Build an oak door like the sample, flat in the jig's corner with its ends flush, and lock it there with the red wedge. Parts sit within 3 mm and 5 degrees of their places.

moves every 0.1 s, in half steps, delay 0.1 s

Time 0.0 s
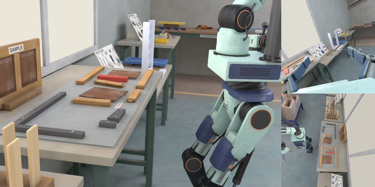C517 R631552689448507585586502552138e662461619

hold
B502497500
B508491500
B515483500
B520476500
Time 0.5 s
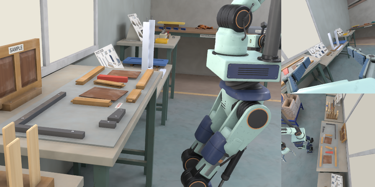C517 R629552691448506585586503552138e661461621

B523471500
B522472500
B520476500
B514483500
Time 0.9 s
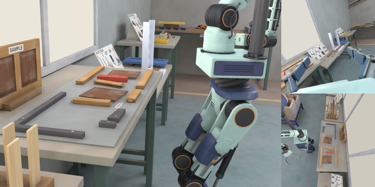C517 R618553703448507585586502552138e651461632

B507492500
hold
hold
hold
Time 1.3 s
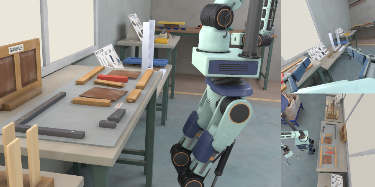C517 R615552706448507585586502552138e647461637

hold
hold
R487502508491496495460e469478517
R473504516481492487460e435456530
R459506526474490483460e409444536
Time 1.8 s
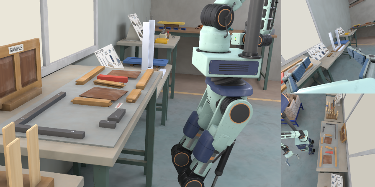C517 R615553706447509585585503553138e644459638

R454506529472488482460e403444524
R448508533471486479460
R443510535474486478463
R436510537474484478500
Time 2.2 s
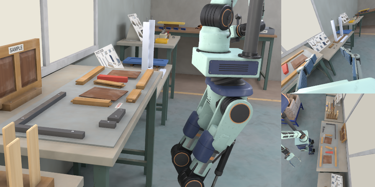C517 R604554712443533575580502560090e625447643

R431514540474484476500
R427516540474484476500
R421516538476484477500e451486502
R414518540479484476500e457492508
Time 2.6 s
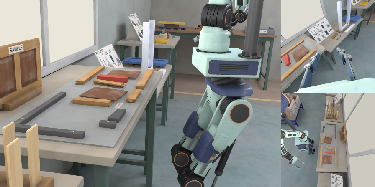C517 R589558721442557558572502570068e609441644

R408520540481486476500
R400522537483488477500
R398524532484490480500
R397524528487494483500
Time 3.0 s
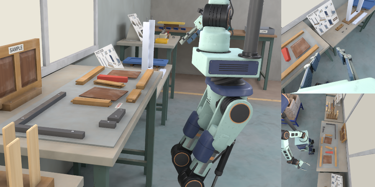C517 R569562729448574541564502577068e599441648

R395524521488496485500
R396526513491500489500
R394526508495504490500
R394526501496508494500
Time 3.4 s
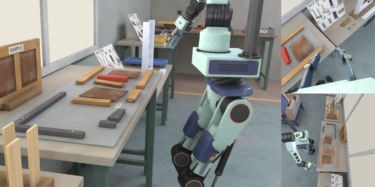C517 R547568734456584532561502579068e586443655

R393524493497512497500
R395524487501516498500
R393524480502518501500
R395524474502520501500
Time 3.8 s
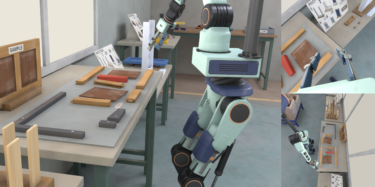C517 R523574734462586534567501574068e571447657

R396524470503524503500
R400522465505526504500
R401522462507528505500e457524508
R402520460509530505500
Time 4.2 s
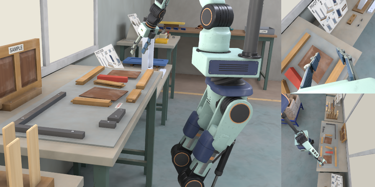C517 R501580727467585542579501561068e558450658

R399520457509532505500
R402520453509532505500
R402520452511532506500
R409520452511534504500
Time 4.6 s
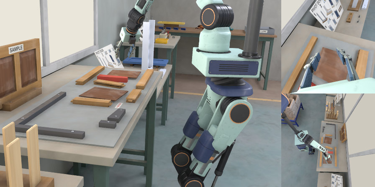C517 R479584718476581554591501540068e544458657

R406522446512536502500
R410520448512536502500
R410520448512534502500
R412520448513534500500
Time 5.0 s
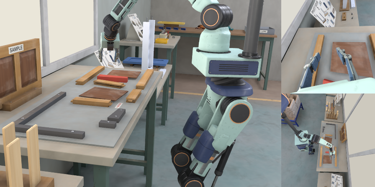C517 R461588708488576564598500518068e524471651

R415520447513534500500
R425518453511530499500
R442512465508522501500
R468506483506512502500
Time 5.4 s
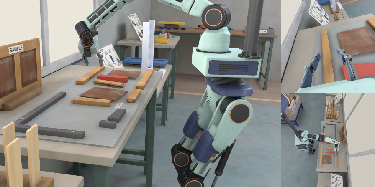C517 R440593696509570571599499488068e506494641

hold
hold
R499498502
R499502502500500500497
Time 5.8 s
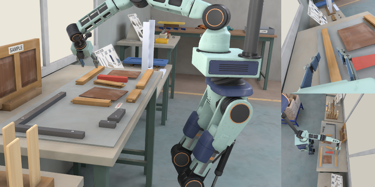C517 R436594693513568572598500483068e502501637

R503516510500500500497
R506534519500498500500
R507544522
R504544518
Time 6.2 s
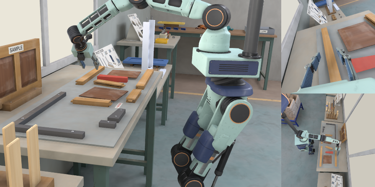C517 R437596695513568572599500483065e502504638

R502538513
R501528511
R501514504
hold
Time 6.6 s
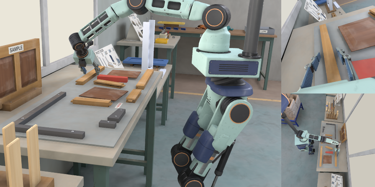C517 R438606699513568572599500483065e502510640

R500500500
hold
R500500500500500500460
R500500500500500500460
R500500500500500500460
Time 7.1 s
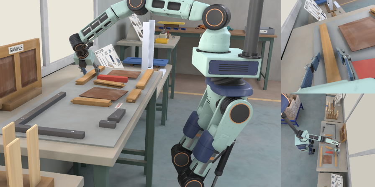C517 R437606699512568572599500483065e502510640

R500500500500500500460
R500500500500500500460
R500500500500500500490
R500500500500500500490
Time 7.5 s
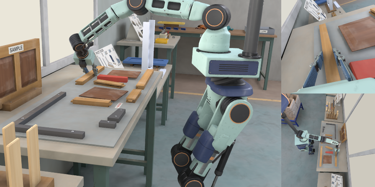C517 R438606699512568572599500483039e502510640

R500500500500500500490
R500498500
R500484500
R500466500
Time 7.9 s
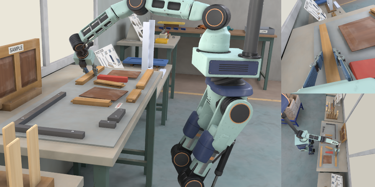C517 R438606699512568572599500483039e502510640

R503450497500498500500
R506446487500494500500
R515452469502482501500
R523462451502472501500e528404497
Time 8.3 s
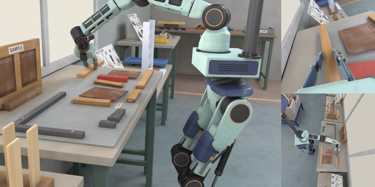C517 R438597698510568573599500486039e504501640

R531468441501468498500
R532470437499468497500
R534472433499466497500
R533472435499464497500
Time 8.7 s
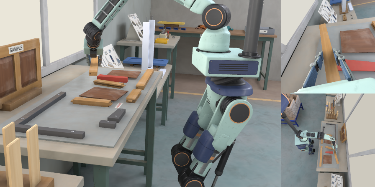C517 R445589684489567573599501514039e511479638

R530474436499464497500
R528476438500466500500
R529476436500466500500
R527476440501466498500
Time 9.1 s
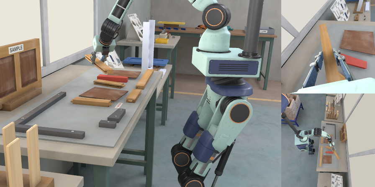C517 R452584669469567567591501541039e519464633

R525478439501464498500
R523480440500464500500
R520482441500466500500
R519482439499464497500
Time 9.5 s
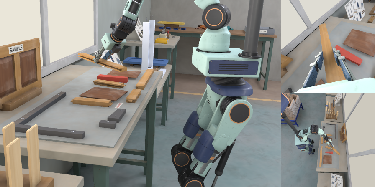C517 R457579656452567556576500565039e527454629

R516484440501464498500
R514486441500464500500
R513488439500464500500
R510488440500464500500
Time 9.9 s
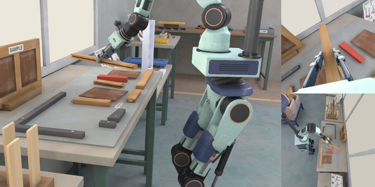C517 R461576644440568543558500581039e535448628

R508490441500464500500
R503492442500464500500
R501496443498464499500
R501496443500462500500
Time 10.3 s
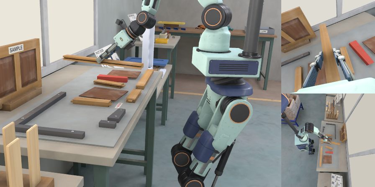C517 R462574629430568522530500595039e540445629

R498498444500464500500
R496502446500464500500e505512540
R491504446500464500500e503518552
R489504447497464501500e500520544
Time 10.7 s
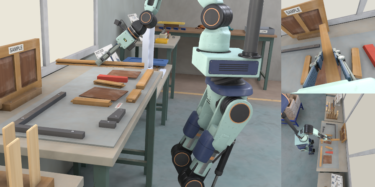C517 R462574616427568502502499600039e542446634

R487506445497464501500e496520537
R485508446500464500500
R482510447500464500500
R478512448500464500500
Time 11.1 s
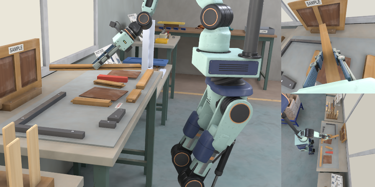C517 R459576604429568481474500596039e541450642

R478514448499464502500
R476516447499464502500
R474518447498464499500
R470520447498464499500
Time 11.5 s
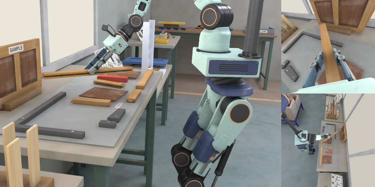C517 R454579594436568464451500587039e536459652

R468522447499464502500
R468522447499464502500
R467522448500464500500
R464524450500464500500
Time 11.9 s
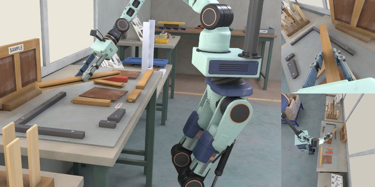C517 R446584581451568446426500567039e530475662

R463526449497464501500
R461526446497464501500
R461526448499466502500e455618491
R461528448499466502500e451610470
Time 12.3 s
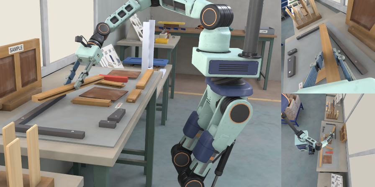C517 R438590570469568434410500543039e521499667

R458530450499466502500
R458530450499466502500
R464526456500472500500
R471520467500478500500
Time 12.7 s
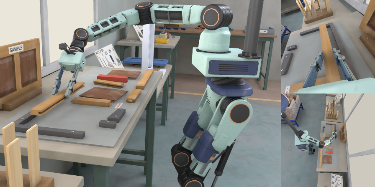C517 R429597559488568427401501517039e510521657

R485508482499488502500
R496500494
R499498502
hold
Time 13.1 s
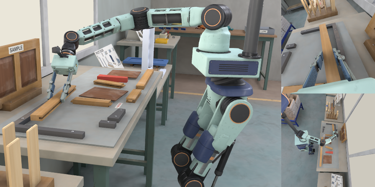C517 R426598555494567426400500509039e505527647

R500500500
R503506499
R503514497
R501520496
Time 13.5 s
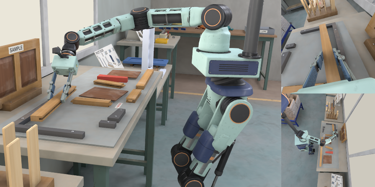C517 R426599555494568427400500509039e505527647

R501522498
R501522498
R501520498500502500500
R500514494500506500500
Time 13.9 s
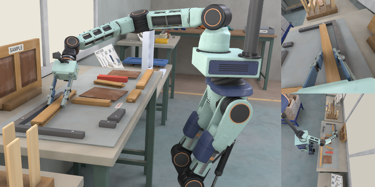C517 R426605554493567426400500509039e504530646

R497506490500510500500
R498502489499512502500e505498510
R497500490500510500500e506496508
R498500493500506500500e501498503
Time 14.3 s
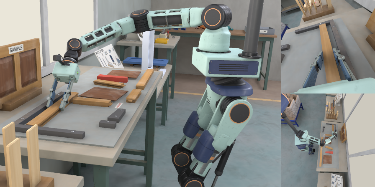C517 R426606552488567427401500516039e505530647

hold
hold
R499500497500502500514
hold
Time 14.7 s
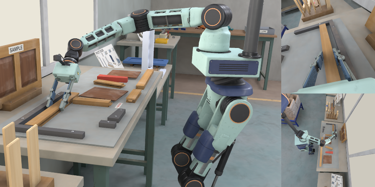C517 R426606552487568428402500518039e505530648

R498498499
R499496502499500502500
R501494503501500509500
R504494499504500518500
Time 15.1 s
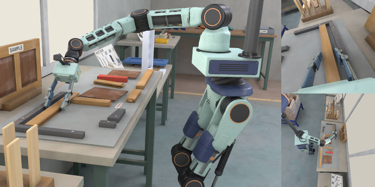C517 R426605552486567427402499518053e505530648

R506494500505500527500
R507494498507500530500
R505492498507500530500
R501492496505500527500
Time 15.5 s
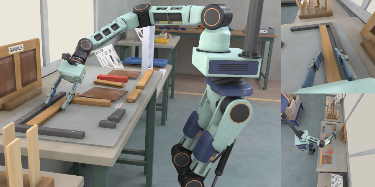C517 R427604552472566430404478518053e507524653

R489496501502500518500
R480498502501500511500
R474500502
R473500499
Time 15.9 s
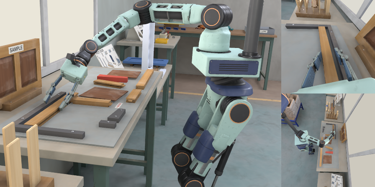C517 R424603552464563432408466517053e508520654

R475500498
R482500496
R485500495e496516492
R487500495
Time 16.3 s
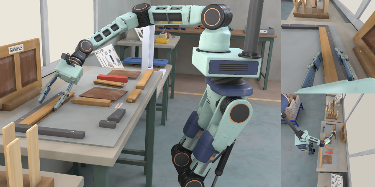C517 R420603551464564432407466517054e507524652

hold
hold
hold
R498492499500502500513
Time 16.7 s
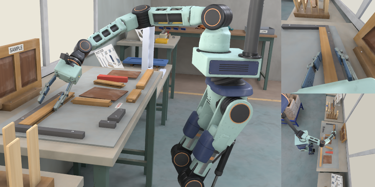C517 R420603551465564431407467516054e506525651

R507482498499504497500
R513468498497508490500
R518460504495512484500
R524464510496520486500
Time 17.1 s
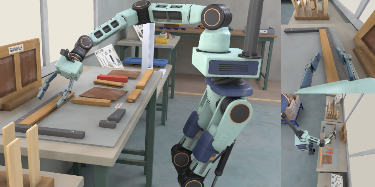C517 R422598550466565432406472520068e506520651

R531474515499530491500
R535482516498536493500
R535484516498536493500
R534486518498536493500
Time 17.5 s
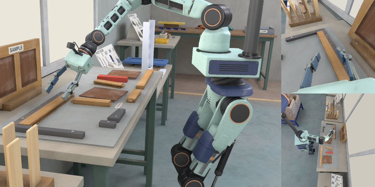C517 R429593554456566440412480543068e508497648

R533486520498536495500
R533486520498538495500
R531488519498538493500e521424403
R531492519498538495500
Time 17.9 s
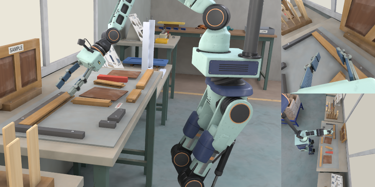C517 R436590558443567453427485567068e512473629

R534496518498538495500
R536500519498538495500
R534502518498536495500
R534504518498536495500
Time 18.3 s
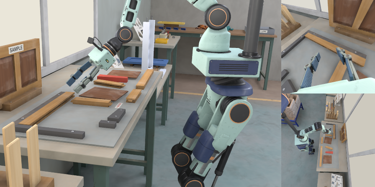C517 R443589563434568466446489583068e516463614

R537506517497538497500
R537510517497538497500
R536510519495538496500e508496452
R536512519495538496500e507498454
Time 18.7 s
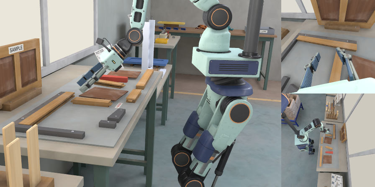C517 R451590568429569486475493596068e519459603

R537514517494538498500
R534516518494536498500
R534516518494536498500
R531512515496532499500
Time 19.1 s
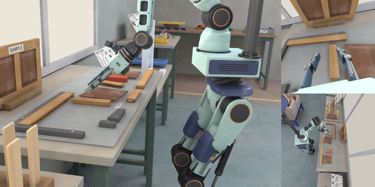C517 R459592572428569503503498600068e519460595

R523510512498526499500
R514506507498516499500
hold
hold
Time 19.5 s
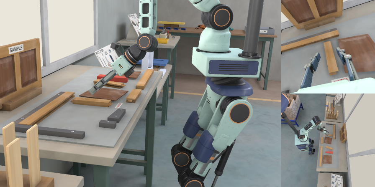C517 R463594574430570513519500598068e519461591

hold
hold
R492518504
R485536506
R482544504500498500500e465542509
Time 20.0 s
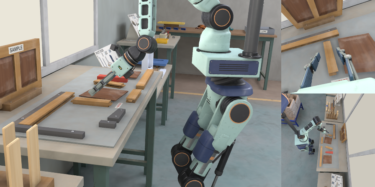C517 R462595575430570513519500598068e517463591

R484542505e463546521
R488536504e467542522
R491526501500500500500e476532519
R496514499
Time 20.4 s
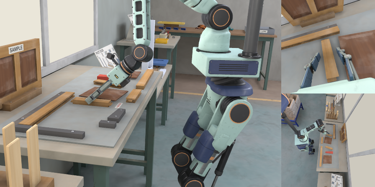C517 R459605576430570513518500598068e510472594

hold
hold
R500500500
R500500500500500500460
R500500500500500500460
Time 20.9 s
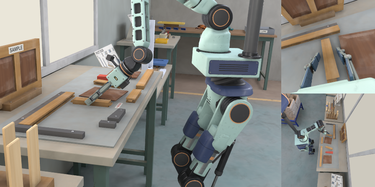C517 R458606575430570513518500598068e508474595

R500500500500500500460
R500500500500500500460
R500500500500500500460
R500500500500500500490
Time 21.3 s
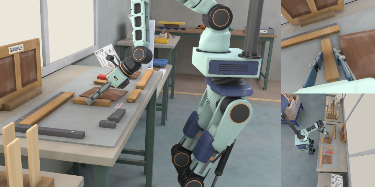C517 R458606576430570513518500598039e508474595

R500500500500500500490
R500500500500500500490
R500498500
R500484500
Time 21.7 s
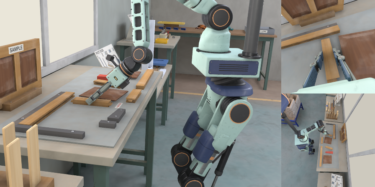C517 R458606576430570513518500598039e508474595

R499466497
R499454491
R495452479
R488464449
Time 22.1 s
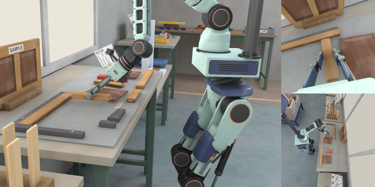C517 R458599574430570513518500598039e512469596

R482478418
R478488399
R475492394
R476496397
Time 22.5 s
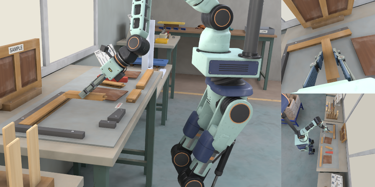C517 R454594556430570514519499598039e515467588

R477500395
R475504394
R475508394
R477514395
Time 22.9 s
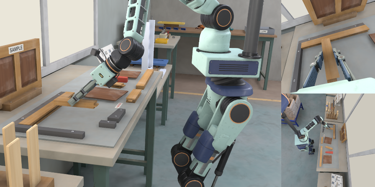C517 R449594536430570514519499598039e514475576

R476516397
R479514412
R484512431
R490506461
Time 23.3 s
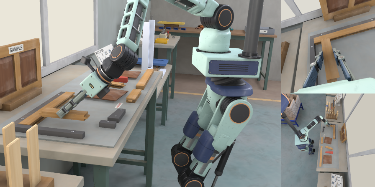C517 R443598512430570514519499598039e514487563

hold
hold
hold
R499508502
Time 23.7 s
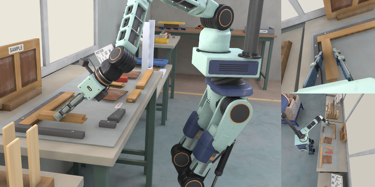C517 R443599509429570513518500598039e514491561

R500518500
R500526500
R498528499500498500500
R496524501
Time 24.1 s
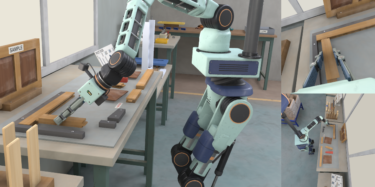C517 R443603509429570513518500598039e513493560

R490518503
R486510504
R480504504
R480502504
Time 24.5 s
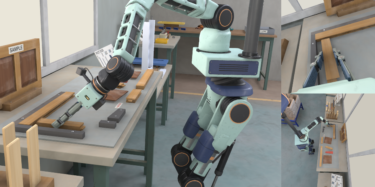C517 R440606509429570513517500598039e512496560

R484502503
hold
hold
R497500501500500500515
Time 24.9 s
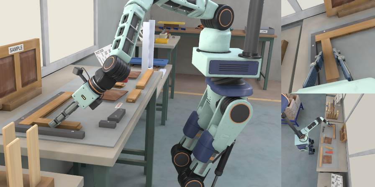C517 R438606510429570513517500598039e512498560

R497498501500500500514
hold
R501492498
R503476499
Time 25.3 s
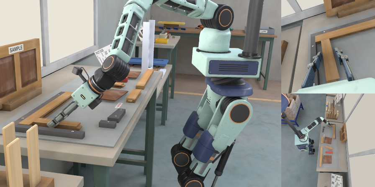C517 R437606510429570513518500598053e512497560

R501460503
R504454518500496500500
R510456539500492500500
R519464568500486500500
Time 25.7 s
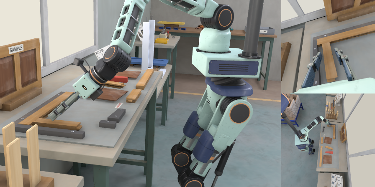C517 R438597512429570511515500599053e512491563

R527476588501480498500
R531482600501478498500
R532486602501478498500
R531488600501480498500
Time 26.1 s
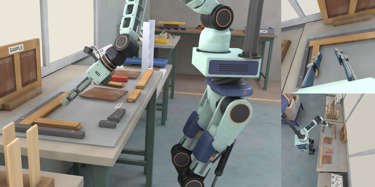C517 R445592532428570500500500600053e514474578

R532490602501480498500
R531494600501478498500
R532496604501478498500
R532498602500478500500
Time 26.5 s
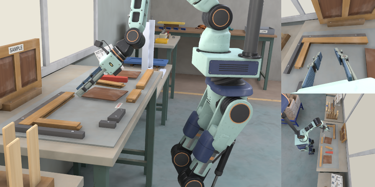C517 R452590554430571488483500599053e517463596

R531498600500478500500
R532502602501478498500
R533506600501478498500
R534508603500476500500
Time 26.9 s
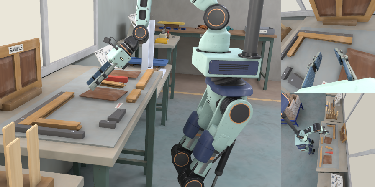C517 R460590577434571477467500594053e520459620

R532510602500476500500
R532512602500476500500
R530512597500478500500
R529512588501480498500e578536624
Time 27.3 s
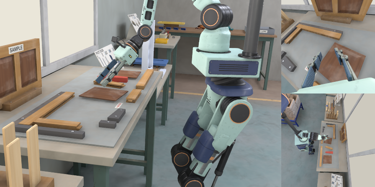C517 R467592599439571466451500587053e530461648

R523510569501484498500e580544612
R511504542500492500500
hold
hold
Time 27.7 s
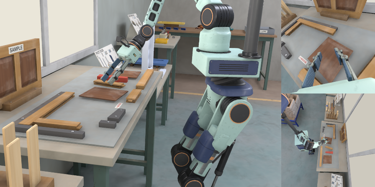C517 R471593611443572460443500582053e545468669

hold
R494518500500500500511
R490534499
R488542498
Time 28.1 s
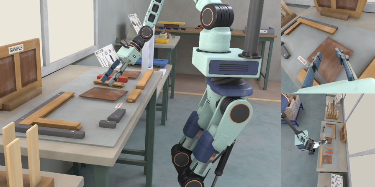C517 R470596611443572460443500582060e544470670

R492538499
R493526495
R494516485
R493512466500498500500
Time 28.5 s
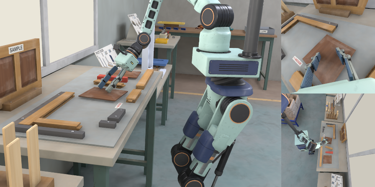C517 R468602610442571460443500582064e539476671

R486512442
R482512424501496498497e436494435
R480512417501496496509
R480510417501496496500
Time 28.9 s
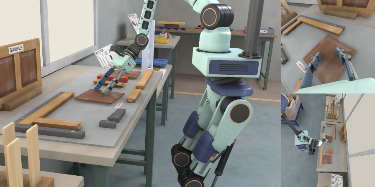C517 R465602598442570459441500581063e530476663

R480512417501496498500
R482510418499494497500
R484510418
R483510416499496497500
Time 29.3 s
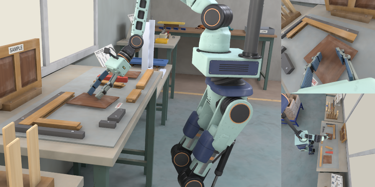C517 R460602581444571458439499579063e519475649

R483510416499494497500e462508432
R483510420e467508436
R482510418499496497500e470512439
R482510418499496497500e475512438
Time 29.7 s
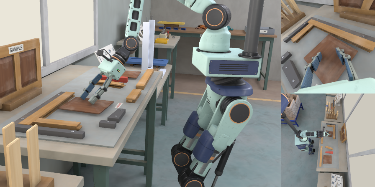C517 R456602566445571456437499578064e512475634

R482510418499494497500e477512439
R484510416
R483510420499496497500
R486508430499496497500
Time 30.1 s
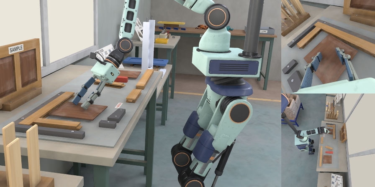C517 R451602550446571455435499576064e507476620

R490508444499496497500
R497508465498498499497
R501508485498498499496
R503510497499498497514
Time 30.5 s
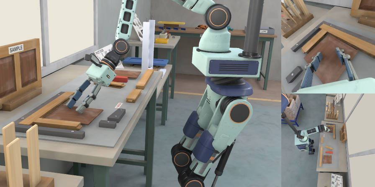C517 R449602538447571453433499575060e506477612

hold
hold
R504506501501500498490
hold
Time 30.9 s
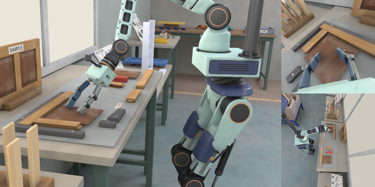C517 R449603538447571453433500574076e505478612

hold
R492510499
R482512496501496498500
R479514488
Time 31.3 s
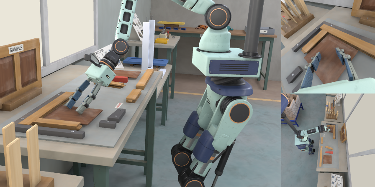C517 R448602538448571452433500574064e505478613

R482514485501496498500
R486514474
R490514469
R492514463
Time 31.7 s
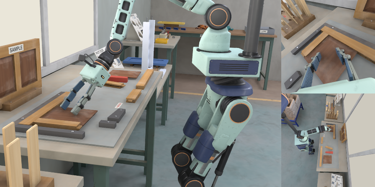C517 R444602534449571451431500572064e504480612

R493514464
R490514463
R488514468
R485514476
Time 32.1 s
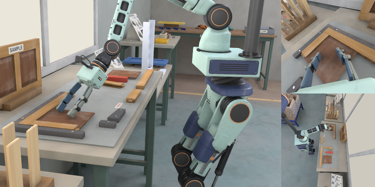C517 R442602528449571451431500572064e504481605

R485514482
R491514489
hold
hold
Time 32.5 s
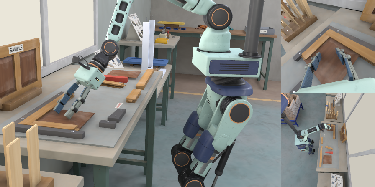C517 R440602525449571452431500572064e504482602

R498496495500500500503
R500478500501498498500
R513462517500496500500
R528460541500492500500e520462551
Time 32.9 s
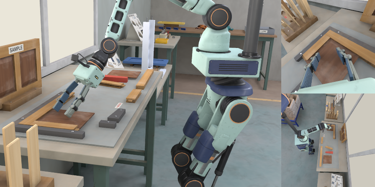C517 R440599525450572451430500571068e505480602

R544472562501486498500e519470581
R556482577501482498500e521480605
R559486582501482498500
R560488584501482498500
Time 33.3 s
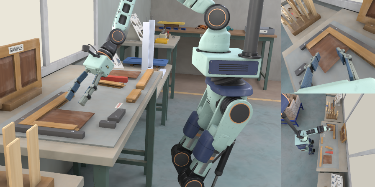C517 R449594537455572448424499565068e509473618

R560488584501482498500
R560492584501482498500
R560494582501482498500
R564496585501480498500
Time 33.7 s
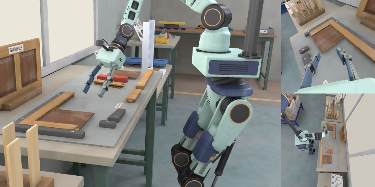C517 R462591555462573443416499555068e518472642

R562498585501480498500
R562502585501480498500
R562504585501482498500
R562506585501482498500
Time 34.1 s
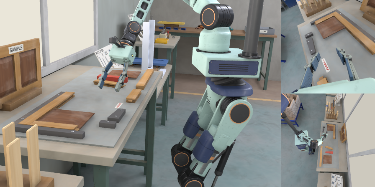C517 R476591574471574439410499543068e533476666

R562508583501482498500e596552588
R562510585501480498500e602554580
R561512587501480498500e599548562
R560512582501482498500e592540545
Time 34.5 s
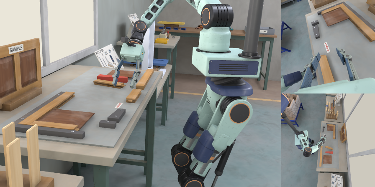C517 R491592594481575436404500528068e554486685

R552512571503486499500e578530531
R539510554503488499500e555520519
R521506531501492498500e528510510
R507502509
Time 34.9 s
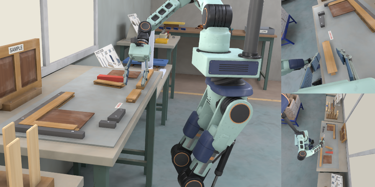C517 R501594608487575435402499518068e572493692

hold
hold
R498516495
R498534489
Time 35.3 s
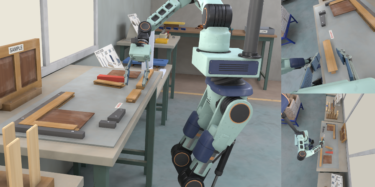C517 R502595609488575435402500518068e572493692

R497540484
R496540486
R498534489
R498526493
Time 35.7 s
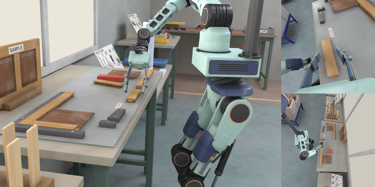C517 R501602606488575435402500518068e566497693

R499514496
hold
hold
R502500501500500500460
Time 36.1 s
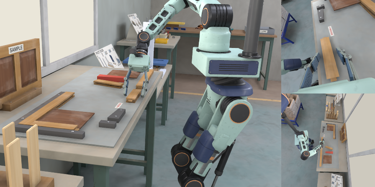C517 R501606605488575435402500518068e564499692

R500500500500500500460
R500500500500500500460e502504501
Re502504501
hold
R500500500500500500460
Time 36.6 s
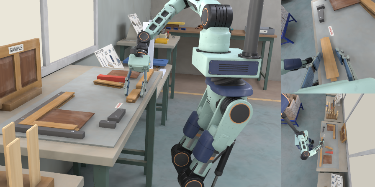C517 R501606605488575435402500518053e564499693

R500500500500500500460
R500500500500500500490
R500500500500500500490
R500500500500500500490
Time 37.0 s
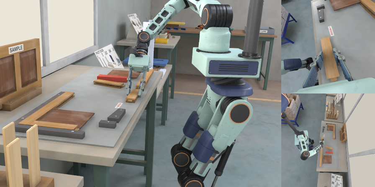C517 R501606605488575435402500518039e564499693

R500498500
R500482500
R500464500
R497454497500502500500
R492452493500508500500e511468491
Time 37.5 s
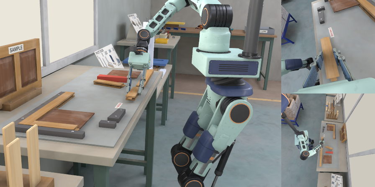C517 R501602605488575435402500518039e565496692

R481464483500518500500e500464487
R469476472498530499500
R462484468498536499500
R461486467499536502500
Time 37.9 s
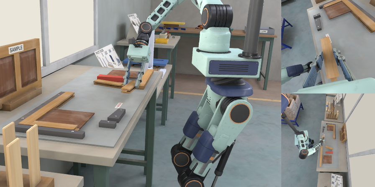C517 R497594601480576438405500531039e564487688

R461488465501538503500
R459490465500538500500
R459492467500536500500
R461494467500538500500
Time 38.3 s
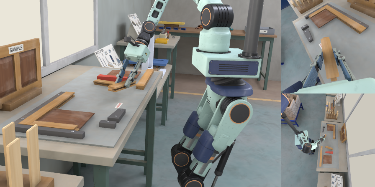C517 R489592594464575445416500554039e550472675

R461494467502538501500
R461496465502538501500
R459500465500538500500e436474397
R461502465500538500500e441486401
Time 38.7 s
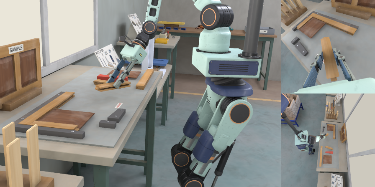C517 R479591586449575459438500578039e535462654

R461504465502538501500e450494406
R460506463502538501500e452502407
R459508465500538500500e457508411
R461512465500538500500
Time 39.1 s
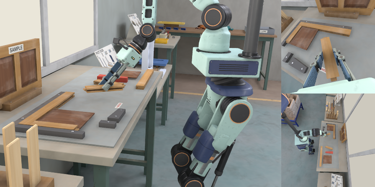C517 R470592578439575476463500593039e523460633

R462514464500538500500
R462514464500538500500
R460516463500538500500
R461518465500536500500
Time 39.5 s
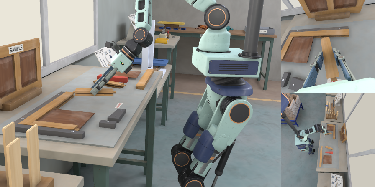C517 R461595571434575494492500600039e515465616

R468516470500532500500
R474512476500526500500
R486506487500514500500
hold
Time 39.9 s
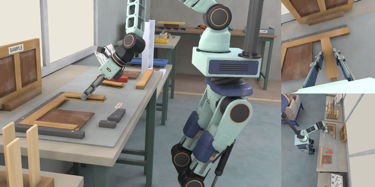C517 R453598564435575511516500599039e509471603

hold
hold
R500510500
R500520500
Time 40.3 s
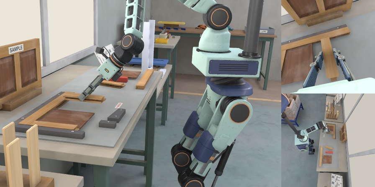C517 R453598564435575512518500598039e509472602

R498526499
R498528499
R497526501
R495520502
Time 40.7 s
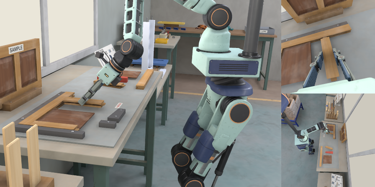C517 R452604564435575512518500598039e506477601

R486512504
R480504504
R480504504
R484504503
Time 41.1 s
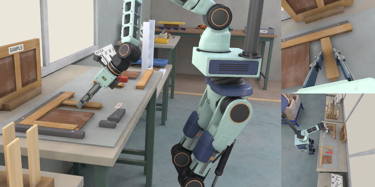C517 R450606564435575512518500598039e505479602

R491504501
R491504501
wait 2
R493502502500500500515
R496502501500500500514
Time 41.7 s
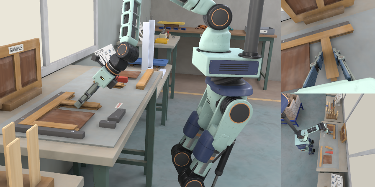C517 R448606564435575512518500598039e505479602

R497500501
R504494499
R503476499
R497462501
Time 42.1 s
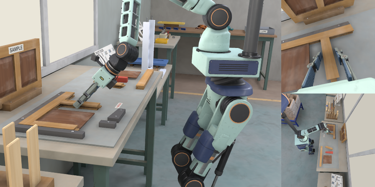C517 R448606565435575512518500598053e505479602

R496454518500494500500
R499456540500488500500
R504466569500478500500
R508478592500470500500
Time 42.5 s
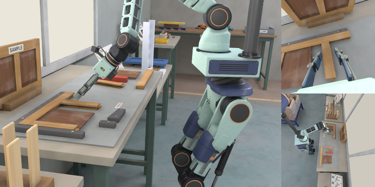C517 R448597568435575509513500599053e510470607

R513484604500468500500
R514486606499466502500
R518488601499466502500
R521490605500466500500
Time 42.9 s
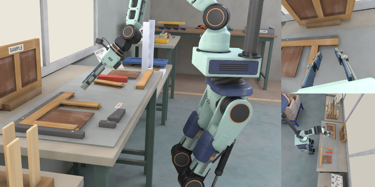C517 R450592590434575493489500599053e519463629

R524490601498466499500
R527490600498466499500
R532492604499466502500
R537496602499466502500
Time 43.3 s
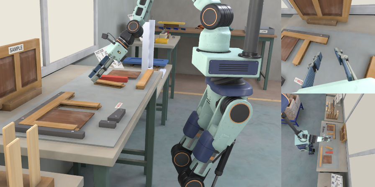C517 R455590609438575478467500595053e536463658

R540498598499466502500
R544498600497466501500
R548498599497468501500
R552500594499468502500
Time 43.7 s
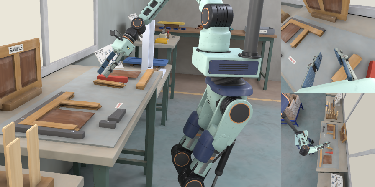C517 R464589631445575463444500583053e564478684

R558504590500468500500
R561506587498468499500e575574528
R562508583498470499500e561564519
R566508584498470499500e542554512
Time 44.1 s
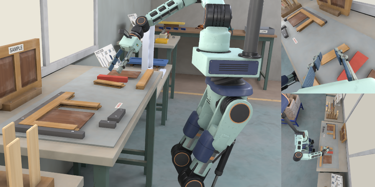C517 R476589652455574450426499567053e585495694

R567508580498468499500e529542508
R567510576498470499500e517536506
R571512577501470498500e507528505
R573512576501470498500e499522504
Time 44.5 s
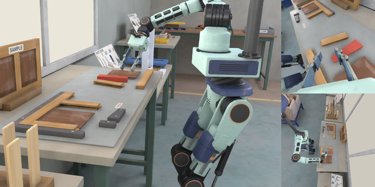C517 R493591672469573440411499546053e593505696

R573512576501470498500e490524505
R572512574499470497500e486524504
R559510561501474498500e487518502
R547508548501480498500
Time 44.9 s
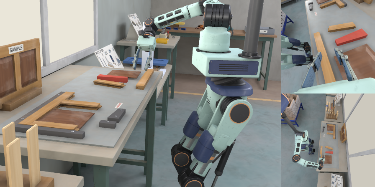C517 R509593690483573434403499525053e594511697

R526506524501488498500
R506502506
hold
hold
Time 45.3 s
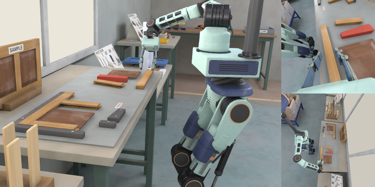C517 R516594696489573433401500515053e592513697

hold
hold
R499516496500500500510
R499532489
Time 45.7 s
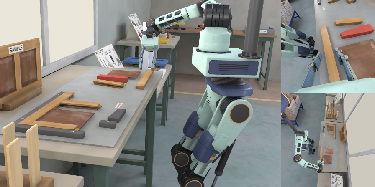C517 R516594696490573433401500515053e592513697

R499540485
R498540487
R499534489
R498524493
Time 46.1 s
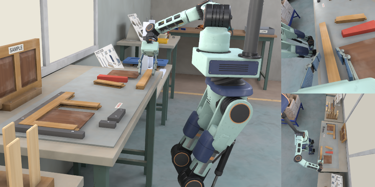C517 R516601694490573433401500515063e591516697

R499514496
hold
hold
hold
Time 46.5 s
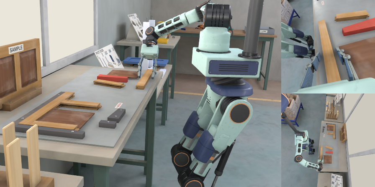C517 R515606692490573433401500515063e591518697

R500500500500500500460
R500500500500500500460
R500500500500500500460
R500500500500500500460
R500500500500500500460
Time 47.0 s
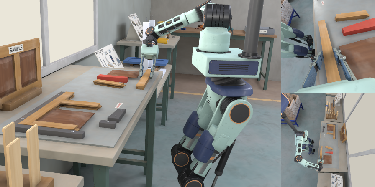C517 R515606692490573433401500515039e591518697

R500500500500500500490
R500500500500500500490
R500500500500500500490
R500490500e506504500
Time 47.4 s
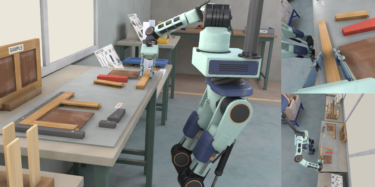C517 R515606692490573433401500515039e591518697

R500474500e509490499
R499458496e509478499
R498450489e509472499
R490456467
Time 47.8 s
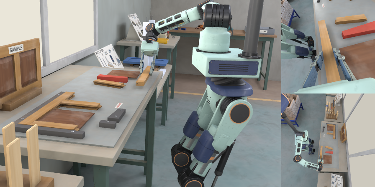C517 R515601692490573433401500515039e592516697

R482470437
R472480414
R470486403e503482497
R469488398e501488498
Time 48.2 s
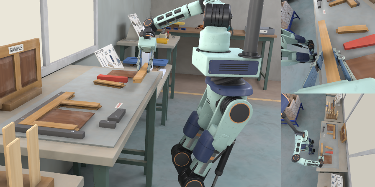C517 R512594680490574433401500515039e594508696

R470488397497502501500e490486499
R470488397e484484499
R469492398e479488499
R468492396e468488500
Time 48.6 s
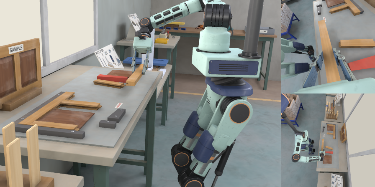C517 R504591654489574433401500516039e593504696

R469494398e460490499
R468496396e452492498
R470496397e446492496
R468498396e439490494
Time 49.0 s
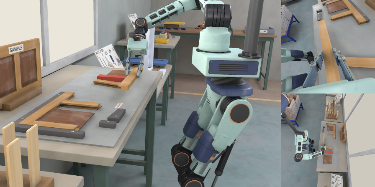C517 R497591631489574433401500516039e584501696

R469500398e434490490
R469502398e425490485
R469504398498502499500e420490481
R468506396e412490474
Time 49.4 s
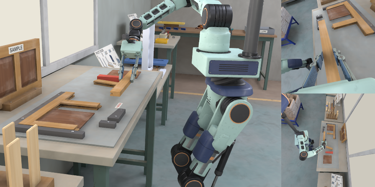C517 R491591609489573433401500516039e569498693

R468508398e408490466
R469508398499500502500e408490460
R469510398e407488451
R468510396e403490439
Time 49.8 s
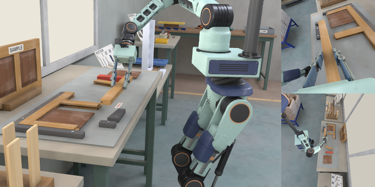C517 R484593586489573433401501517039e549496686

R469512400e409488433
R469512398e412486425
R468514398e414490417
R471512407e426496420
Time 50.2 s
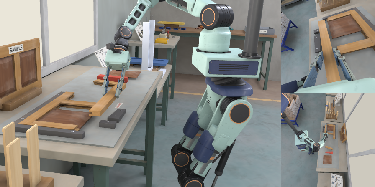C517 R478596563489573433401501517039e528493671

R474510421499502502500e443496427
R482506449e464496450
R493502478e484502478
Re499500497
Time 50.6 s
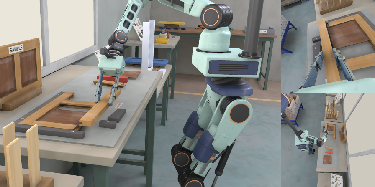C517 R473598548488573433402500517039e515492656

R499498502
hold
hold
R504502501
R508506503
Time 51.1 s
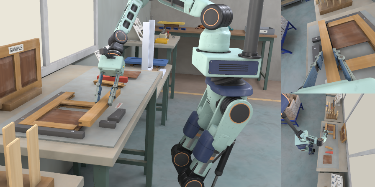C517 R473598548488573433402500518039e515492656

R509512503
R508518503
R504522501
R500524500
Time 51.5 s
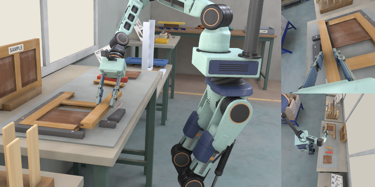C517 R475601549488573433402500518039e514493656

R499520496503500499500
R499516491
R497516484
R497516484
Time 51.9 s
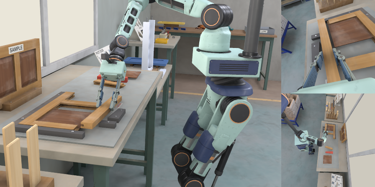C517 R475603548488573432402500518039e513495655

R499516489
hold
hold
R500502500
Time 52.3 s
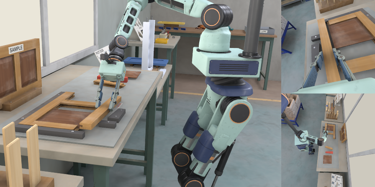C517 R474603547488573432402500518039e512495654

R496490505504500499500e504486499
R492488510506500500500e504480495
R492494510506500500500
R495508507504500499500
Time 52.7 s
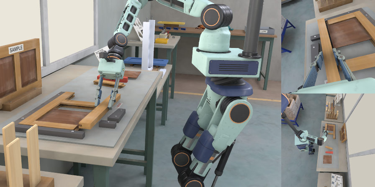C517 R473602548488575435402500518039e513492653

R499514504504500499500
R500518500
R499518497
R498512493
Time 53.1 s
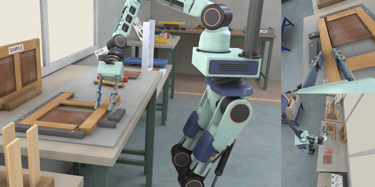C517 R473605549489577437402500517039e511492650

R498502489
R499502485
R498502487
R499502489
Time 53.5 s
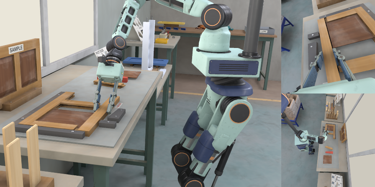C517 R472606547488577437402500518039e510492648

hold
hold
R498502493500500500515
R499500496500500500513
R500500500
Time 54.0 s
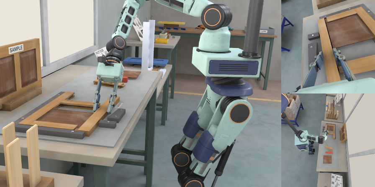C517 R472606546488577437402500518041e510492648

R500494506
R499478502
R500462500
R502454511498504499500
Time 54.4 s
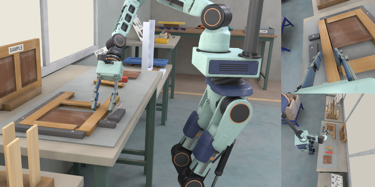C517 R472603546488577437402500518052e510490648

R504456531498508499500
R508466564498514499500
R508478592498520499500
R508486604498524499500
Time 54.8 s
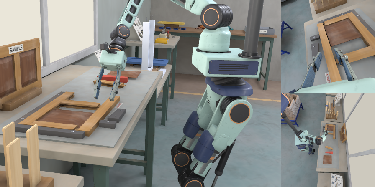C517 R473594557483576438403500526052e518482654

R510488607498524499500
R511490608499524502500
R510490607499524502500
R510490607498524499500e587500562
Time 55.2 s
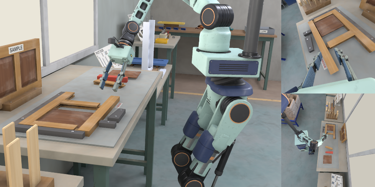C517 R476591580471575441410499544052e534477668

R510490607498522499500e590506559
R512492606498522499500e589502548
R510494605500524500500e591508544
R510496607500524500500e591510538
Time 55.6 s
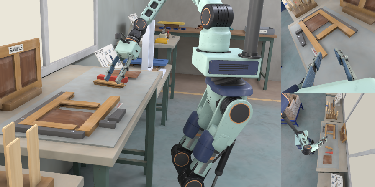C517 R478589601462575445418500557052e554477680

R510496607497524501500e587510530
R511496610499524502500e587510524
R511498610499524502500
R510500607499524502500
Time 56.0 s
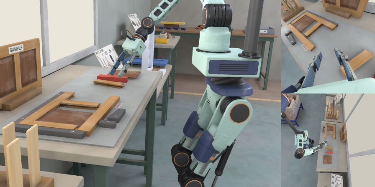C517 R480588627451574454432500573052e574480687

R510502607500526500500
R510502607500526500500
R510504605499524502500
R511504610499524502500e558526505
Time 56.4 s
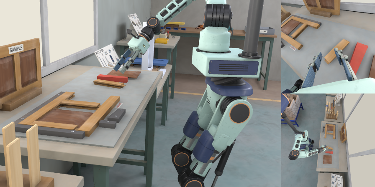C517 R482588651442573463447500585052e589483689

R511506608499524502500e547526504
R511508608500526500500e542520502
R510508605500526500500e534518501
R509508609499524502500e527518501
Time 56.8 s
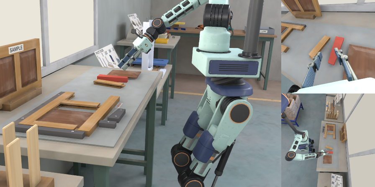C517 R485590675436572474463500593052e601489690

R510510605499524502500e518518502
R511510608502526501500e518518502
R511510603502524501500e514518503
R508508592501522503500
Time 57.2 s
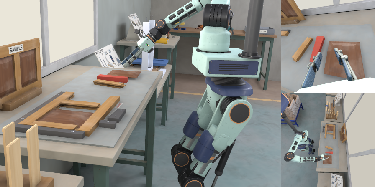C517 R487592698431571486481500598052e607493691

R507508572501518503500
R503504539
R500502513
R499500502
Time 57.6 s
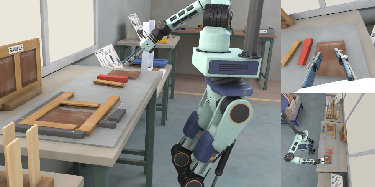C517 R488593711429570493491500600052e608497692

hold
R501502498500502500511
R496518499
R492534497
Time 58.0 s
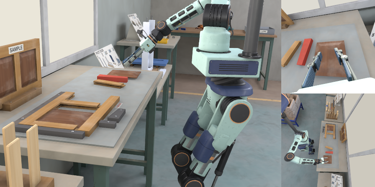C517 R488593711429571494491500600053e608497692

R492540499
R492540497
R490530499501500498500
R483518500
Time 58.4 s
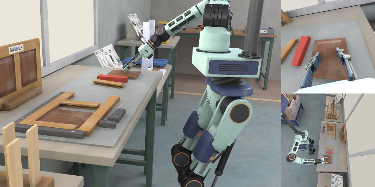C517 R486602711429570494491500600064e605502694

R465514505
R440514507
R423514507500502500500
R419514508e425514508
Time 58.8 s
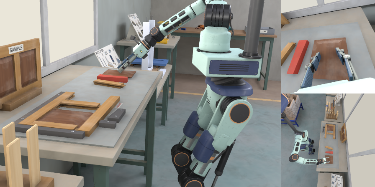C517 R477602712429570494491500600064e597503695

R419514508501502498500e424516505
R417514507501502498500
R415514507
R418514505500502500500
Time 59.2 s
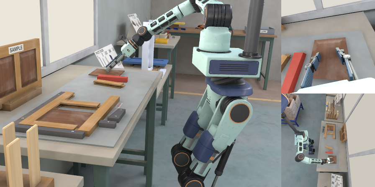C517 R459602715429571495493500600064e582506696

R420514504
R423514503500502500500
R425514497
R432514489501502498500
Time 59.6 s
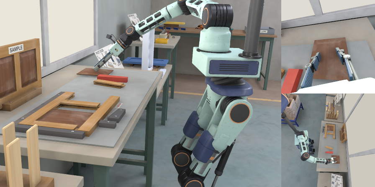C517 R443602716429570495493500600064e566509695

R445514470
R464514452e464494488
R473514431
R479514421
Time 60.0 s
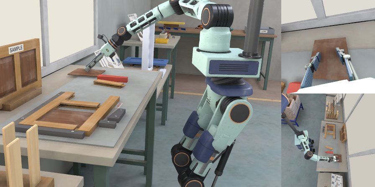C517 R432602710429570497495500600063e555509692

R483512416
R485512414
R487512415
R486512411
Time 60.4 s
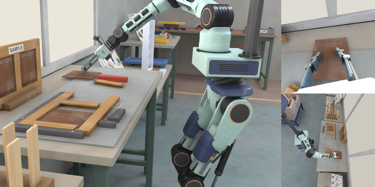C517 R428602693429570497495499600063e548500687

R486512413499498497500
R487512415
R488512413
R488512411
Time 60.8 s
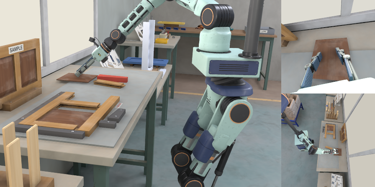C517 R425602676428570497495499600063e538492679

R488512411
R486512411
R486512413
R489512416
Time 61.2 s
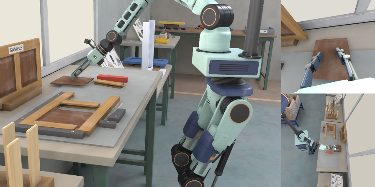C517 R422602658428570497495499600063e528486668

R492512413
R495512416
R507512424
R522512431e481486462
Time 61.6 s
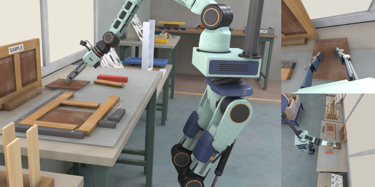C517 R420602641428570497495499600063e520482657

R541512442e493482472
R554512455e503482486
R561512464e506484496
R562512467e507486498
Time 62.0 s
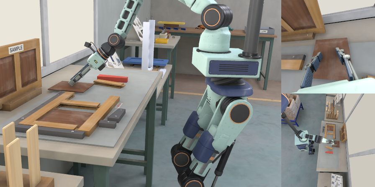C517 R429602631428569497495499600062e518478650

R564512469e509486499
R567512472e509488499
R558512478e508490501
R546512484e504494501
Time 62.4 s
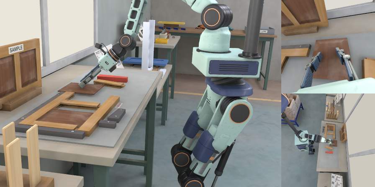C517 R440602625428569497494499600062e520474650

R529512491
R515512494
hold
hold
R523512493
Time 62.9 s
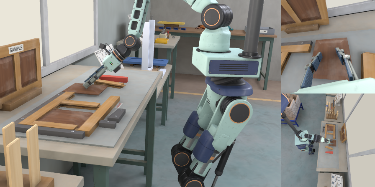C517 R446602624428569497494499600062e521473650

R543512487
R551512486
R556512484
R555512481
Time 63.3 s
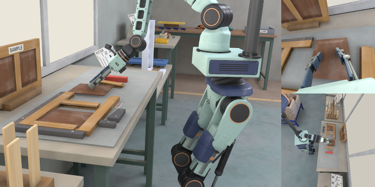C517 R452602622428569497494499600062e522472651

R546512478
R529512472
R516512467
R503512461e481502470
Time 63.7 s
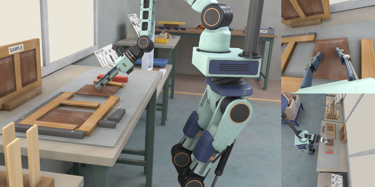C517 R461602617428569497495499600063e522472650

R497512454
R492512451
R490512448
R490512444
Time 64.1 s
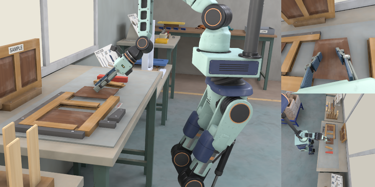C517 R460602609428570497495499600063e518472643

R491512440
R492512438
R491512433
R490512431
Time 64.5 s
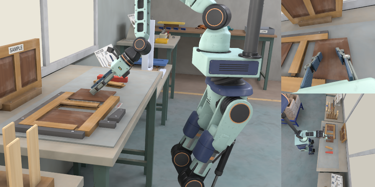C517 R457602597429570498495498600063e514473635

R490512431
R492512436
R493512440e485510459
R493512447
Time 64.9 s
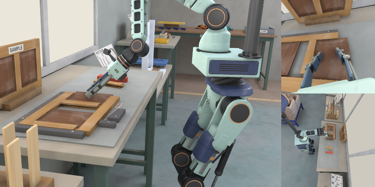C517 R455602584429570498495498600063e510474626

R495512452
R495512454
R495512454
R495512452
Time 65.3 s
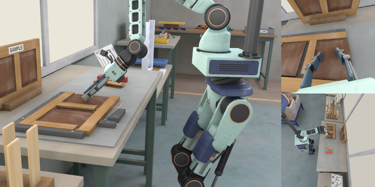C517 R453602575429570498495498600063e508475618

R495512454
R495512458
R497512467
R501512479
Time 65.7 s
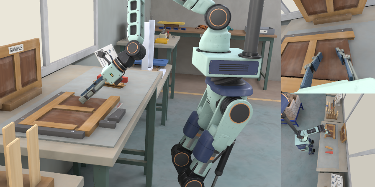C517 R451602568429570498495498600063e506477612

hold
hold
hold
R501492496495500496503
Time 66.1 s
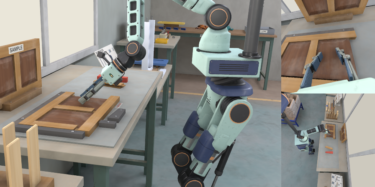C517 R451602566428570498495498600062e506477610

R502474501
R507460530498504499500
R515462556498508499500
R521472581498514499500
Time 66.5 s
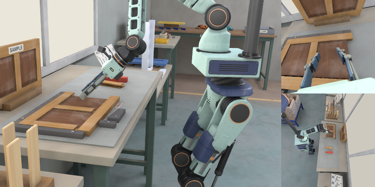C517 R452597570429571498497500600067e509472613

R524480597501518498500
R525486604501518498500
R525488604501518498500
R524492601501518498500
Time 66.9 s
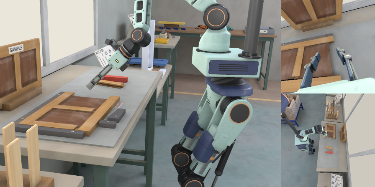C517 R458592591431572507510500600067e516464623

R524494603501518498500
R527498607500520500500
R527502607500518500500
R525504606501518498500
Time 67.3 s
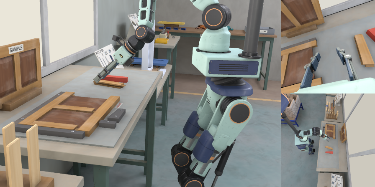C517 R464591614433572516523500597067e523460633

R527506607501518498500
R526510602501518498500
R527512600501518498500e522500535
R522512588501516498500
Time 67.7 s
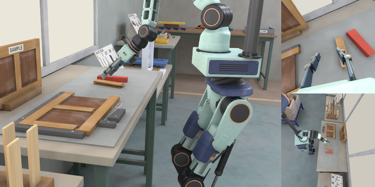C517 R469593637436573525536500593067e530459643

R516508569500514500500
R508504537500508500500
R504502512
R500500500
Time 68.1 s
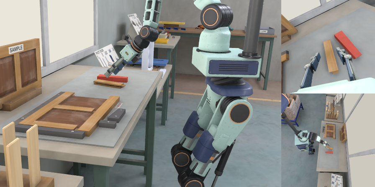C517 R472594649439574529543500590067e533459649

hold
hold
hold
R492516504
R487534506e481538530
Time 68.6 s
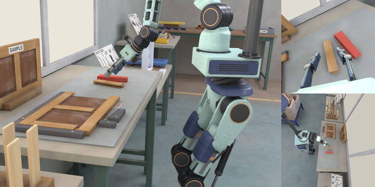C517 R472594649439573529543500590067e533459649

R487544508e483550543
R487542508e483550537
R490536505
R492526504
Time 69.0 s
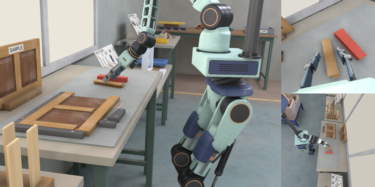C517 R469603650439573529543500590067e529469656

R497514501
hold
hold
hold
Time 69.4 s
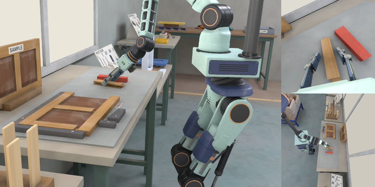C517 R468606651439573529543500590067e527473657

R500502500500500500460
R500502500500500500460
R500500500500500500460
R500498500500500500460
R500500500500500500460
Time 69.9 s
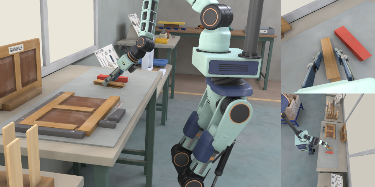C517 R468606651439573529543500590046e527473657

R500500500500500500490
R500500500500500500490
R500500500500500500490
R500492500
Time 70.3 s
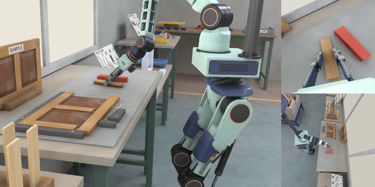C517 R468606651439573529543500590039e527473657

R500478500
R499464497
R498454495500498500500
R495458477500496500500
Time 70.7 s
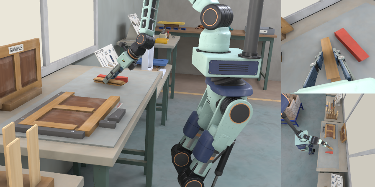C517 R468602650439573529543500590039e529469656

R490468450500492500500
R481482426500488500500
R479492408500486500500
R480498404500484500500
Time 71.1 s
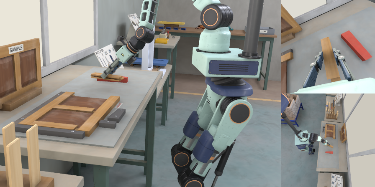C517 R466595640437574525538500593039e530462649

R478504404500484500500
R478508406500484500500
R479514402500484500500
R481514413500486500500
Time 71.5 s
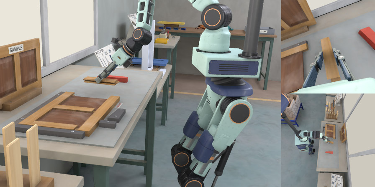C517 R461596619435574518526500596039e523464640

R485512427498488499500
R488508454497492501500
R496504480
R499500496500498500500
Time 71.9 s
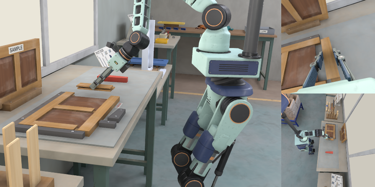C517 R458598604434574513519500598039e516469634

hold
hold
R499508502
R499516502500502500500
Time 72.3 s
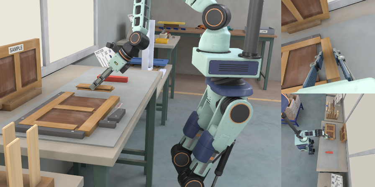C517 R458598603433574512517500598039e516469633

R500524500
R500526500
R500524500
R502518501
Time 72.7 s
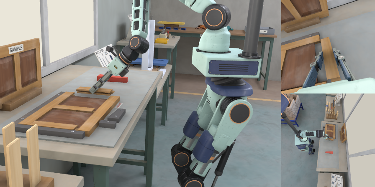C517 R458603603434574512518500598039e513474634

R502510501
hold
hold
R500498500500500500514
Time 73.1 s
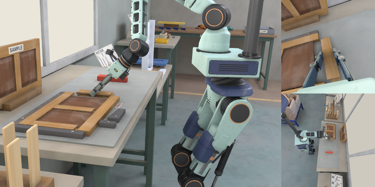C517 R458606603433574512518500598039e511476634

R500496500
R500496500
R500496500
R499494502490500503500
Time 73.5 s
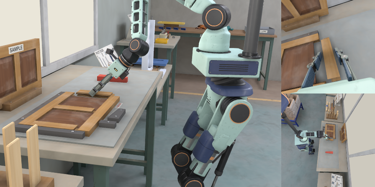C517 R458605603433574512518500598053e512476634

R501494504480500504500
R503496510471500505500e529514582
R502494507468500506500e541530609
R502494507468500506500e549544616
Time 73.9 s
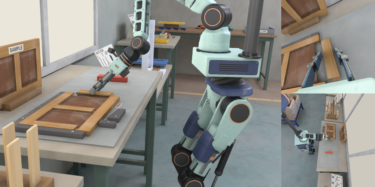C517 R458604604432573503519513597053e516476644

R499494502470498507500e549548602
R497494490481498506500e532540566
R496498480493500502500e509530530
R495500473496500501500e496528511
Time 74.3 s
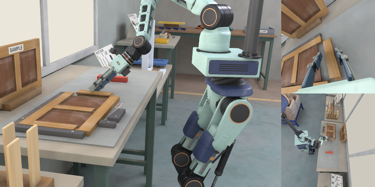C517 R458602604429569489517533593053e524485664

R493500472e488520498
R493500470e483510488
R493502470e481506483
R492500474e482504479
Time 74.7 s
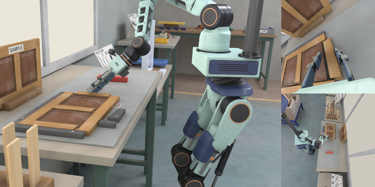C517 R456603597429569487517535592053e522489664

R493500477e483504481
R493500477e484504484
R495500479e487504487
R495500484e491502489
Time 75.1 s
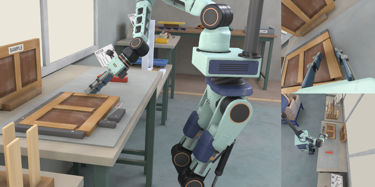C517 R455603592429569488517535592053e518490660

R496498488e493502489
Re497502497
R497498490500498500500
hold
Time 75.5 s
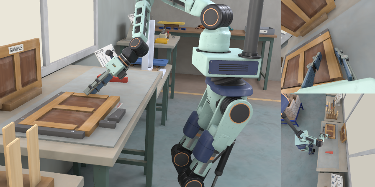C517 R454603591429569489518533592054e517490658

hold
R500490500499498502513
R501480509504498501500
R504468525511498498500
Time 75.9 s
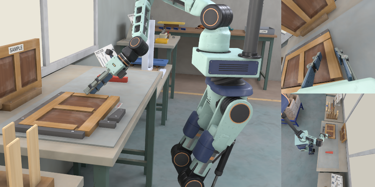C517 R454601591429569489518532593058e517489658

R505460540516500495500
R509464567516500497500
R512474593513500498500
R515480611511500499500
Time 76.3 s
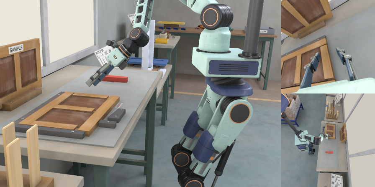C517 R456594603431572497518521596067e523476655

R513484610509500499500
R513490608509500499500
R515492609509500499500
R515496611510500497500
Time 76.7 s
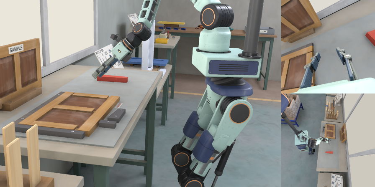C517 R459591627431572502518514597067e537468664

R514498613510500497500
R515502611509500499500
R515506611509500499500
R516510613511502499500e540506526
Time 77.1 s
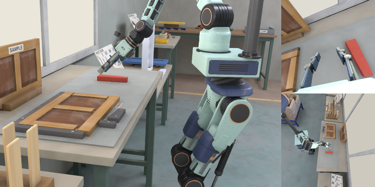C517 R462591652432573506517507598067e550466670

R514512606509502499500
R511510591507500498500
R510508575507500498500
R507504541
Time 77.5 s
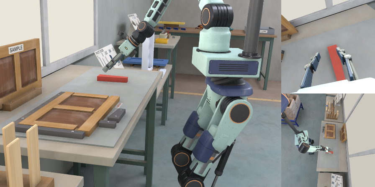C517 R465593672433573511518502598067e559468676

R502502511
hold
hold
hold
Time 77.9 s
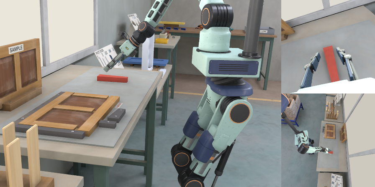C517 R466593677433573512518500598067e561469678

R500500500
R496510501500500500507
R487526502
R480540502
R482544502
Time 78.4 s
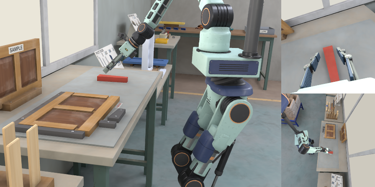C517 R464596677433573512518500598074e559472679

R486540504
R490534503
R493524502
hold
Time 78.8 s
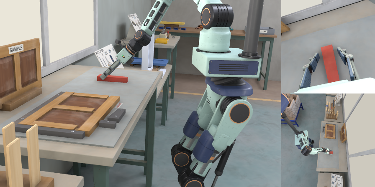C517 R461604678433573512518500598074e555480682

hold
hold
hold
R500500500500500500460
R500500500500500500460
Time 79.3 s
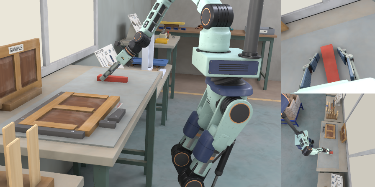C517 R461606678433573512518500598074e554481683

R500500500500500500460
R500500500500500500460
R500500500500500500460
R500500500500500500490
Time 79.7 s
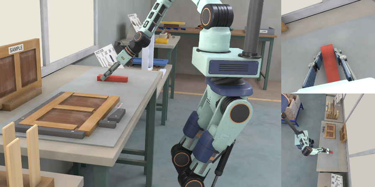C517 R461606678433573512518500598047e554481683

R500500500500500500490
R500500500500500500490
R500490500
R500474500
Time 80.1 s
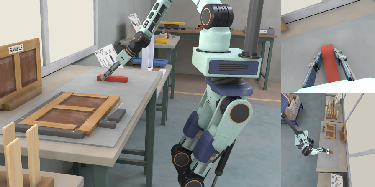C517 R461606678433573512518500598046e554481683

R501458496
R503450491500504500500
R510456478500514500500e487448459
R515472457500524500500e465452448
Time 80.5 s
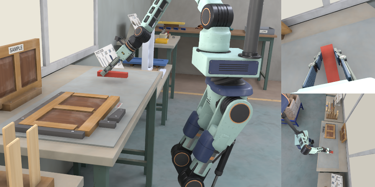C517 R461598677433573513519500598046e556474679

R523484440500532500500e451464445
R527488435500536500500e442470440
R528488431500538500500e437478438
R528490431501538498500e437490438
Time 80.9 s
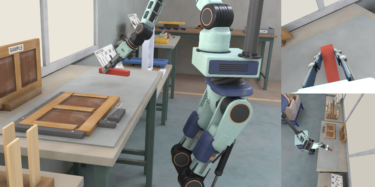C517 R466594665437573527540501592046e547466668

R528492431501538498500
R528494431501540498500
R528496431501540498500
R529498429501538498500
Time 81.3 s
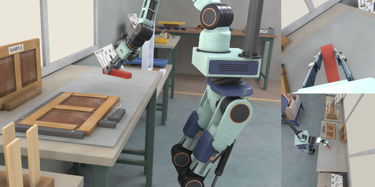C517 R472591651448573544565500576046e534464655

R529498429500538500500
R529500429500538500500
R527502429498538499500
R526502431498538499500e452534454
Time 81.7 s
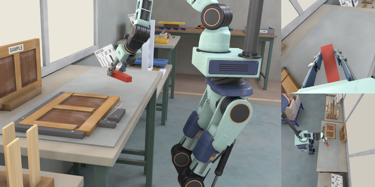C517 R478591636462573557583500555046e521468643

R528504431501538498500
R527506433501538498500
R526508431500538500500
R527508433498538499500
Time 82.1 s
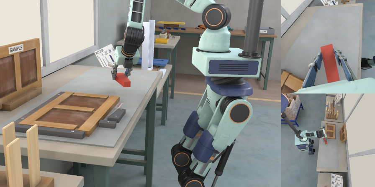C517 R484591621481573566596500528046e511475632

R527510440500534500500e488488399
R523510445500530500500e510454360
R517506445497528501500e518460373
R520508443497532501500e517482396
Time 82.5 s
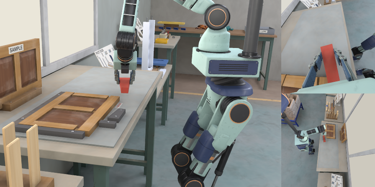C517 R490594608499572569600499503046e508474610

R523512440497536501500e514496403
R527514433498538499500e514506410
R527512433500536500500e513514420
R525512441500532500500e510516436
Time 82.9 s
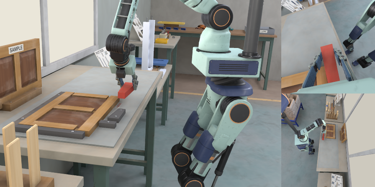C517 R495596595517573567597500476046e511472589

R518510453498526499500e508512452
R512508472497516501500e505508472
Re503502491
hold
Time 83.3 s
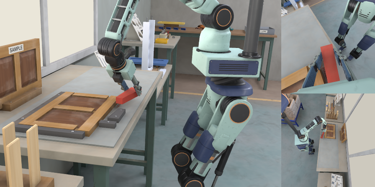C517 R498598585529573562591500458046e513475578

R500498500
hold
R497506501
R494514504
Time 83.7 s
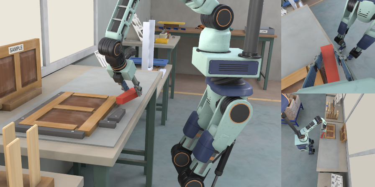C517 R499599584529573562591500458046e513475577

R494522504
R497526503
R497526501500500500500
R494524500
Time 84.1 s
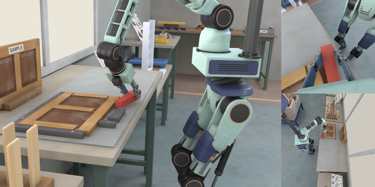C517 R498603585529573562591500457046e511479577

R485514499
R478506501
R475502500
R476502496
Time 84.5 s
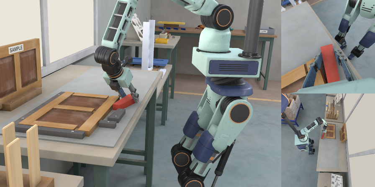C517 R495606585529573562590500457046e509482576

R479502486
R488502475
R493502466
R495502460
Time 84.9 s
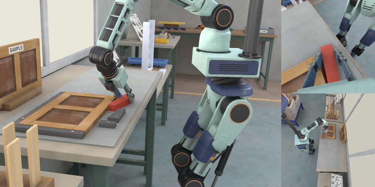C517 R491606583529573562591500458046e509485575

R495502465
R497502472
R500502483
hold
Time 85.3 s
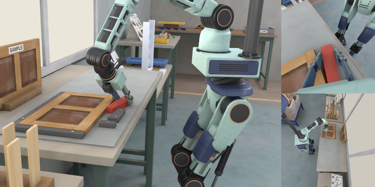C517 R490606575529573562591500458046e509488572

hold
hold
R500502500500502500514
R500500500500502500508
R500498500
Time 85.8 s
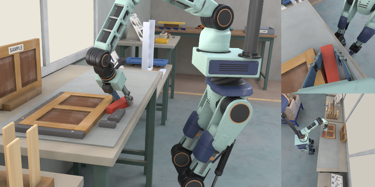C517 R490606574530573562590500457046e509488571

R500494500
R503480503499498502500
R506464506500496500500
R508458507500494500500
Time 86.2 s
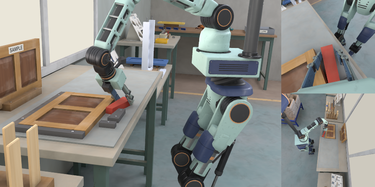C517 R490604574529573562591500457054e510486572

R508462507
R504476506500498500500
hold
hold
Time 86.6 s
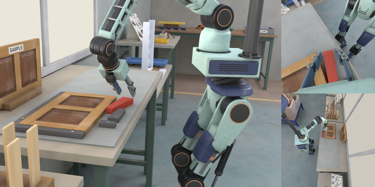C517 R491597576527573563592500460054e512479574

hold
R501500503501488498460
R504500508499476497460
R507500509499470497460
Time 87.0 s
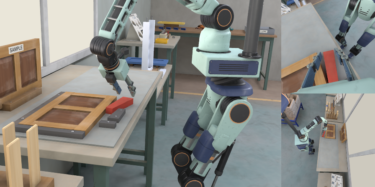C517 R491597576525573564593500464052e513479573

R509500511499464497460
R509502511499462496470
R508500513501462496500
R506500513501462498500
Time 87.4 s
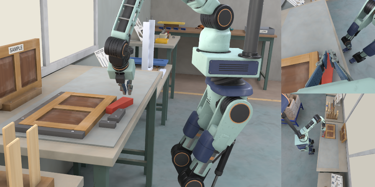C517 R493597578512573567599497486009e517474572

R508500513499462496500
R508500513501464496500
R508500513501462496500
R508500513501462496500
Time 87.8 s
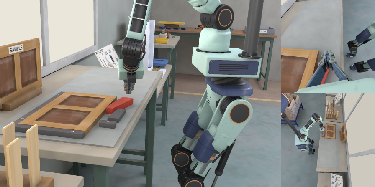C517 R495597582492573568598494518000e521469570

R507500515501462496500
R506502513501462496500
R507502511501464498500
R508500513501464498500
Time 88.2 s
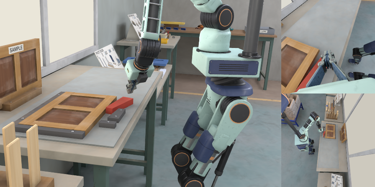C517 R496597585474573564588491546000e526464569

R508500513503462497500
R506500513503462497500
R506502513503464497500
R506506508503472499500
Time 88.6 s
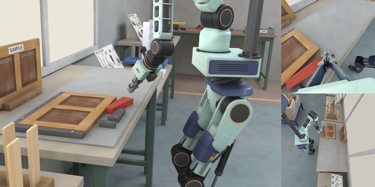C517 R498597587461573556574489566000e530461568

R501510503500480500500e492508499
R499514502500482500500e476514515
R501514504503484499500e438528557
R498516499501482498500e419542582
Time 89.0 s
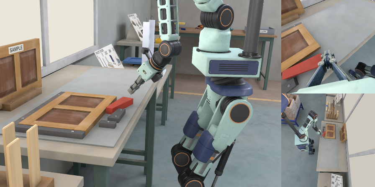C517 R499599589450573547558488581000e528462568

R492524493498476499500e428548566
R488524481499474502500e450544540
R482514466499482502500e474528519
R473504455500488500500e494510500
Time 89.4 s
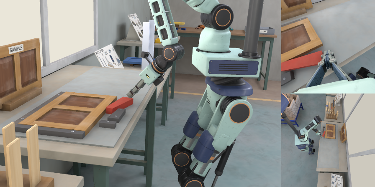C517 R497604587443573538544487589000e514471582

R469502449500488500500
R468502447500488500500
R468502447498488499500
R473502450498488499500
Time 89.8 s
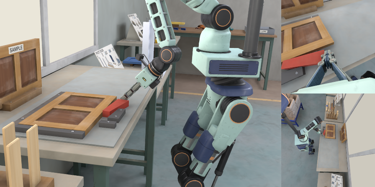C517 R491604576440572533535487593000e513473581

R481502457500488500500
R486502461500490500500
R489502464500492500500
R493502470498494499500
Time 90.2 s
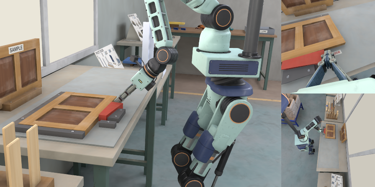C517 R486604568437572529528487595000e514473578

R498502476498496499500
R500502483
R499502485
R499502485
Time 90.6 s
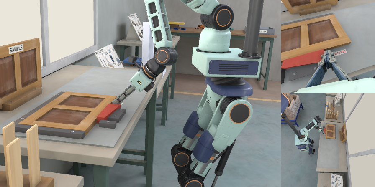C517 R485604562436572527525487596000e514474577

R499502485
hold
hold
R502498494
R505492504
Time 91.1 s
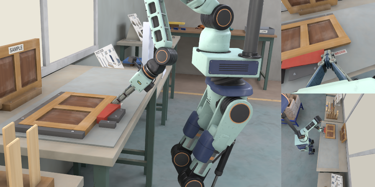C517 R485604562437572527526487596000e514474576

R506476515496500501500
R504462525496500501500
R502458524496500501500
R501462515
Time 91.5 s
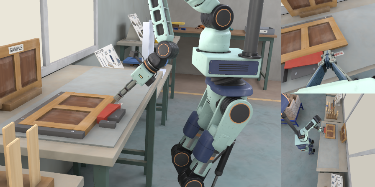C517 R486599565436573524525490596000e517468580

R500478506497500501500
R499494502
R499500502
hold
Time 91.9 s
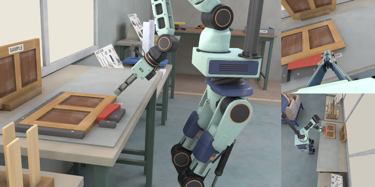C517 R486595567436573523524491597000e520463584

R498496499500500500540
R485472499500500500540
R473442499497498501540
R462420500497498501540
R457410502497498501540
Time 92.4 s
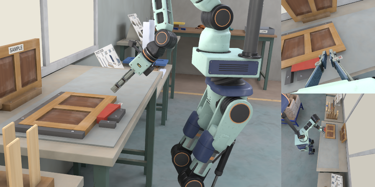C517 R483588566435573522524492597019e524457587

R460418499496496501540
R470436500497496501540
R483464500500498500540
R494488500500500500534
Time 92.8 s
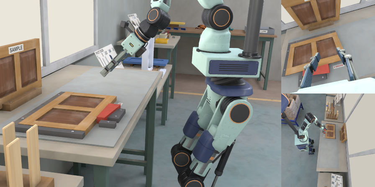C517 R475572567434573519522494597069e538445595

hold
R500500500
hold
hold
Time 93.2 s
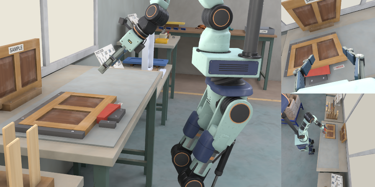C517 R474569567434573519522494597110e539444596

hold
hold
hold
hold
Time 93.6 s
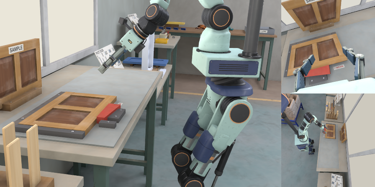C517 R474569567434573519522494597110e539444596

hold
hold
hold
hold
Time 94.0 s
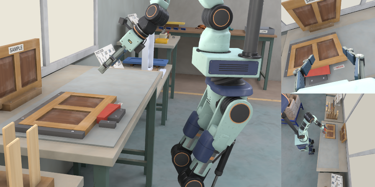C517 R474569567434573519522494597110e539444596

done
